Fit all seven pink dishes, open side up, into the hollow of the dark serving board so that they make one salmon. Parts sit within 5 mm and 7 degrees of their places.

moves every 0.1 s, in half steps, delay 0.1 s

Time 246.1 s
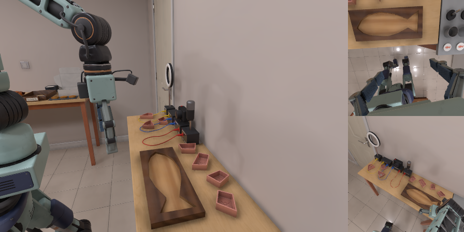C519 R455558367500600501544500410138e376449377

hold
B501502500
B505506500
B511512500
B516518500
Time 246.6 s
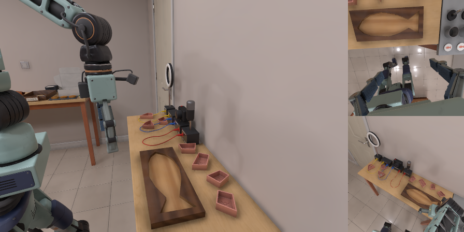C519 R456558370500600501544501410138e377449380

B520523500
B524526501
B527530501
B530533500
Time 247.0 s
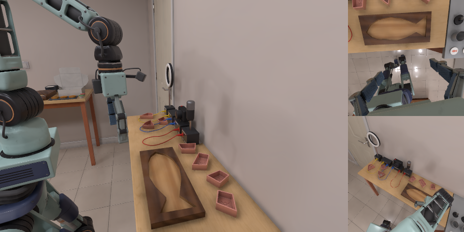C519 R460558385500600501545500411138e381449395

B531535500
B532536500
B531535501
B530534501
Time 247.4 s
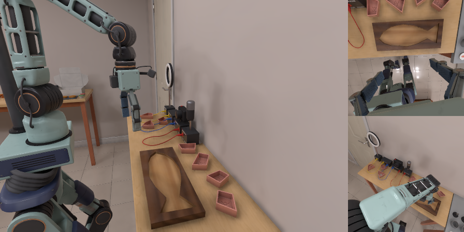C519 R465558405500600501545500411138e386449415

B528532500
B525528500
B521523500
B516518500
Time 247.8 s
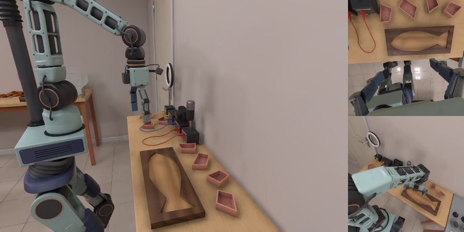C519 R469558422500600500545500411138e391449431

B512514500
B506508501
hold
hold
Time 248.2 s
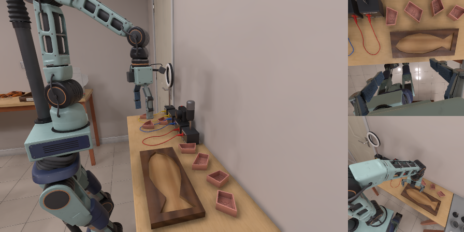C519 R470558427500600500545500411138e392449436

hold
hold
hold
hold
R509508505500502500460
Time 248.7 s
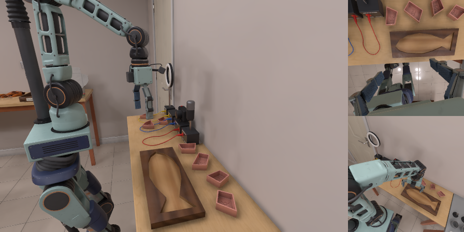C519 R470558426500600501545500411138e392449436

R522520511500506500460
R551546527500516500460
R577570541500524500460
R597588550500532500460
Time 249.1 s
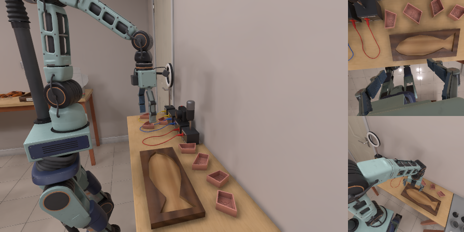C519 R478565430500600501537500407113e406451436

R604598555500538498460
R606598554500538498460
R603594553500534498460
R593584548500530498460
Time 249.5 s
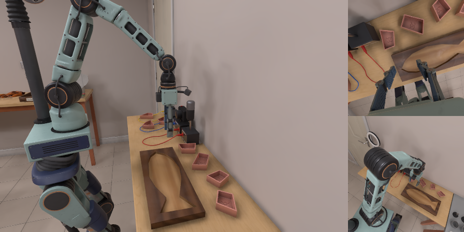C519 R501586442499600500511500401055e436463441

R577570541499524496500
R561554531499518496500
R542534520500512498500
R524518512502506498500
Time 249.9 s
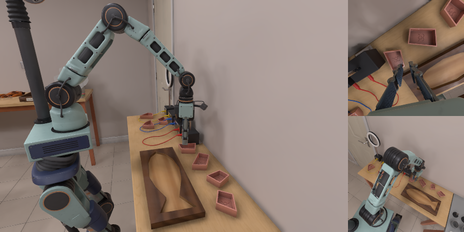C519 R516600450499600499495499400023e450474446

R511508504
R504502499
R502500500500502498500
hold
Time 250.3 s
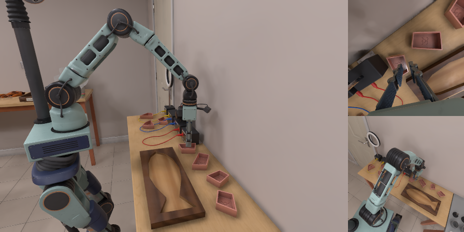C519 R518601451500600500493500400023e451475447

hold
hold
R498512500
R496524499
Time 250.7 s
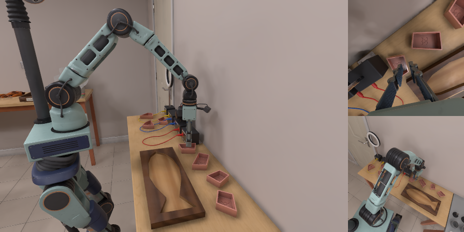C519 R518602451500600500492500400023e451475447

R498536498
R500540500
R500532500
R500516500
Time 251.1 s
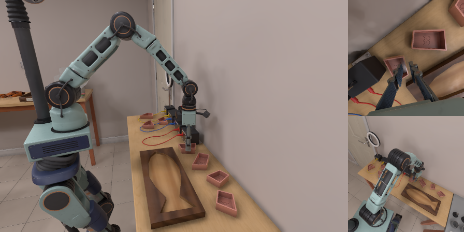C519 R518609451500600500492500400023e455479447

hold
hold
hold
R500500500500500500477
hold
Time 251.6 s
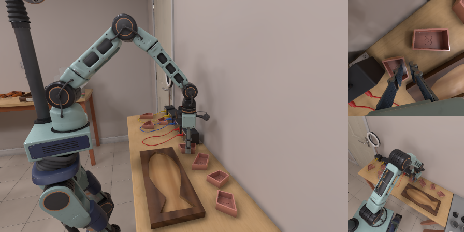C519 R518610451500600500492500400023e455479447

hold
hold
hold
hold
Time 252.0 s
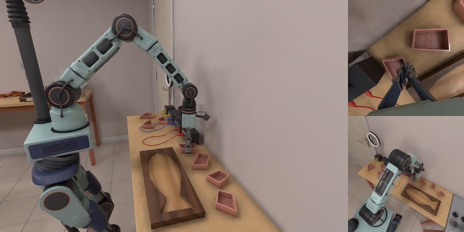C519 R518611451500600500492500400003e455479447

hold
hold
R500492498500498500500
R499480496500492500500
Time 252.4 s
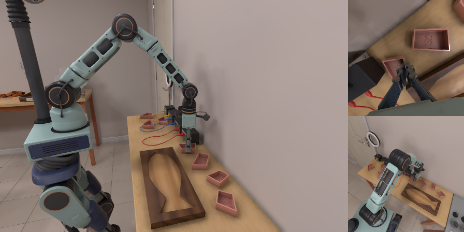C519 R518610450500600500493500400003e455479447

R496456484500478500500
R491430467500458502500
R485428446502442502500
R483450428502430502500
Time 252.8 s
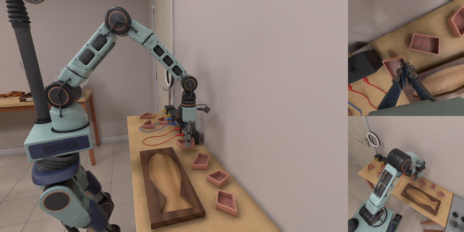C519 R516597444500600500522500402003e448472440

R479478418500424502500
R479492416500422500500
R479498416500422500500
R479500418500422500500
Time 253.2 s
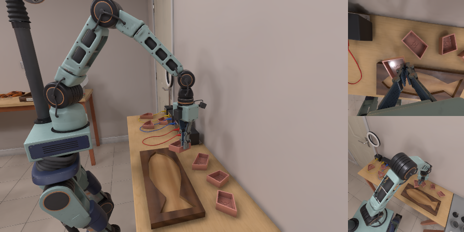C519 R511595425500600500572500430003e444468427

R480500426500424502500
R481498432500426502500
R485504440500432500500
R488512451500440500500
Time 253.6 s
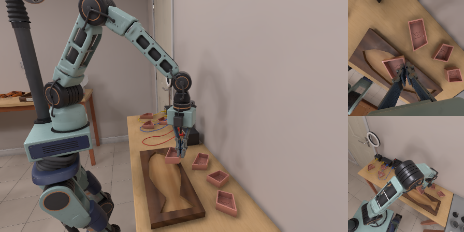C519 R507595410500600500598500478003e440468416

R491522465500452500500
R494532477500466500500
R496530486500478500500
R497518494498488500500
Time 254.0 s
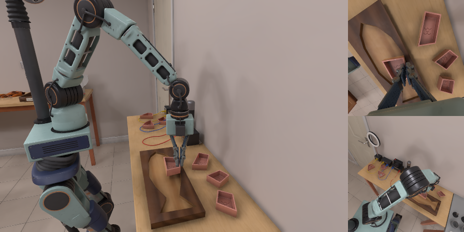C519 R506601404500600500600500506003e441471410

R500508498
hold
hold
hold
hold
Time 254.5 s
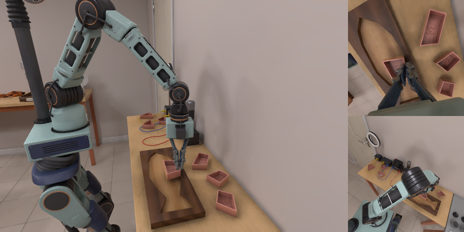C519 R506602404500600500600500508003e442472411

R498502500502500500500
R498506498
R498508498
R500508500
R500508500
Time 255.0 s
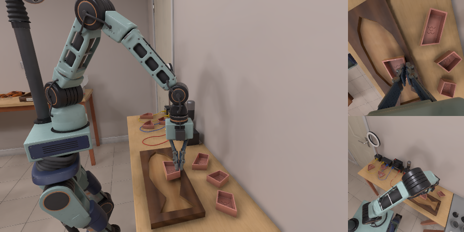C519 R505603404500600501600500508003e442472410

R500510500
R500510500
R502510500
R502508500
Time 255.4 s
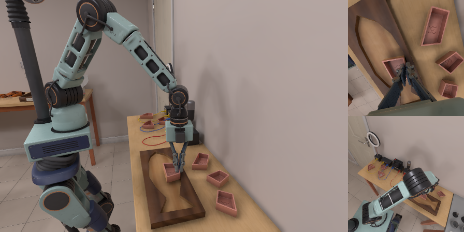C519 R506605404500600500600500508003e444473409

R502508500
R500506500
hold
hold
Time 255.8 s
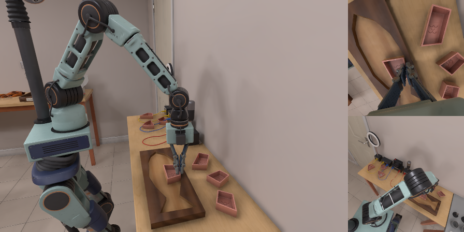C519 R506607404500600500600500508003e444474409

hold
R500502500500500500517
hold
hold
hold
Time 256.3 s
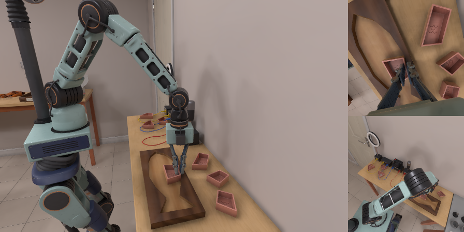C519 R506607404500600500600500508020e445474409

hold
hold
R500488500
R504474497500502500500
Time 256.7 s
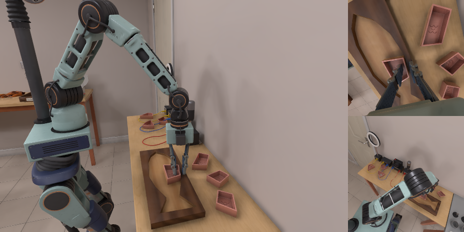C519 R506606404500600500600500508023e444474409

R516458483500506500500
R533452465500512500500
R554468441500520500500
R569490424500526500500
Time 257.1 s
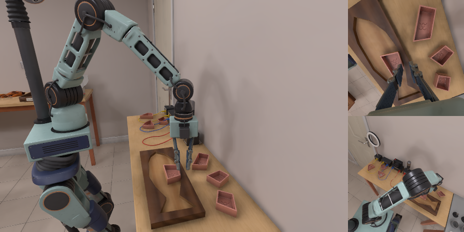C519 R513598396501600500600499498023e444474408

R576502415500528502500
R576502417500528500500
R568500427498526498500
R559502436498522498500
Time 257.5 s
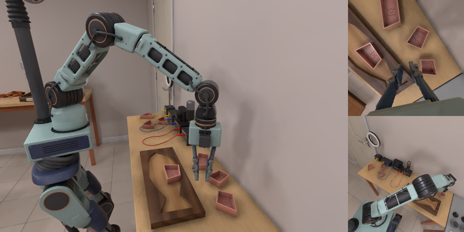C519 R528598379500600501598501478023e454488401

R544510455498514498500
R530518469498510498500
R518516483
R509510493
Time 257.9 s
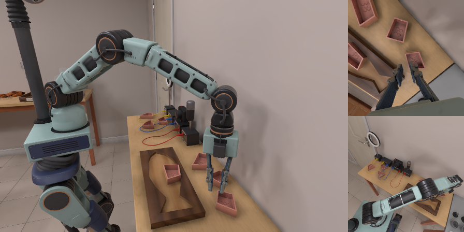C519 R535601371500600500595500470023e459498399

R502504498
R500502500
hold
hold
R500510502500502500500
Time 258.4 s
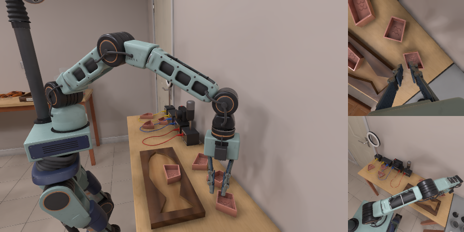C519 R536601371500600500595500470023e459498398

R500524502
R502538502
R500542500
R500530500
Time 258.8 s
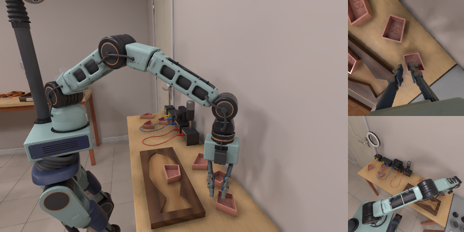C519 R536607371500600500595500469023e461501398

R500516500
hold
hold
hold
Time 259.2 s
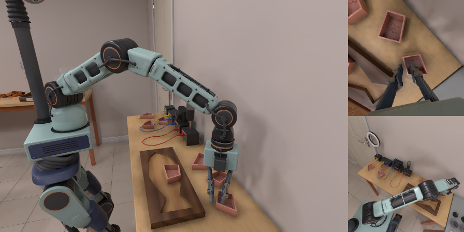C519 R536611371500600500595500469023e461502398

R500500500502500500477
hold
R500500500500500500500
hold
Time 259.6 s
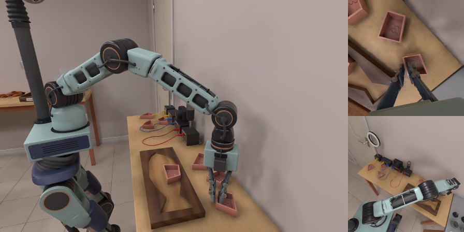C519 R536611371500600501595500469003e461503397

hold
hold
R500498500
R496486503
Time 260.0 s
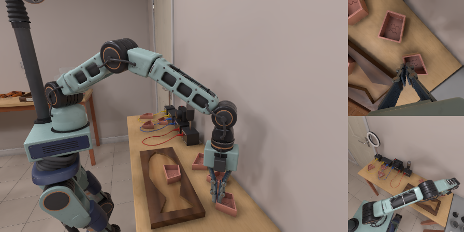C519 R536611371500600500595500469003e461503398

R491470509500498500500
R470442531500492500500
R447424553500484500500
R426434572500476500500
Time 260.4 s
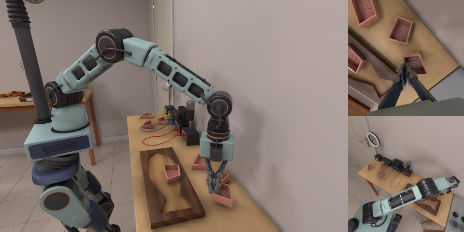C519 R530600378501600500597499475003e454489401

R414462584500470502500
R411486589500466502500
R411496591502466502500
R411498589503468504500
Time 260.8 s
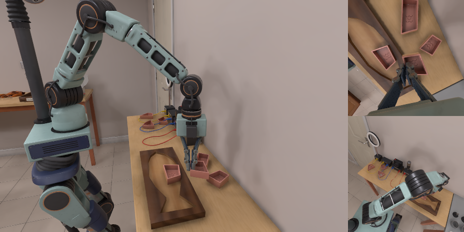C519 R511595397501600500600499499003e441471409

R412498586501470504500
R419500579500476502500
R430502572502480502500
R447508553502486502500
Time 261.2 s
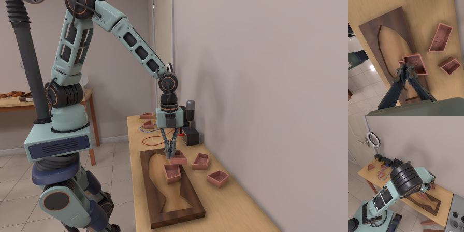C519 R493595414501600500598500518003e431462417

R463516536500492502500
R479516521500496500500
R491512509
R496506503
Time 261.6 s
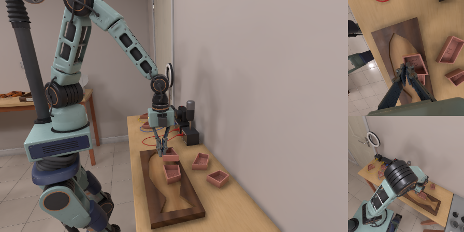C519 R488598420500600500598500522003e430461419

hold
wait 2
R500504498
R499508496
R500508498
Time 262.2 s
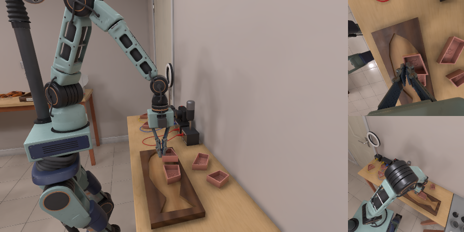C519 R488599419500600500598500522003e431462418

R498508500
R498510500
R500510500
R500510500
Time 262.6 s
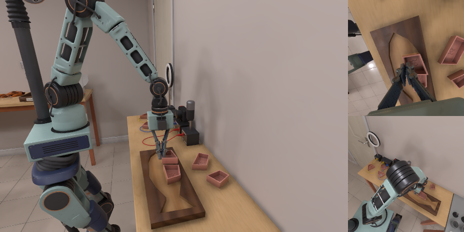C519 R488601419500600500598500522003e432463418

R500508498
R500508498
R502510498
R502510498
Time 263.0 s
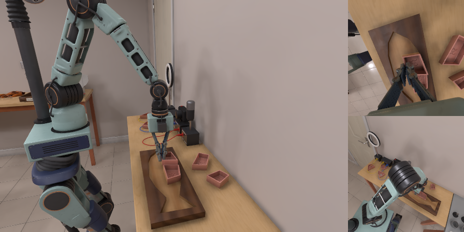C519 R488603419500600500598500522003e434464418

R500510500
R500508500
R500510500
R504510499
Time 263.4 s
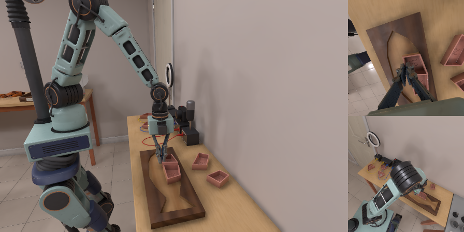C519 R488605419500600500598500522003e436465417

R504510499
R502508500
R500508500
hold
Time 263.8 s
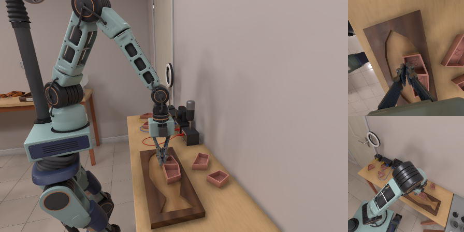C519 R488607419500600500598500522003e437466417

R500504500
hold
hold
R500500500500500500500
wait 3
R500500500500500500517
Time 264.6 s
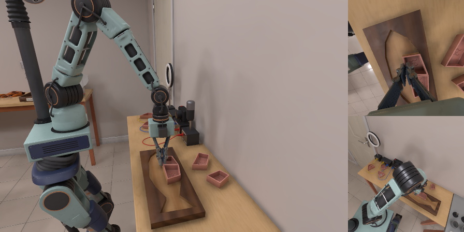C519 R488607419500600500598500522003e437466416

hold
hold
hold
hold
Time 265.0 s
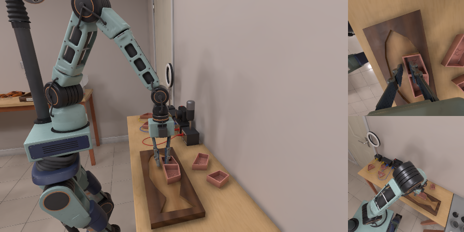C519 R488607419500600500598500522023e437466416

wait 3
R500488502498500500500
R499472508
R495450531
R489438560
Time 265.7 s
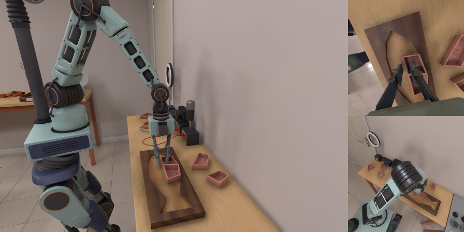C519 R488603420500600499598500522023e433463419

R482454596
R478480619
R479496627500502500500
R478500631
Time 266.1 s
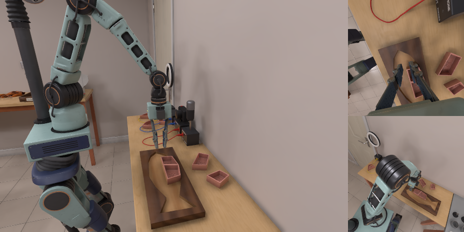C519 R484595442500600499598500522023e428458431

R479500627502502500500
R477502627502502502500
R479500627502502502500
R480500629502502500500
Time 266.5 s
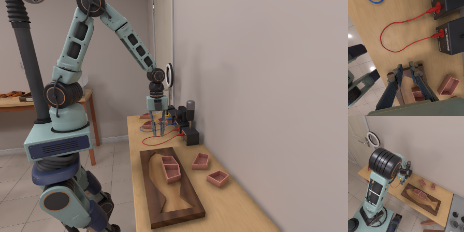C519 R480595470500600499598500520023e430459442

R478502629502504500500
R477500627
R479500627502502500500
R480500629502502500500
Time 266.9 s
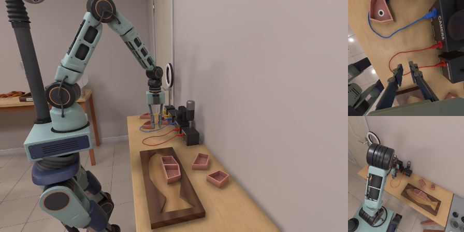C519 R475595498500600499598500518023e434463455

R479500627502502500500
R478500629502502500500
R477500627502502500500
R478500631502502500500
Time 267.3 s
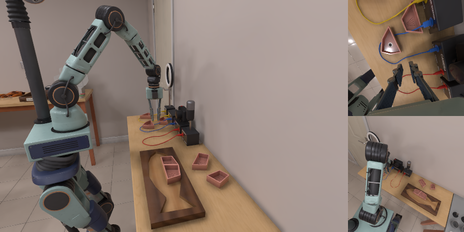C519 R470595526500600499599500516023e436470470

R480502629
R478502631502502500500
R479500627
R479500627
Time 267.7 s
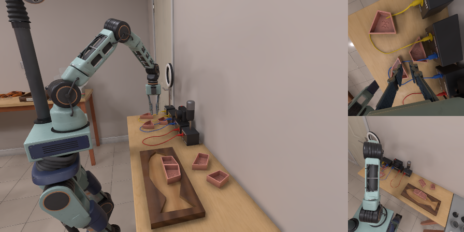C519 R466595555499600499599501515023e437482488

R481504614
R481510602
R486520581
R492530556
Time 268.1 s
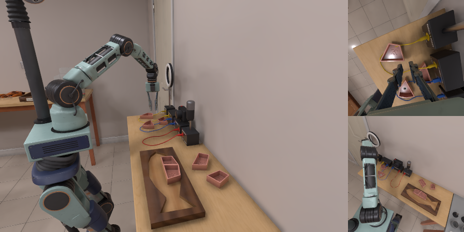C519 R462596576499600499599501515023e435494500

R497526533
R498516514
hold
hold
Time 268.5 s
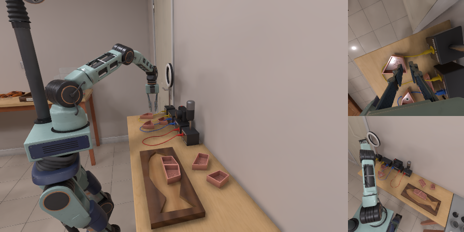C519 R460601585500600500599501515023e434503506

hold
hold
R493512497
R487524494
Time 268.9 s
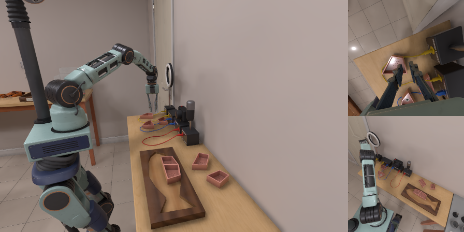C519 R460601585500600500599500515023e434503506

R489536496
R498538498
R500530500
R500516500
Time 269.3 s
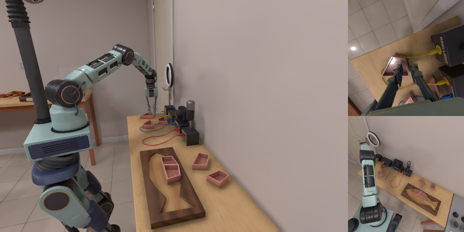C519 R459608584500600500599500515023e434504507

R500506500
hold
hold
hold
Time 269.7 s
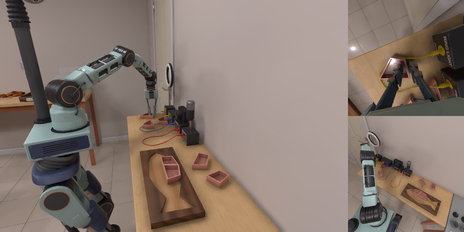C519 R459610584500600500599500515023e434506507

R500500500500502500477
hold
hold
hold
hold
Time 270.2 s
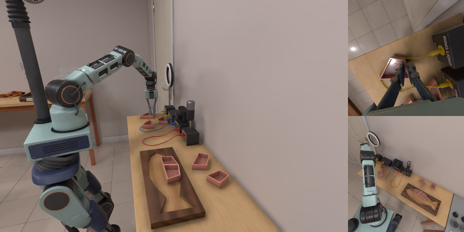C519 R459610584500600500599500514003e434506507

hold
hold
hold
R500492498
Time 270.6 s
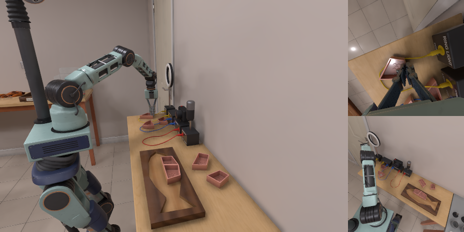C519 R459610584500600500599500514003e434506507

R501480494
R506456473500504500500
R511428440500512500500
R516426408500522500500
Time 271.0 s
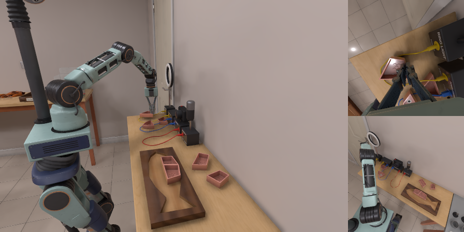C519 R460602578500600500600500510003e434495501

R518448384500534500500
R519478374498542502500
R520492371498550502500
R521498373498552502500
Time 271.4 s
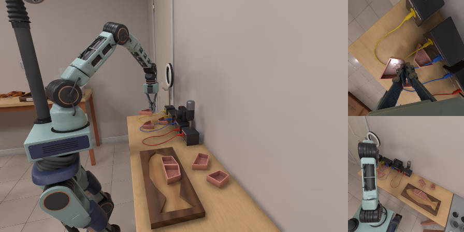C519 R464594552501600501598500480003e433476484

R520500371498552502500
R520500371498552500500
R520498371498552500500
R520498371498552502500
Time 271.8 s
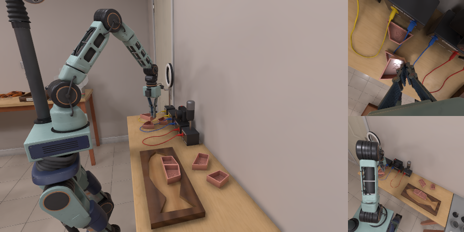C519 R468595523501600501582500443003e429466470

R521500375498552502500
R521500375498552500500
R520498371498552500500
R520498371498552500500
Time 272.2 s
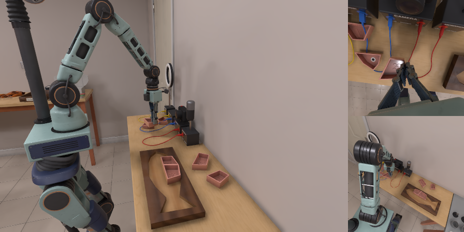C519 R473595496500600501554501416003e425460459

R521500375498552500500
R519500376498552500500
R519500374498552500500
R521498373498552500500
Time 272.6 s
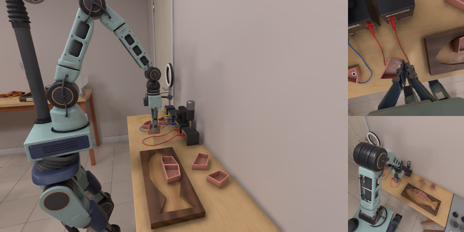C519 R477595468500600500517500401003e423457450

R521498375498552500500
R521500373500552500500
R519500372500552500500
R520500371498552500500
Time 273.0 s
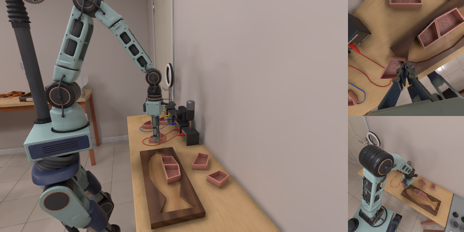C519 R481595440500600501477501403003e425457442

R521500377498550500500
R521500375498548500500
R521500375498546500500
R519500378498542498500e527516455
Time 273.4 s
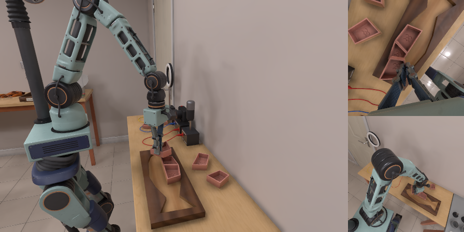C519 R486595413499600501444500417003e431460434

R521498375498536498500
R518498384500528500500
R518500394500524500500
R515506413498518498500
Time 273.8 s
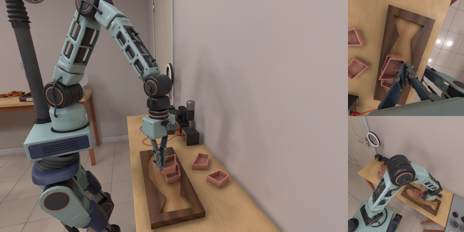C519 R489595387499600501426500433003e438465424

R512512435498512498500
R506516461498506498500
R503514479
R503508491
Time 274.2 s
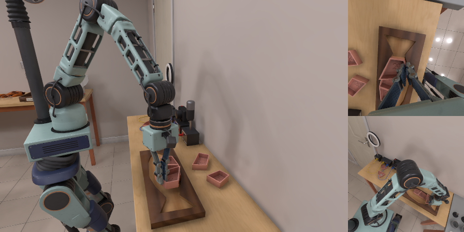C519 R491598377500600500422500437003e441468419

R502502498500500500500
hold
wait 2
R500500500
R502502500500502500500
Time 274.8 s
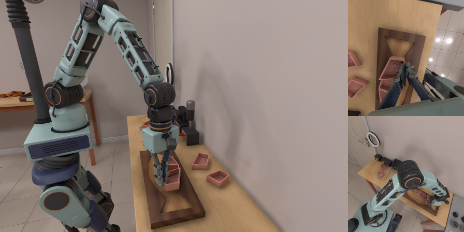C519 R491598377500600500422500437003e442469419

R504504499
R504504499502502500500
R504506501
R502508500
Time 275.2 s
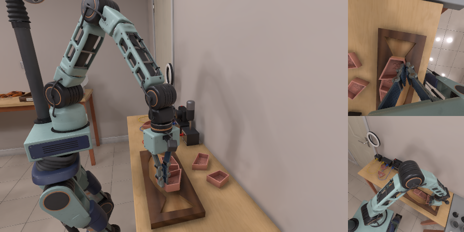C519 R492599376500600501421500439003e443470418

R500510500
R498510502
R499510504
R499510504
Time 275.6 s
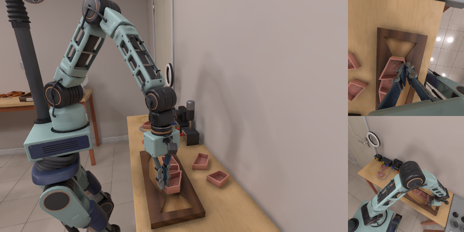C519 R492602377500600501421500439003e444471418

R499510504
R498510502
R500510502
R500510502
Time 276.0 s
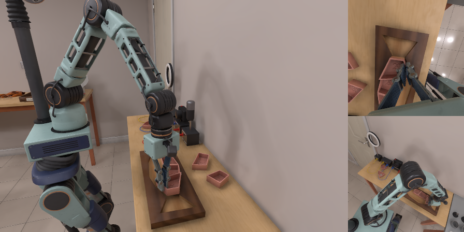C519 R492604377500600501421500439003e445471417

R500510500
R500510500
R500510500
R500510500
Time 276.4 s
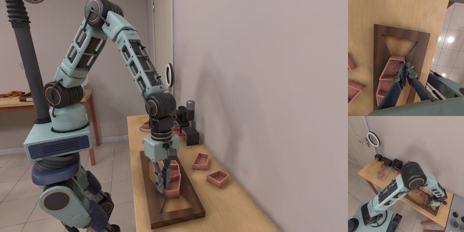C519 R492606378500600501421500439003e446473417

R500508498
hold
hold
R500500500
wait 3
R500500500500500500517
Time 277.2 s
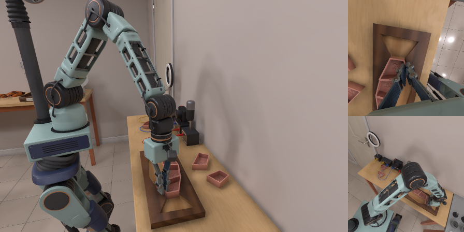C519 R492607377500600501421500439003e446473416

hold
hold
hold
hold
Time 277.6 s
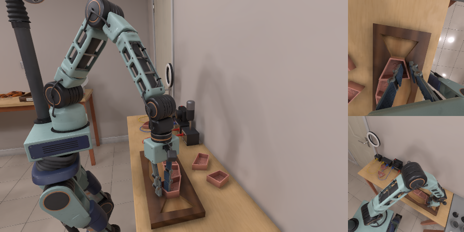C519 R492607378500600501421501439023e446473416

hold
R502488500
R506474501
R528458508
R551454518500496500500
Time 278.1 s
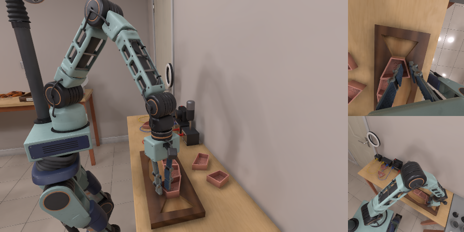C519 R493603378500600501421501439023e445471418

R584468530498494500500
R605488536498494500500
R614500541500494500500
R611502539500494500500
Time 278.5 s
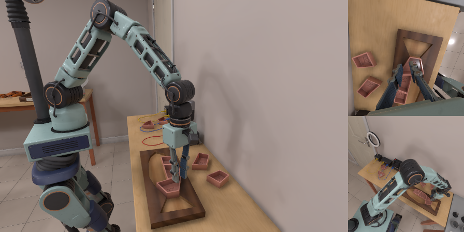C519 R512597384500600500424500435023e453478423

R601500535500494500500
R588502531500494498500
R566512522
R545520515
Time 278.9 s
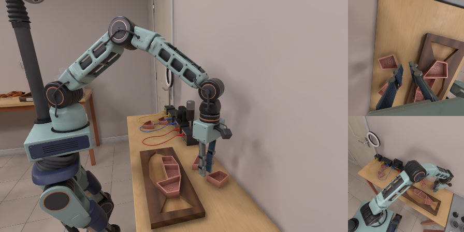C519 R533598392499600500427499432023e463489424

R528520510
R513512504500498498500
R504506501
hold
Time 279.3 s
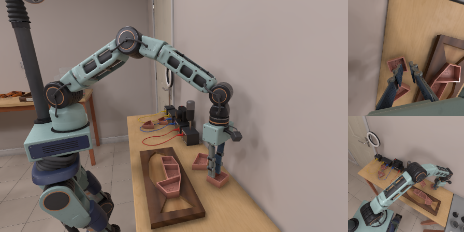C519 R538601393500600500427500432023e465493424

hold
hold
R502510500
R502524502
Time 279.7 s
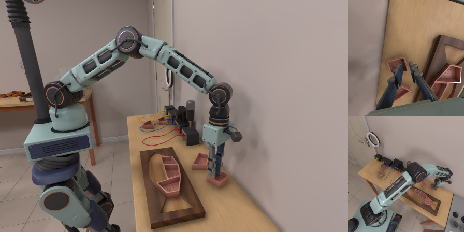C519 R538602393500600500427500432023e465494424

R502536502
R500538500
R500528500
R500516500
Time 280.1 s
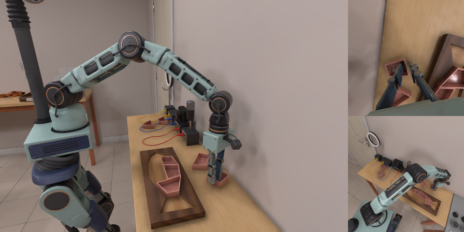C519 R538610394500600500427500432023e467497424

hold
hold
hold
R500500500500500500477
hold
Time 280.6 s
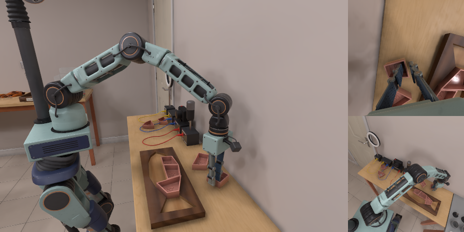C519 R538610394500600500427500432023e468498424

hold
hold
hold
hold
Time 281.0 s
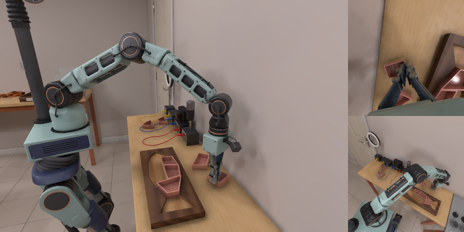C519 R538610394500600500427500432003e468498424

hold
hold
R498494500500502500500
R496482501500506500500
R484460502500518500500
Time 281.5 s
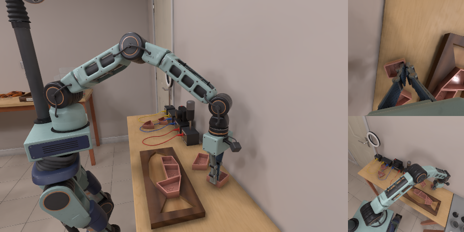C519 R538610394500600500426500433003e467496424

R466434505500536500500
R447428508500554500500
R429446511502566500500
R417472511500572500500
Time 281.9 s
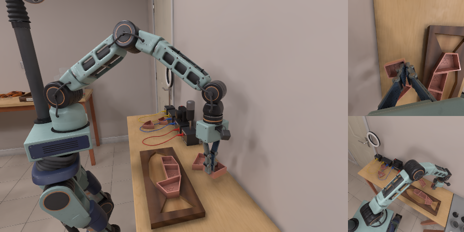C519 R530597395501600500409501459003e458482430

R415488511500572502500
R413498514500572502500
R411500514500574502500
R413500514500574502500
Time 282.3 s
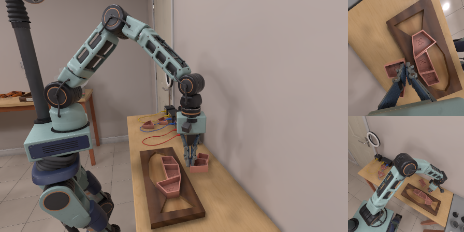C519 R511595398501600500401501512003e449472437

R415500513500574502500
R423500512500570502500
R431498511500568500500
R439498510500564500500
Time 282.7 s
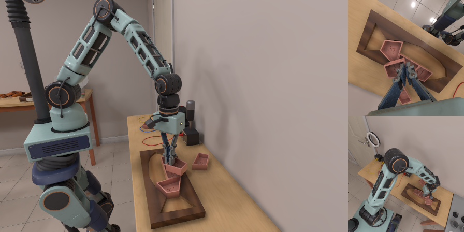C519 R493595401500600500422500562003e441466443

R451500508500554502500
R466506505500542502500
R476514504500530502500
R484516502500518500500
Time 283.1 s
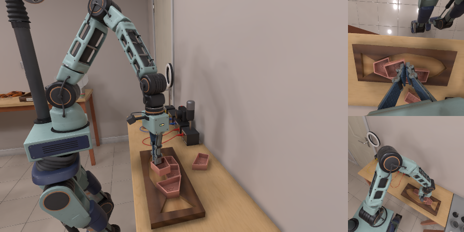C519 R483595402500600500450500587003e438464445

R492514499498508500500
R496508501
hold
R500500500500500500500
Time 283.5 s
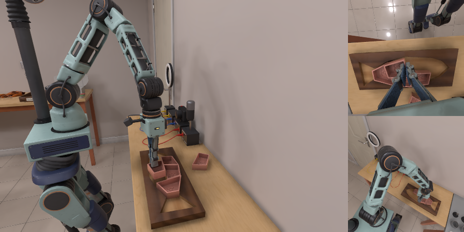C519 R482598403500600500456500590003e439465446

hold
hold
hold
R500502498
R502506498500500498500
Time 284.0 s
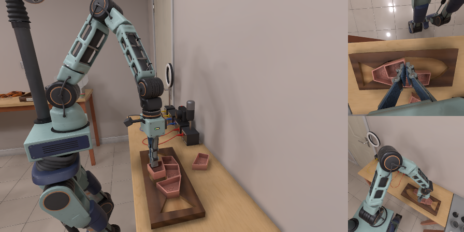C519 R482598402500600500456500590003e439465446

R504508497
R502508498
R502510500
R502512500
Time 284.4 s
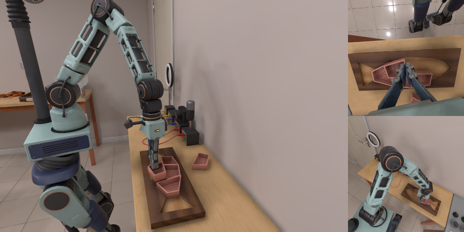C519 R482600402501600500456500590003e440466445

R502510500
R504510499
R504510499
R504510499
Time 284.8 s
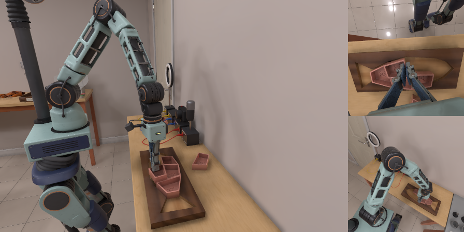C519 R483603402501600500456500590003e442467444

R504508499
R502510500
R500510500
R500510498
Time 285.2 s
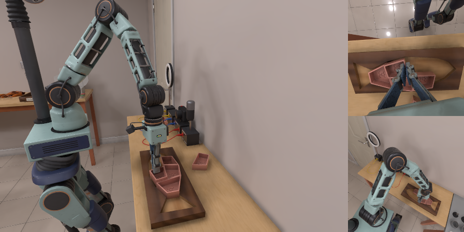C519 R483605402501600500456501590003e444468444

R500510498
R500510498
R500508500
hold
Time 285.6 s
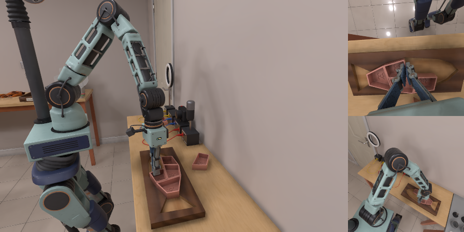C519 R483607402501600500456500590003e445469443

R500502500
hold
hold
R500504500500500500517
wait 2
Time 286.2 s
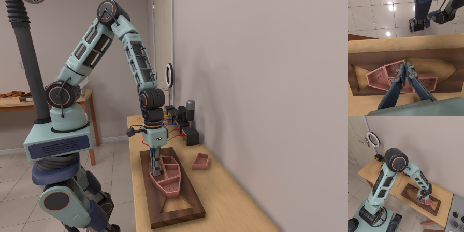C519 R483608402501600500456500590014e446470443

hold
R500498500
hold
hold
hold
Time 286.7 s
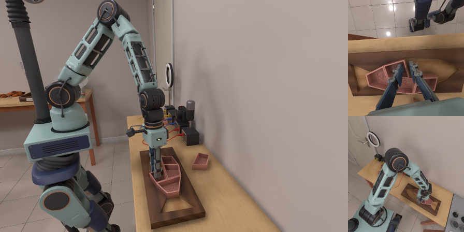C519 R483607402501600500456500590023e446470443

R500486500
R505470503500498500500
R525456518500490500500
R550452533500478500500
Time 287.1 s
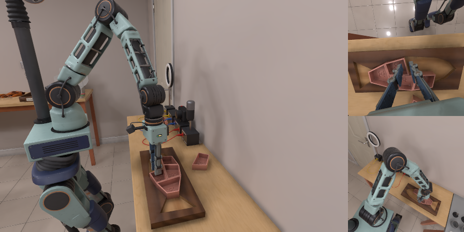C519 R486601403501600500453501588023e442467445

R574468549500462500500
R595488562500450502500
R604500571500446502500
R602502571500448500500
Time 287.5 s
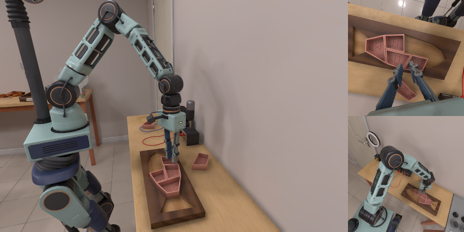C519 R505597416500600500426500567023e447471451

R590500561500454500500
R579502552502460500500
R563512541502470498500
R543522530502482498500
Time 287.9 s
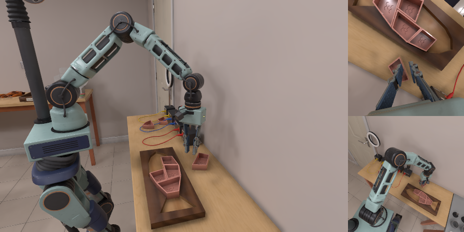C519 R522598427499600500409499542023e454479453

R525520516502490498500
R511512506500496498500
R502506502
hold
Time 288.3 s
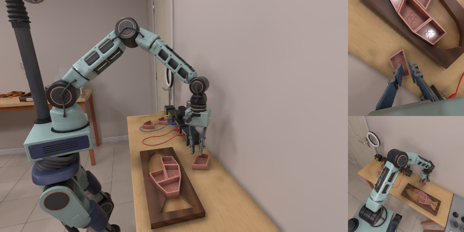C519 R525601430500600500408500538023e457482454

hold
hold
hold
R500510500
R500524500500498500500
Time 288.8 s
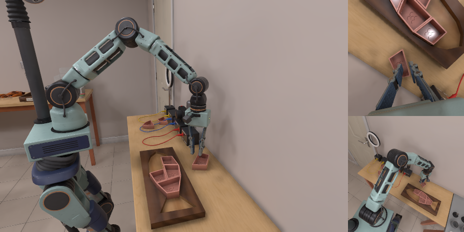C519 R526602430500600500408500538023e457483454

R500536500
R500538500
R500528498
R500514500
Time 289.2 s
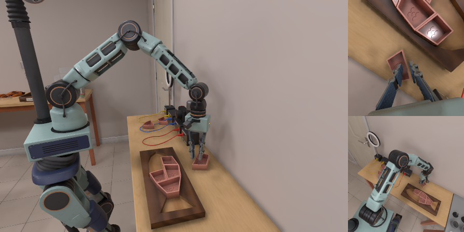C519 R525609430500600500407500537023e460486454

hold
R500502500
hold
hold
R500500500500500500477
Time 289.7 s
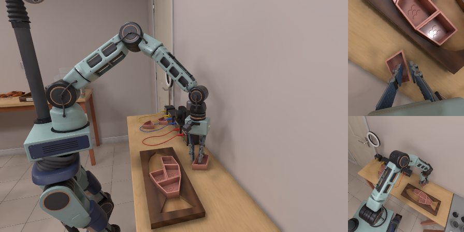C519 R525610430500600500407500537023e460486453

hold
hold
hold
hold
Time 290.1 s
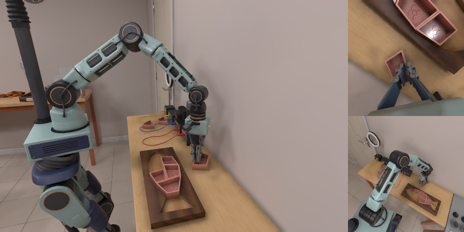C519 R525610430500600500407500537003e460487453

hold
R498494500
R494480499
R474456492500494500500
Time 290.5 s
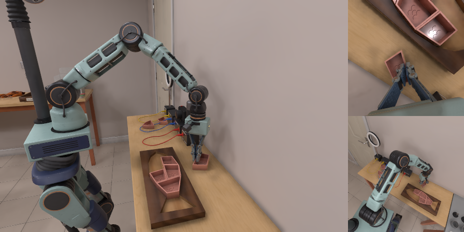C519 R525609430500600500407500537003e459485454

R445430482500484500500
R415428471502474500500
R393450464502466502500
R380474460500462502500
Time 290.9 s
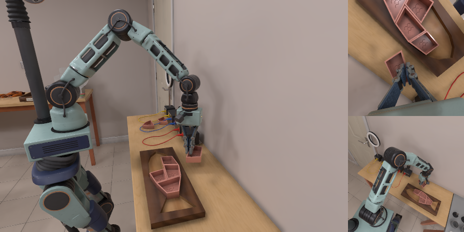C519 R512596425501600501403501524003e445470449

R378490460498462502500
R385498465498464502500
R400500469500470502500
R417506474501478504500
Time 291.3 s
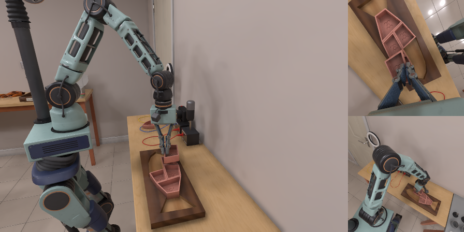C519 R487594417502600500400502497003e430459442

R438514479498484502500
R462518488498490502500
R479516493
R491510497500498500500
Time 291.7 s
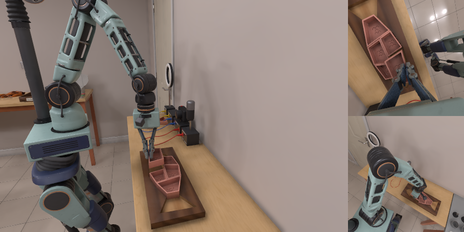C519 R475597414500600500401500486003e427458439

hold
hold
hold
R502500500
R504502497
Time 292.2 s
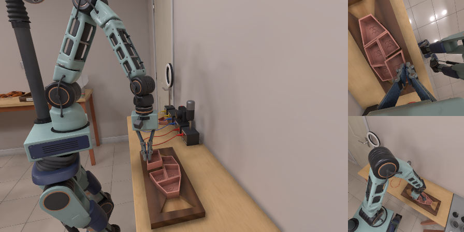C519 R474598413500600500401500486003e428458439

R504504497
R504504497
R504504497502500500500
R502506500
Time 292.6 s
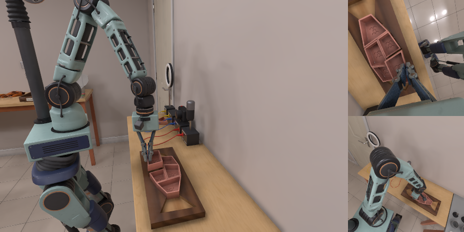C519 R475599413500600500401500486003e429459439

R502510500
R502510500
R502510502
R504510501
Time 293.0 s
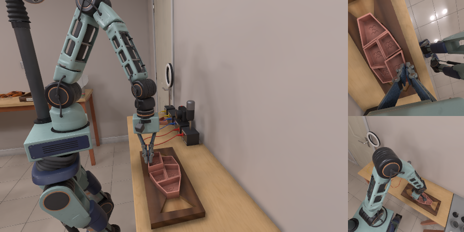C519 R475601413500600501401500486003e431460438

R504510501
R504508499
R504510499
R502510500
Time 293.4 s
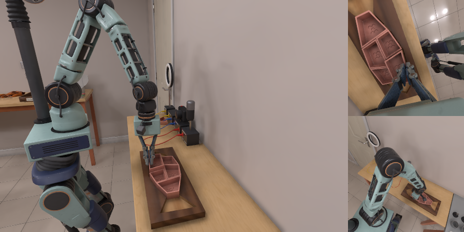C519 R476603413500600501401500486003e434461438

R502510500
R500510502500498500500
R500510500
R502510500
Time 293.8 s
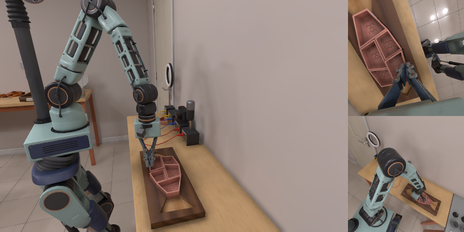C519 R476606413500600501401500486003e436462438

R502508500
R500500500
hold
hold
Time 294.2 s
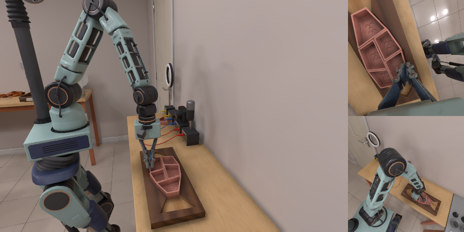C519 R476607413500600500401500485003e436462438

hold
hold
hold
R502500500500500500517
hold
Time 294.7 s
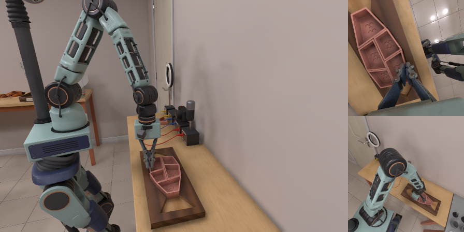C519 R476607413500600501401500485008e436462438

hold
hold
hold
hold
R498486502
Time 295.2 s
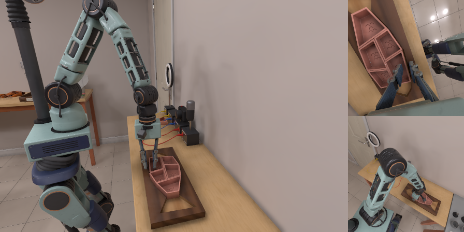C519 R476607413500600501401500485023e436463438

R499470506500496500500
R494452527500484500500
R488446552500468500500
R482462582500450502500
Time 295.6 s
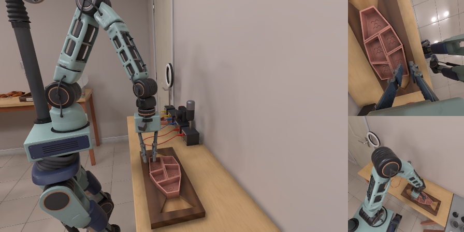C519 R475597419500600501404501473023e426457440

R478484605500434502500
R475498613500426500500
R473500615500424500500
R475500615500424502500
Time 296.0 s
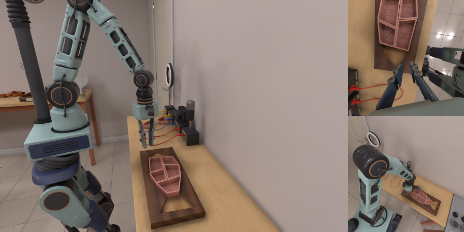C519 R470595442500600500430500428023e418454445

R476500619502422502500
R476500617502424502500
R476500617502424500500
R476500619502424500500
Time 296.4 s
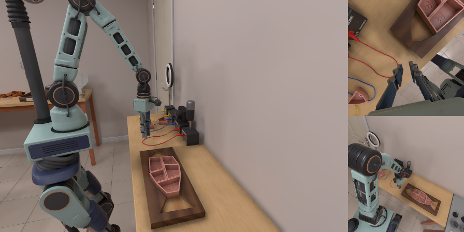C519 R465595469500600499483499402023e416454452

R475500615502424502500
R476500617502424502500
R476500617502424502500
R474500619502424502500
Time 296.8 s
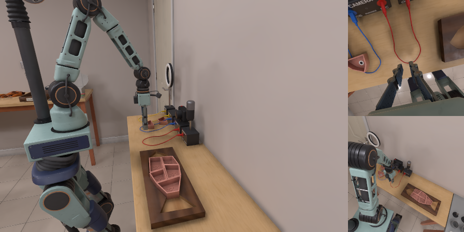C519 R459595494499600499539499408023e417457459

R476500617502424500500
R475502615502426500500
R476502609502432500500
R479506600502438500500
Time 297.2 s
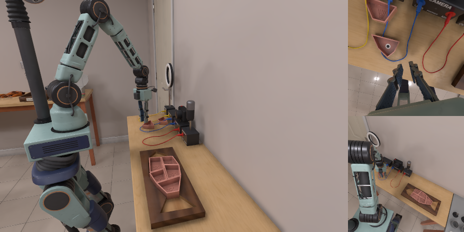C519 R454595519500600499582499443023e421461469

R481512586502446502500
R485522563502462502500
R491530544502474500500
R494524525502484500500
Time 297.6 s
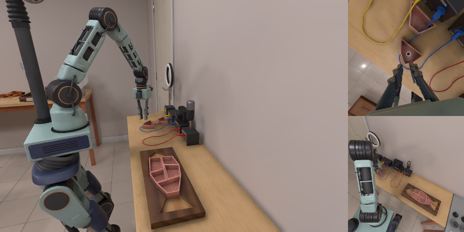C519 R451599533499600499595500469023e424466476

R498514510
hold
R500502500500500500500
hold
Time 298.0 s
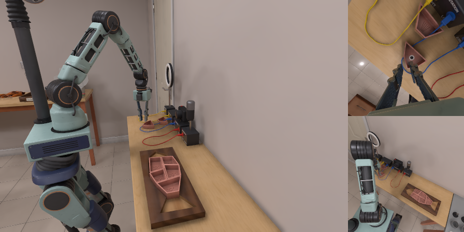C519 R450602536500600500597500474023e426469479

hold
R500510500
R500524502502500500500
R500536502
R500540500
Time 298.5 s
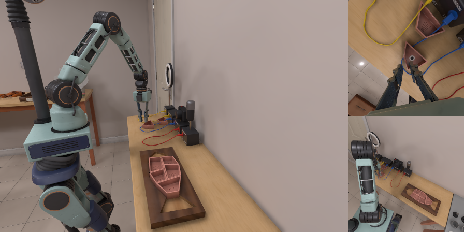C519 R450605536500600500597500474023e428471481

R500530500
R500516500
hold
hold
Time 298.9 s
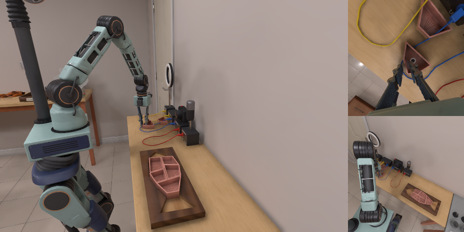C519 R450611536500600500597500474023e429473483

hold
R500500500500500500477
hold
hold
hold
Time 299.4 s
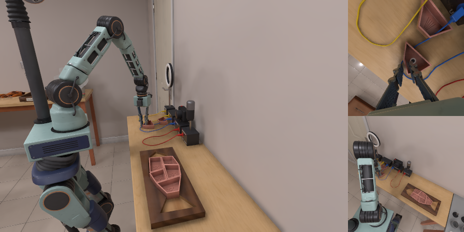C519 R450611536500600500597500474011e429473483

hold
hold
hold
hold
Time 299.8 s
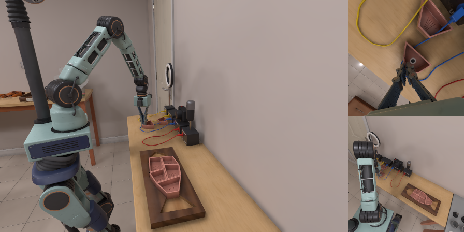C519 R450611536500600501597500474003e429473483

R500492498500502500500
R501480494500504500500
R510456474500512500500
R523428442500526500500
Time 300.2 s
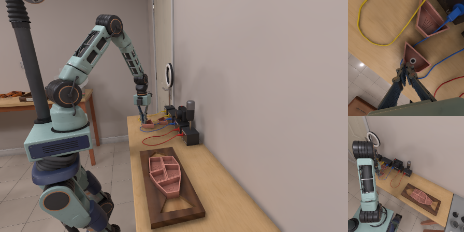C519 R451606533500600500595500470003e427470480

R533424410500544500500
R539450389498560500500
R544478382498570500500
R546494378498572500500
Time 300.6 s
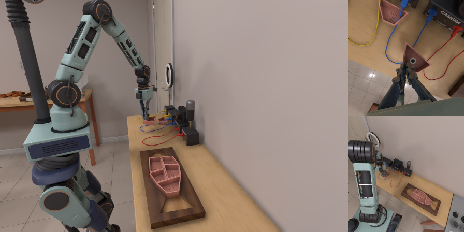C519 R459595511500600501574501433003e421460465

R544498380498570500500
R544500380498572500500
R544500382498572500500
R546500380498572498500
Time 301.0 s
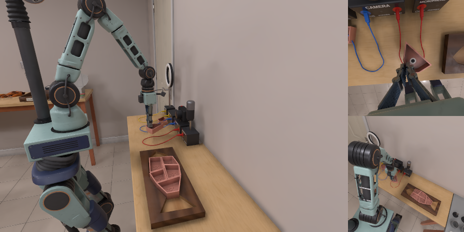C519 R469595485499600501529501404003e421457456

R544500378498570498500
R544500380498568500500
R541498388498560500500
R539500397498550498500
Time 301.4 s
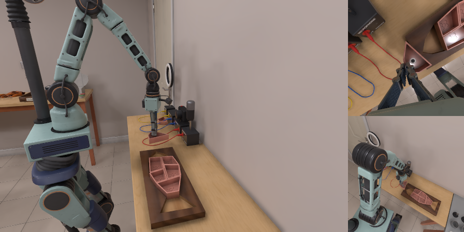C519 R478595459499600501479501402003e423457449

R531504414498540498500
R525512437498528498500
R516516461498518500500
R507516479
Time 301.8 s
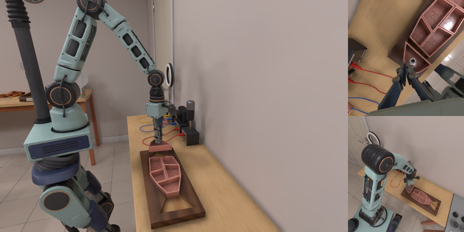C519 R484597444500600500457500410003e428459446

R503510491
R500502500500502498500
hold
R500500500500500500500
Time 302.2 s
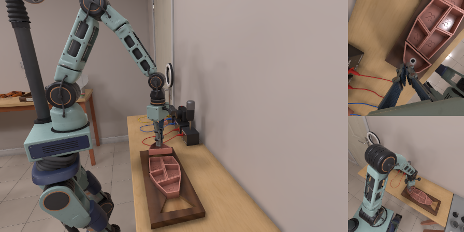C519 R484598443500600500455500411003e429459446

R500500500
hold
hold
R500502500
R500506502
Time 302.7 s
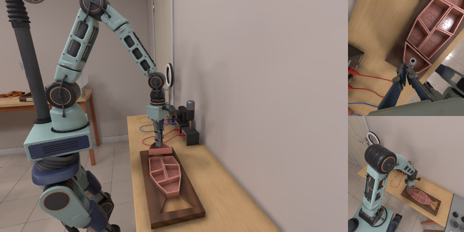C519 R484598443500600500455500410003e430459446

R500508502
R500510500
R500510500
R500510498
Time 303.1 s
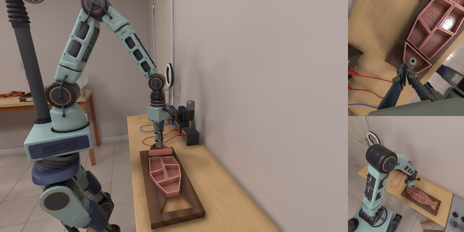C519 R484600443500600500455500410003e431460446

R500510498
R499510496
R499510496
R500510498
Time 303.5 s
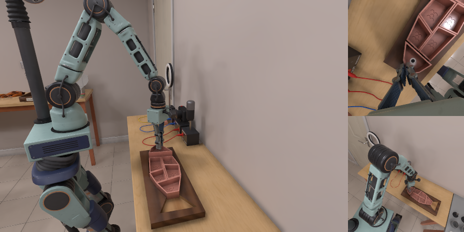C519 R484603443500600500455500411003e433461446

R500510500
R500510500
R500510500
R500510502
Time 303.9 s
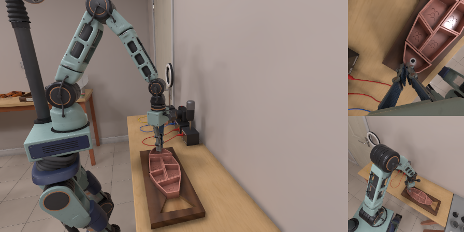C519 R484605442500600500455500410003e435462446

R498510502
R500510502
R500508500502500500500
hold
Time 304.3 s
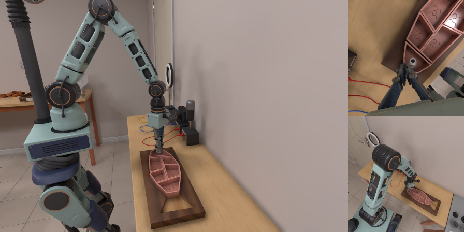C519 R484607443500600500455500411003e437463446

hold
R500500500500500500500
hold
hold
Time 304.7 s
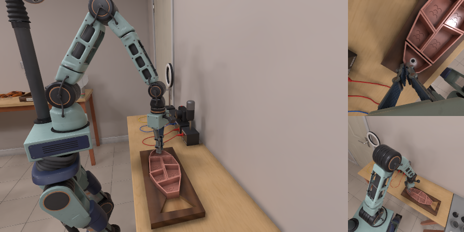C519 R484607443500600501455501411003e437463446

hold
R500500500500500500517
hold
hold
hold
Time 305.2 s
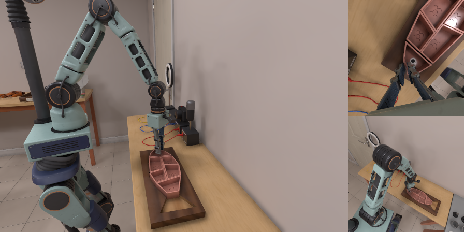C519 R484607443500600501455501411023e437463446

hold
hold
R500488500
R501472506
R498452529500498500500
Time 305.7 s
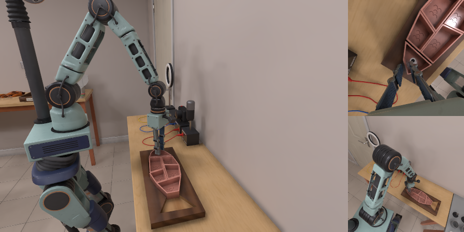C519 R484606443500600501455501411023e434462446

R496440555
R497456587500496500500
R497480610498492502500
R496496620498488502500
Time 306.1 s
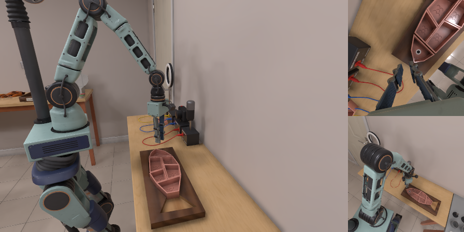C519 R483596458500600501458501409023e427459452

R495500622500486500500
R493500625502486500500
R495500622502486500500
R495502624500486500500
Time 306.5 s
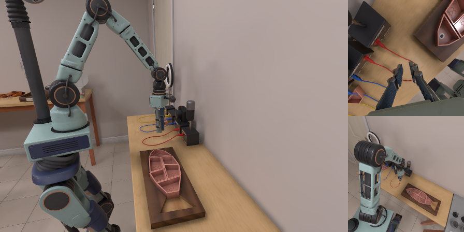C519 R482595485499600500467500406023e427462463

R495500624500486498500
R495500626502488500500
R495500624502490500500
R497502622502490500500
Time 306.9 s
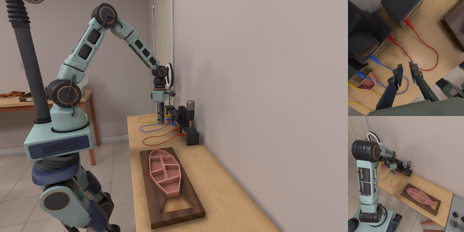C519 R481595512499600500476499403023e428468476

R494502620502492498500
R495506608502494498500
R496512594502496500500
R499522569502496500500
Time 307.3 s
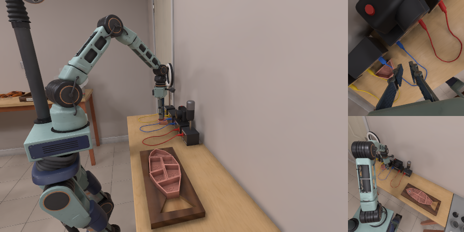C519 R480596537500600499482499402023e429477488

R499530547
R498524527
R500514512
R501504504
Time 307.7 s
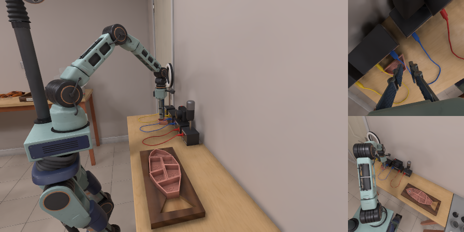C519 R480601546500600500483500401023e431482493

hold
R500500500
hold
hold
R500512500
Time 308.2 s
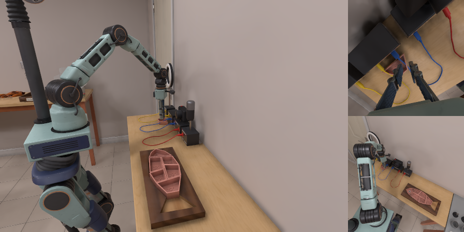C519 R480602546500600500483500401023e431482493

R500524500500502500500
R500534500
R500536500
R500528500
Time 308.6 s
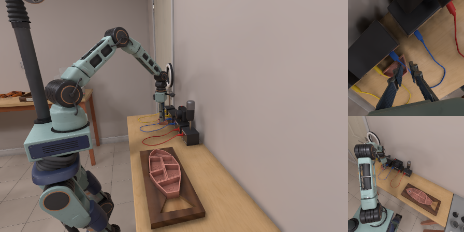C519 R480608546500600500482500402023e432485494

R500516500
R500506500
hold
hold
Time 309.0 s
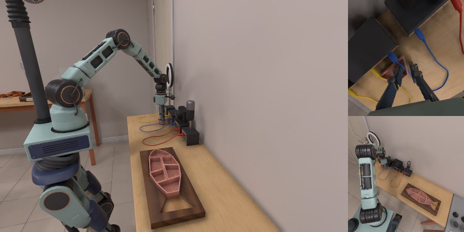C519 R480610546500600500482500402023e433486495

hold
R500498500500500500477
hold
hold
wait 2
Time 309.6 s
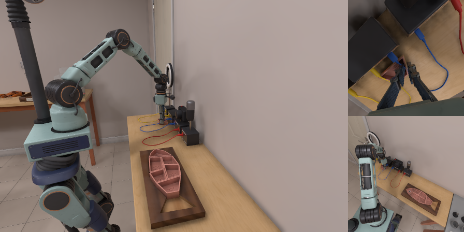C519 R480610546500600500482500402003e433486495

hold
hold
hold
R496500501
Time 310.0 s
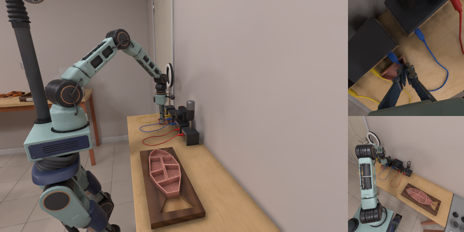C519 R480610546500600500482500402003e433486495

R490500498
R481500495
R472496492
R473480484
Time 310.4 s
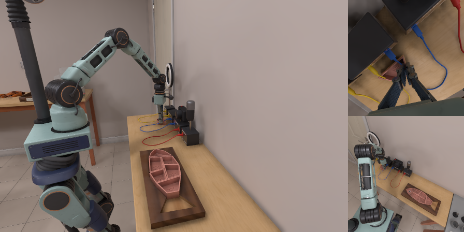C519 R476610545500600500482500402003e431484495

R487452470500502500500
R501434443500508502500
R510430409498514502500
R515448386498520502500
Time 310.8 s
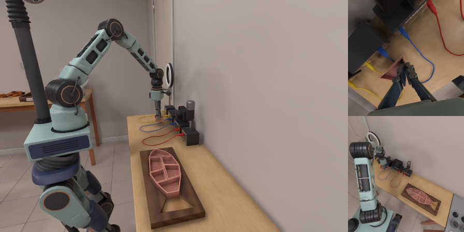C519 R475598533500600500477500403003e426472485

R514476380500526500500
R515494376500534500500
R515498376498538500500
R514498378498540502500
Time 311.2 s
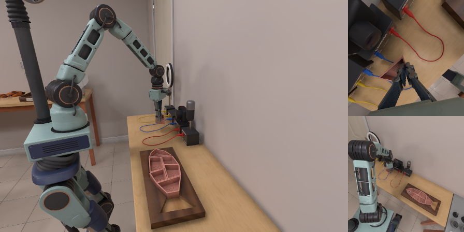C519 R478595506500600501454501411003e424464472

R514500378498542500500
R515500376498542500500
R515500376498542500500
R515500376500542500500
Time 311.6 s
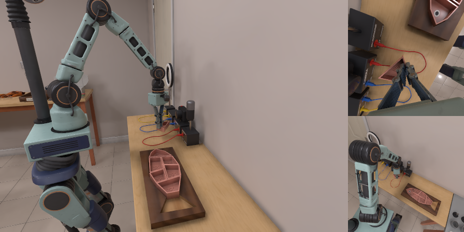C519 R481595483500600500432500427003e424461465

R514500380500540500500
R514498380498540500500
R513500377498542500500
R515500376498542500500
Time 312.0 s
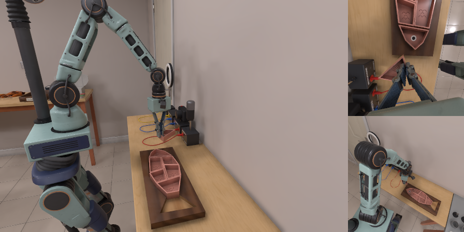C519 R484595452500600501411500455003e426459454

R515500378498540500500
R515500376498540498500
R514500380498540498500
R514498380498538500500
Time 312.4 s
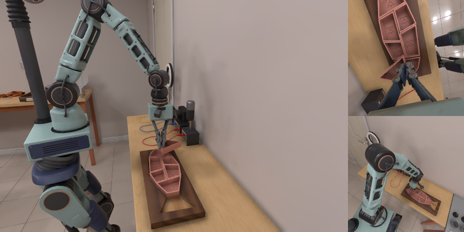C519 R487595426500600500401500485003e431460446

R515500378500536500500
R517500376500532498500
R515500376498530498500
R514498380498524500500
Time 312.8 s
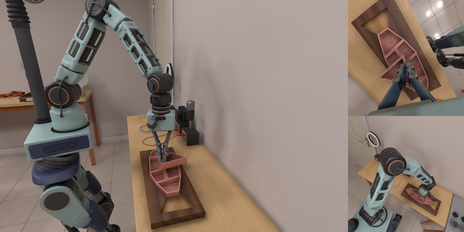C519 R491595399500600501400500510003e440465437

R514498380498520500500
R513500389498516498500
R511500401498514498500
R510504422500510498500
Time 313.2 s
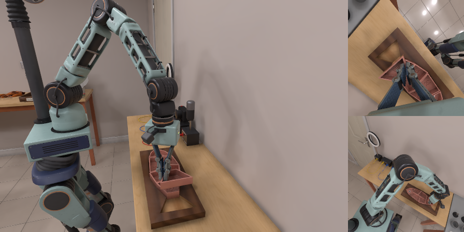C519 R493595374499600500403499523003e447471426

R509512440500506498500
R504516463
R503514481498502500500
R501508494
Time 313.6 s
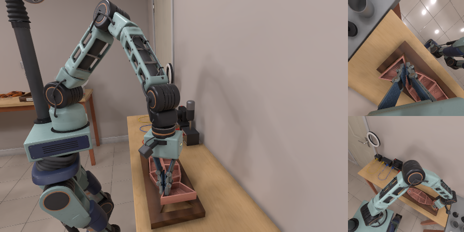C519 R494598365500600500403500526003e451476420

hold
hold
R500498500
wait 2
R500502500500500498500
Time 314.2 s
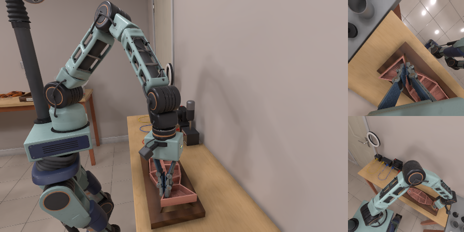C519 R494598365500600500403500526003e451476420

R502504500
R502506500500500498500
R500508500
R500510502
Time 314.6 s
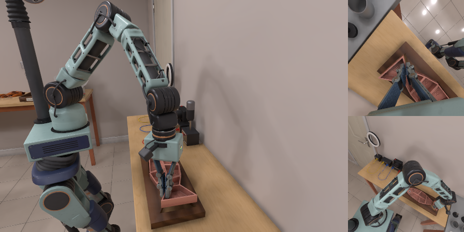C519 R495599365501600500404501526003e451476420

R500510502
R499512504
R499510504
R499510504
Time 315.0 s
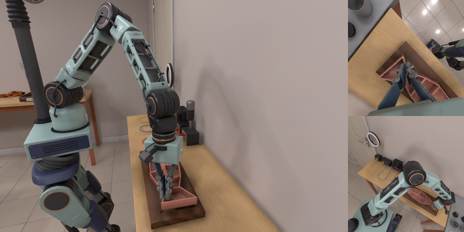C519 R494602365501600500403501526003e452477420

R501510504
R500510502
R500510500
R498510500
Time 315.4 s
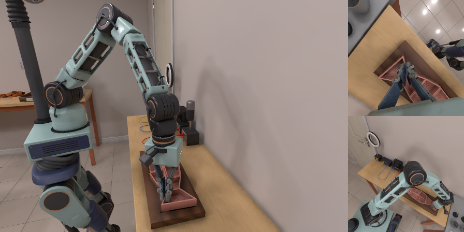C519 R494604366501600500403501526003e453478420

R500510500
R500510500
R500510500
R500508500
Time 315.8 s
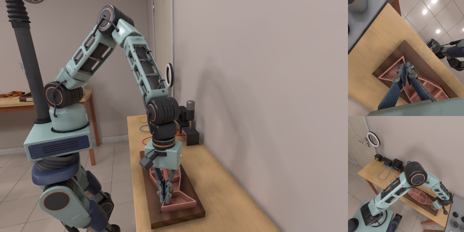C519 R494607366501600500403501526003e454479419

hold
hold
R500500500
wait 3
R500500500500500500517
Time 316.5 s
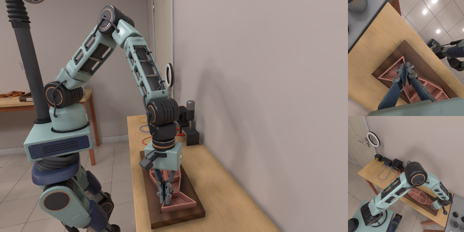C519 R494607366501600500403501526003e454479419

hold
hold
hold
hold
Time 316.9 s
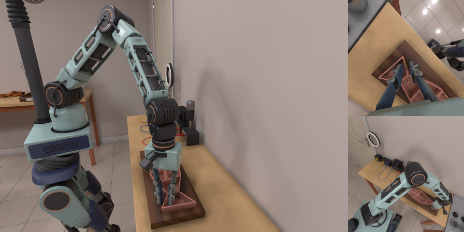C519 R494607366501600500403501526023e454479419

hold
R500498500
R500488500
R494470503
R478438516
R456412529
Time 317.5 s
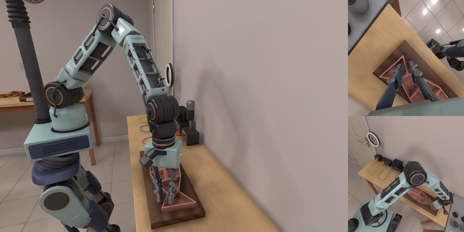C519 R493602366501600500403501526023e450475422

R440402542
R432404545
R439416540
R456438529
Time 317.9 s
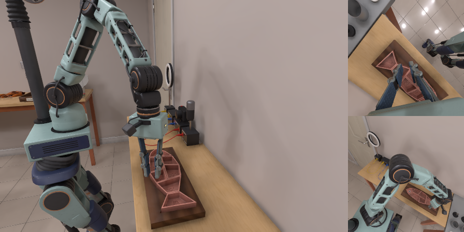C519 R481582375502600499403502526023e430459430

R474464518
R487488508
hold
hold
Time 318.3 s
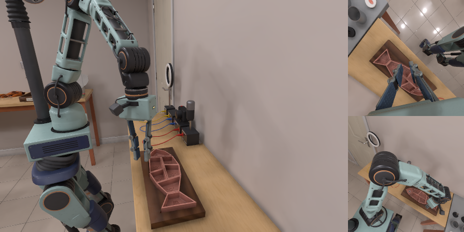C519 R476575378501600499403501526023e424456432

hold
hold
hold
hold
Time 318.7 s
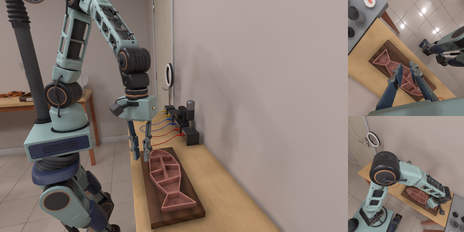C519 R476575378501600500403501526023e425457432

hold
hold
hold
hold
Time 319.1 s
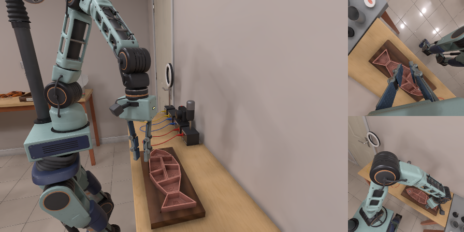C519 R476575378501600500403501526023e425457432

hold
hold
hold
hold
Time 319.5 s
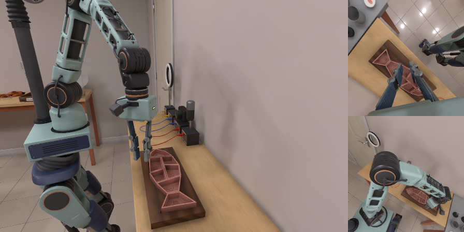C519 R476575378501600500403501526023e425457432

done
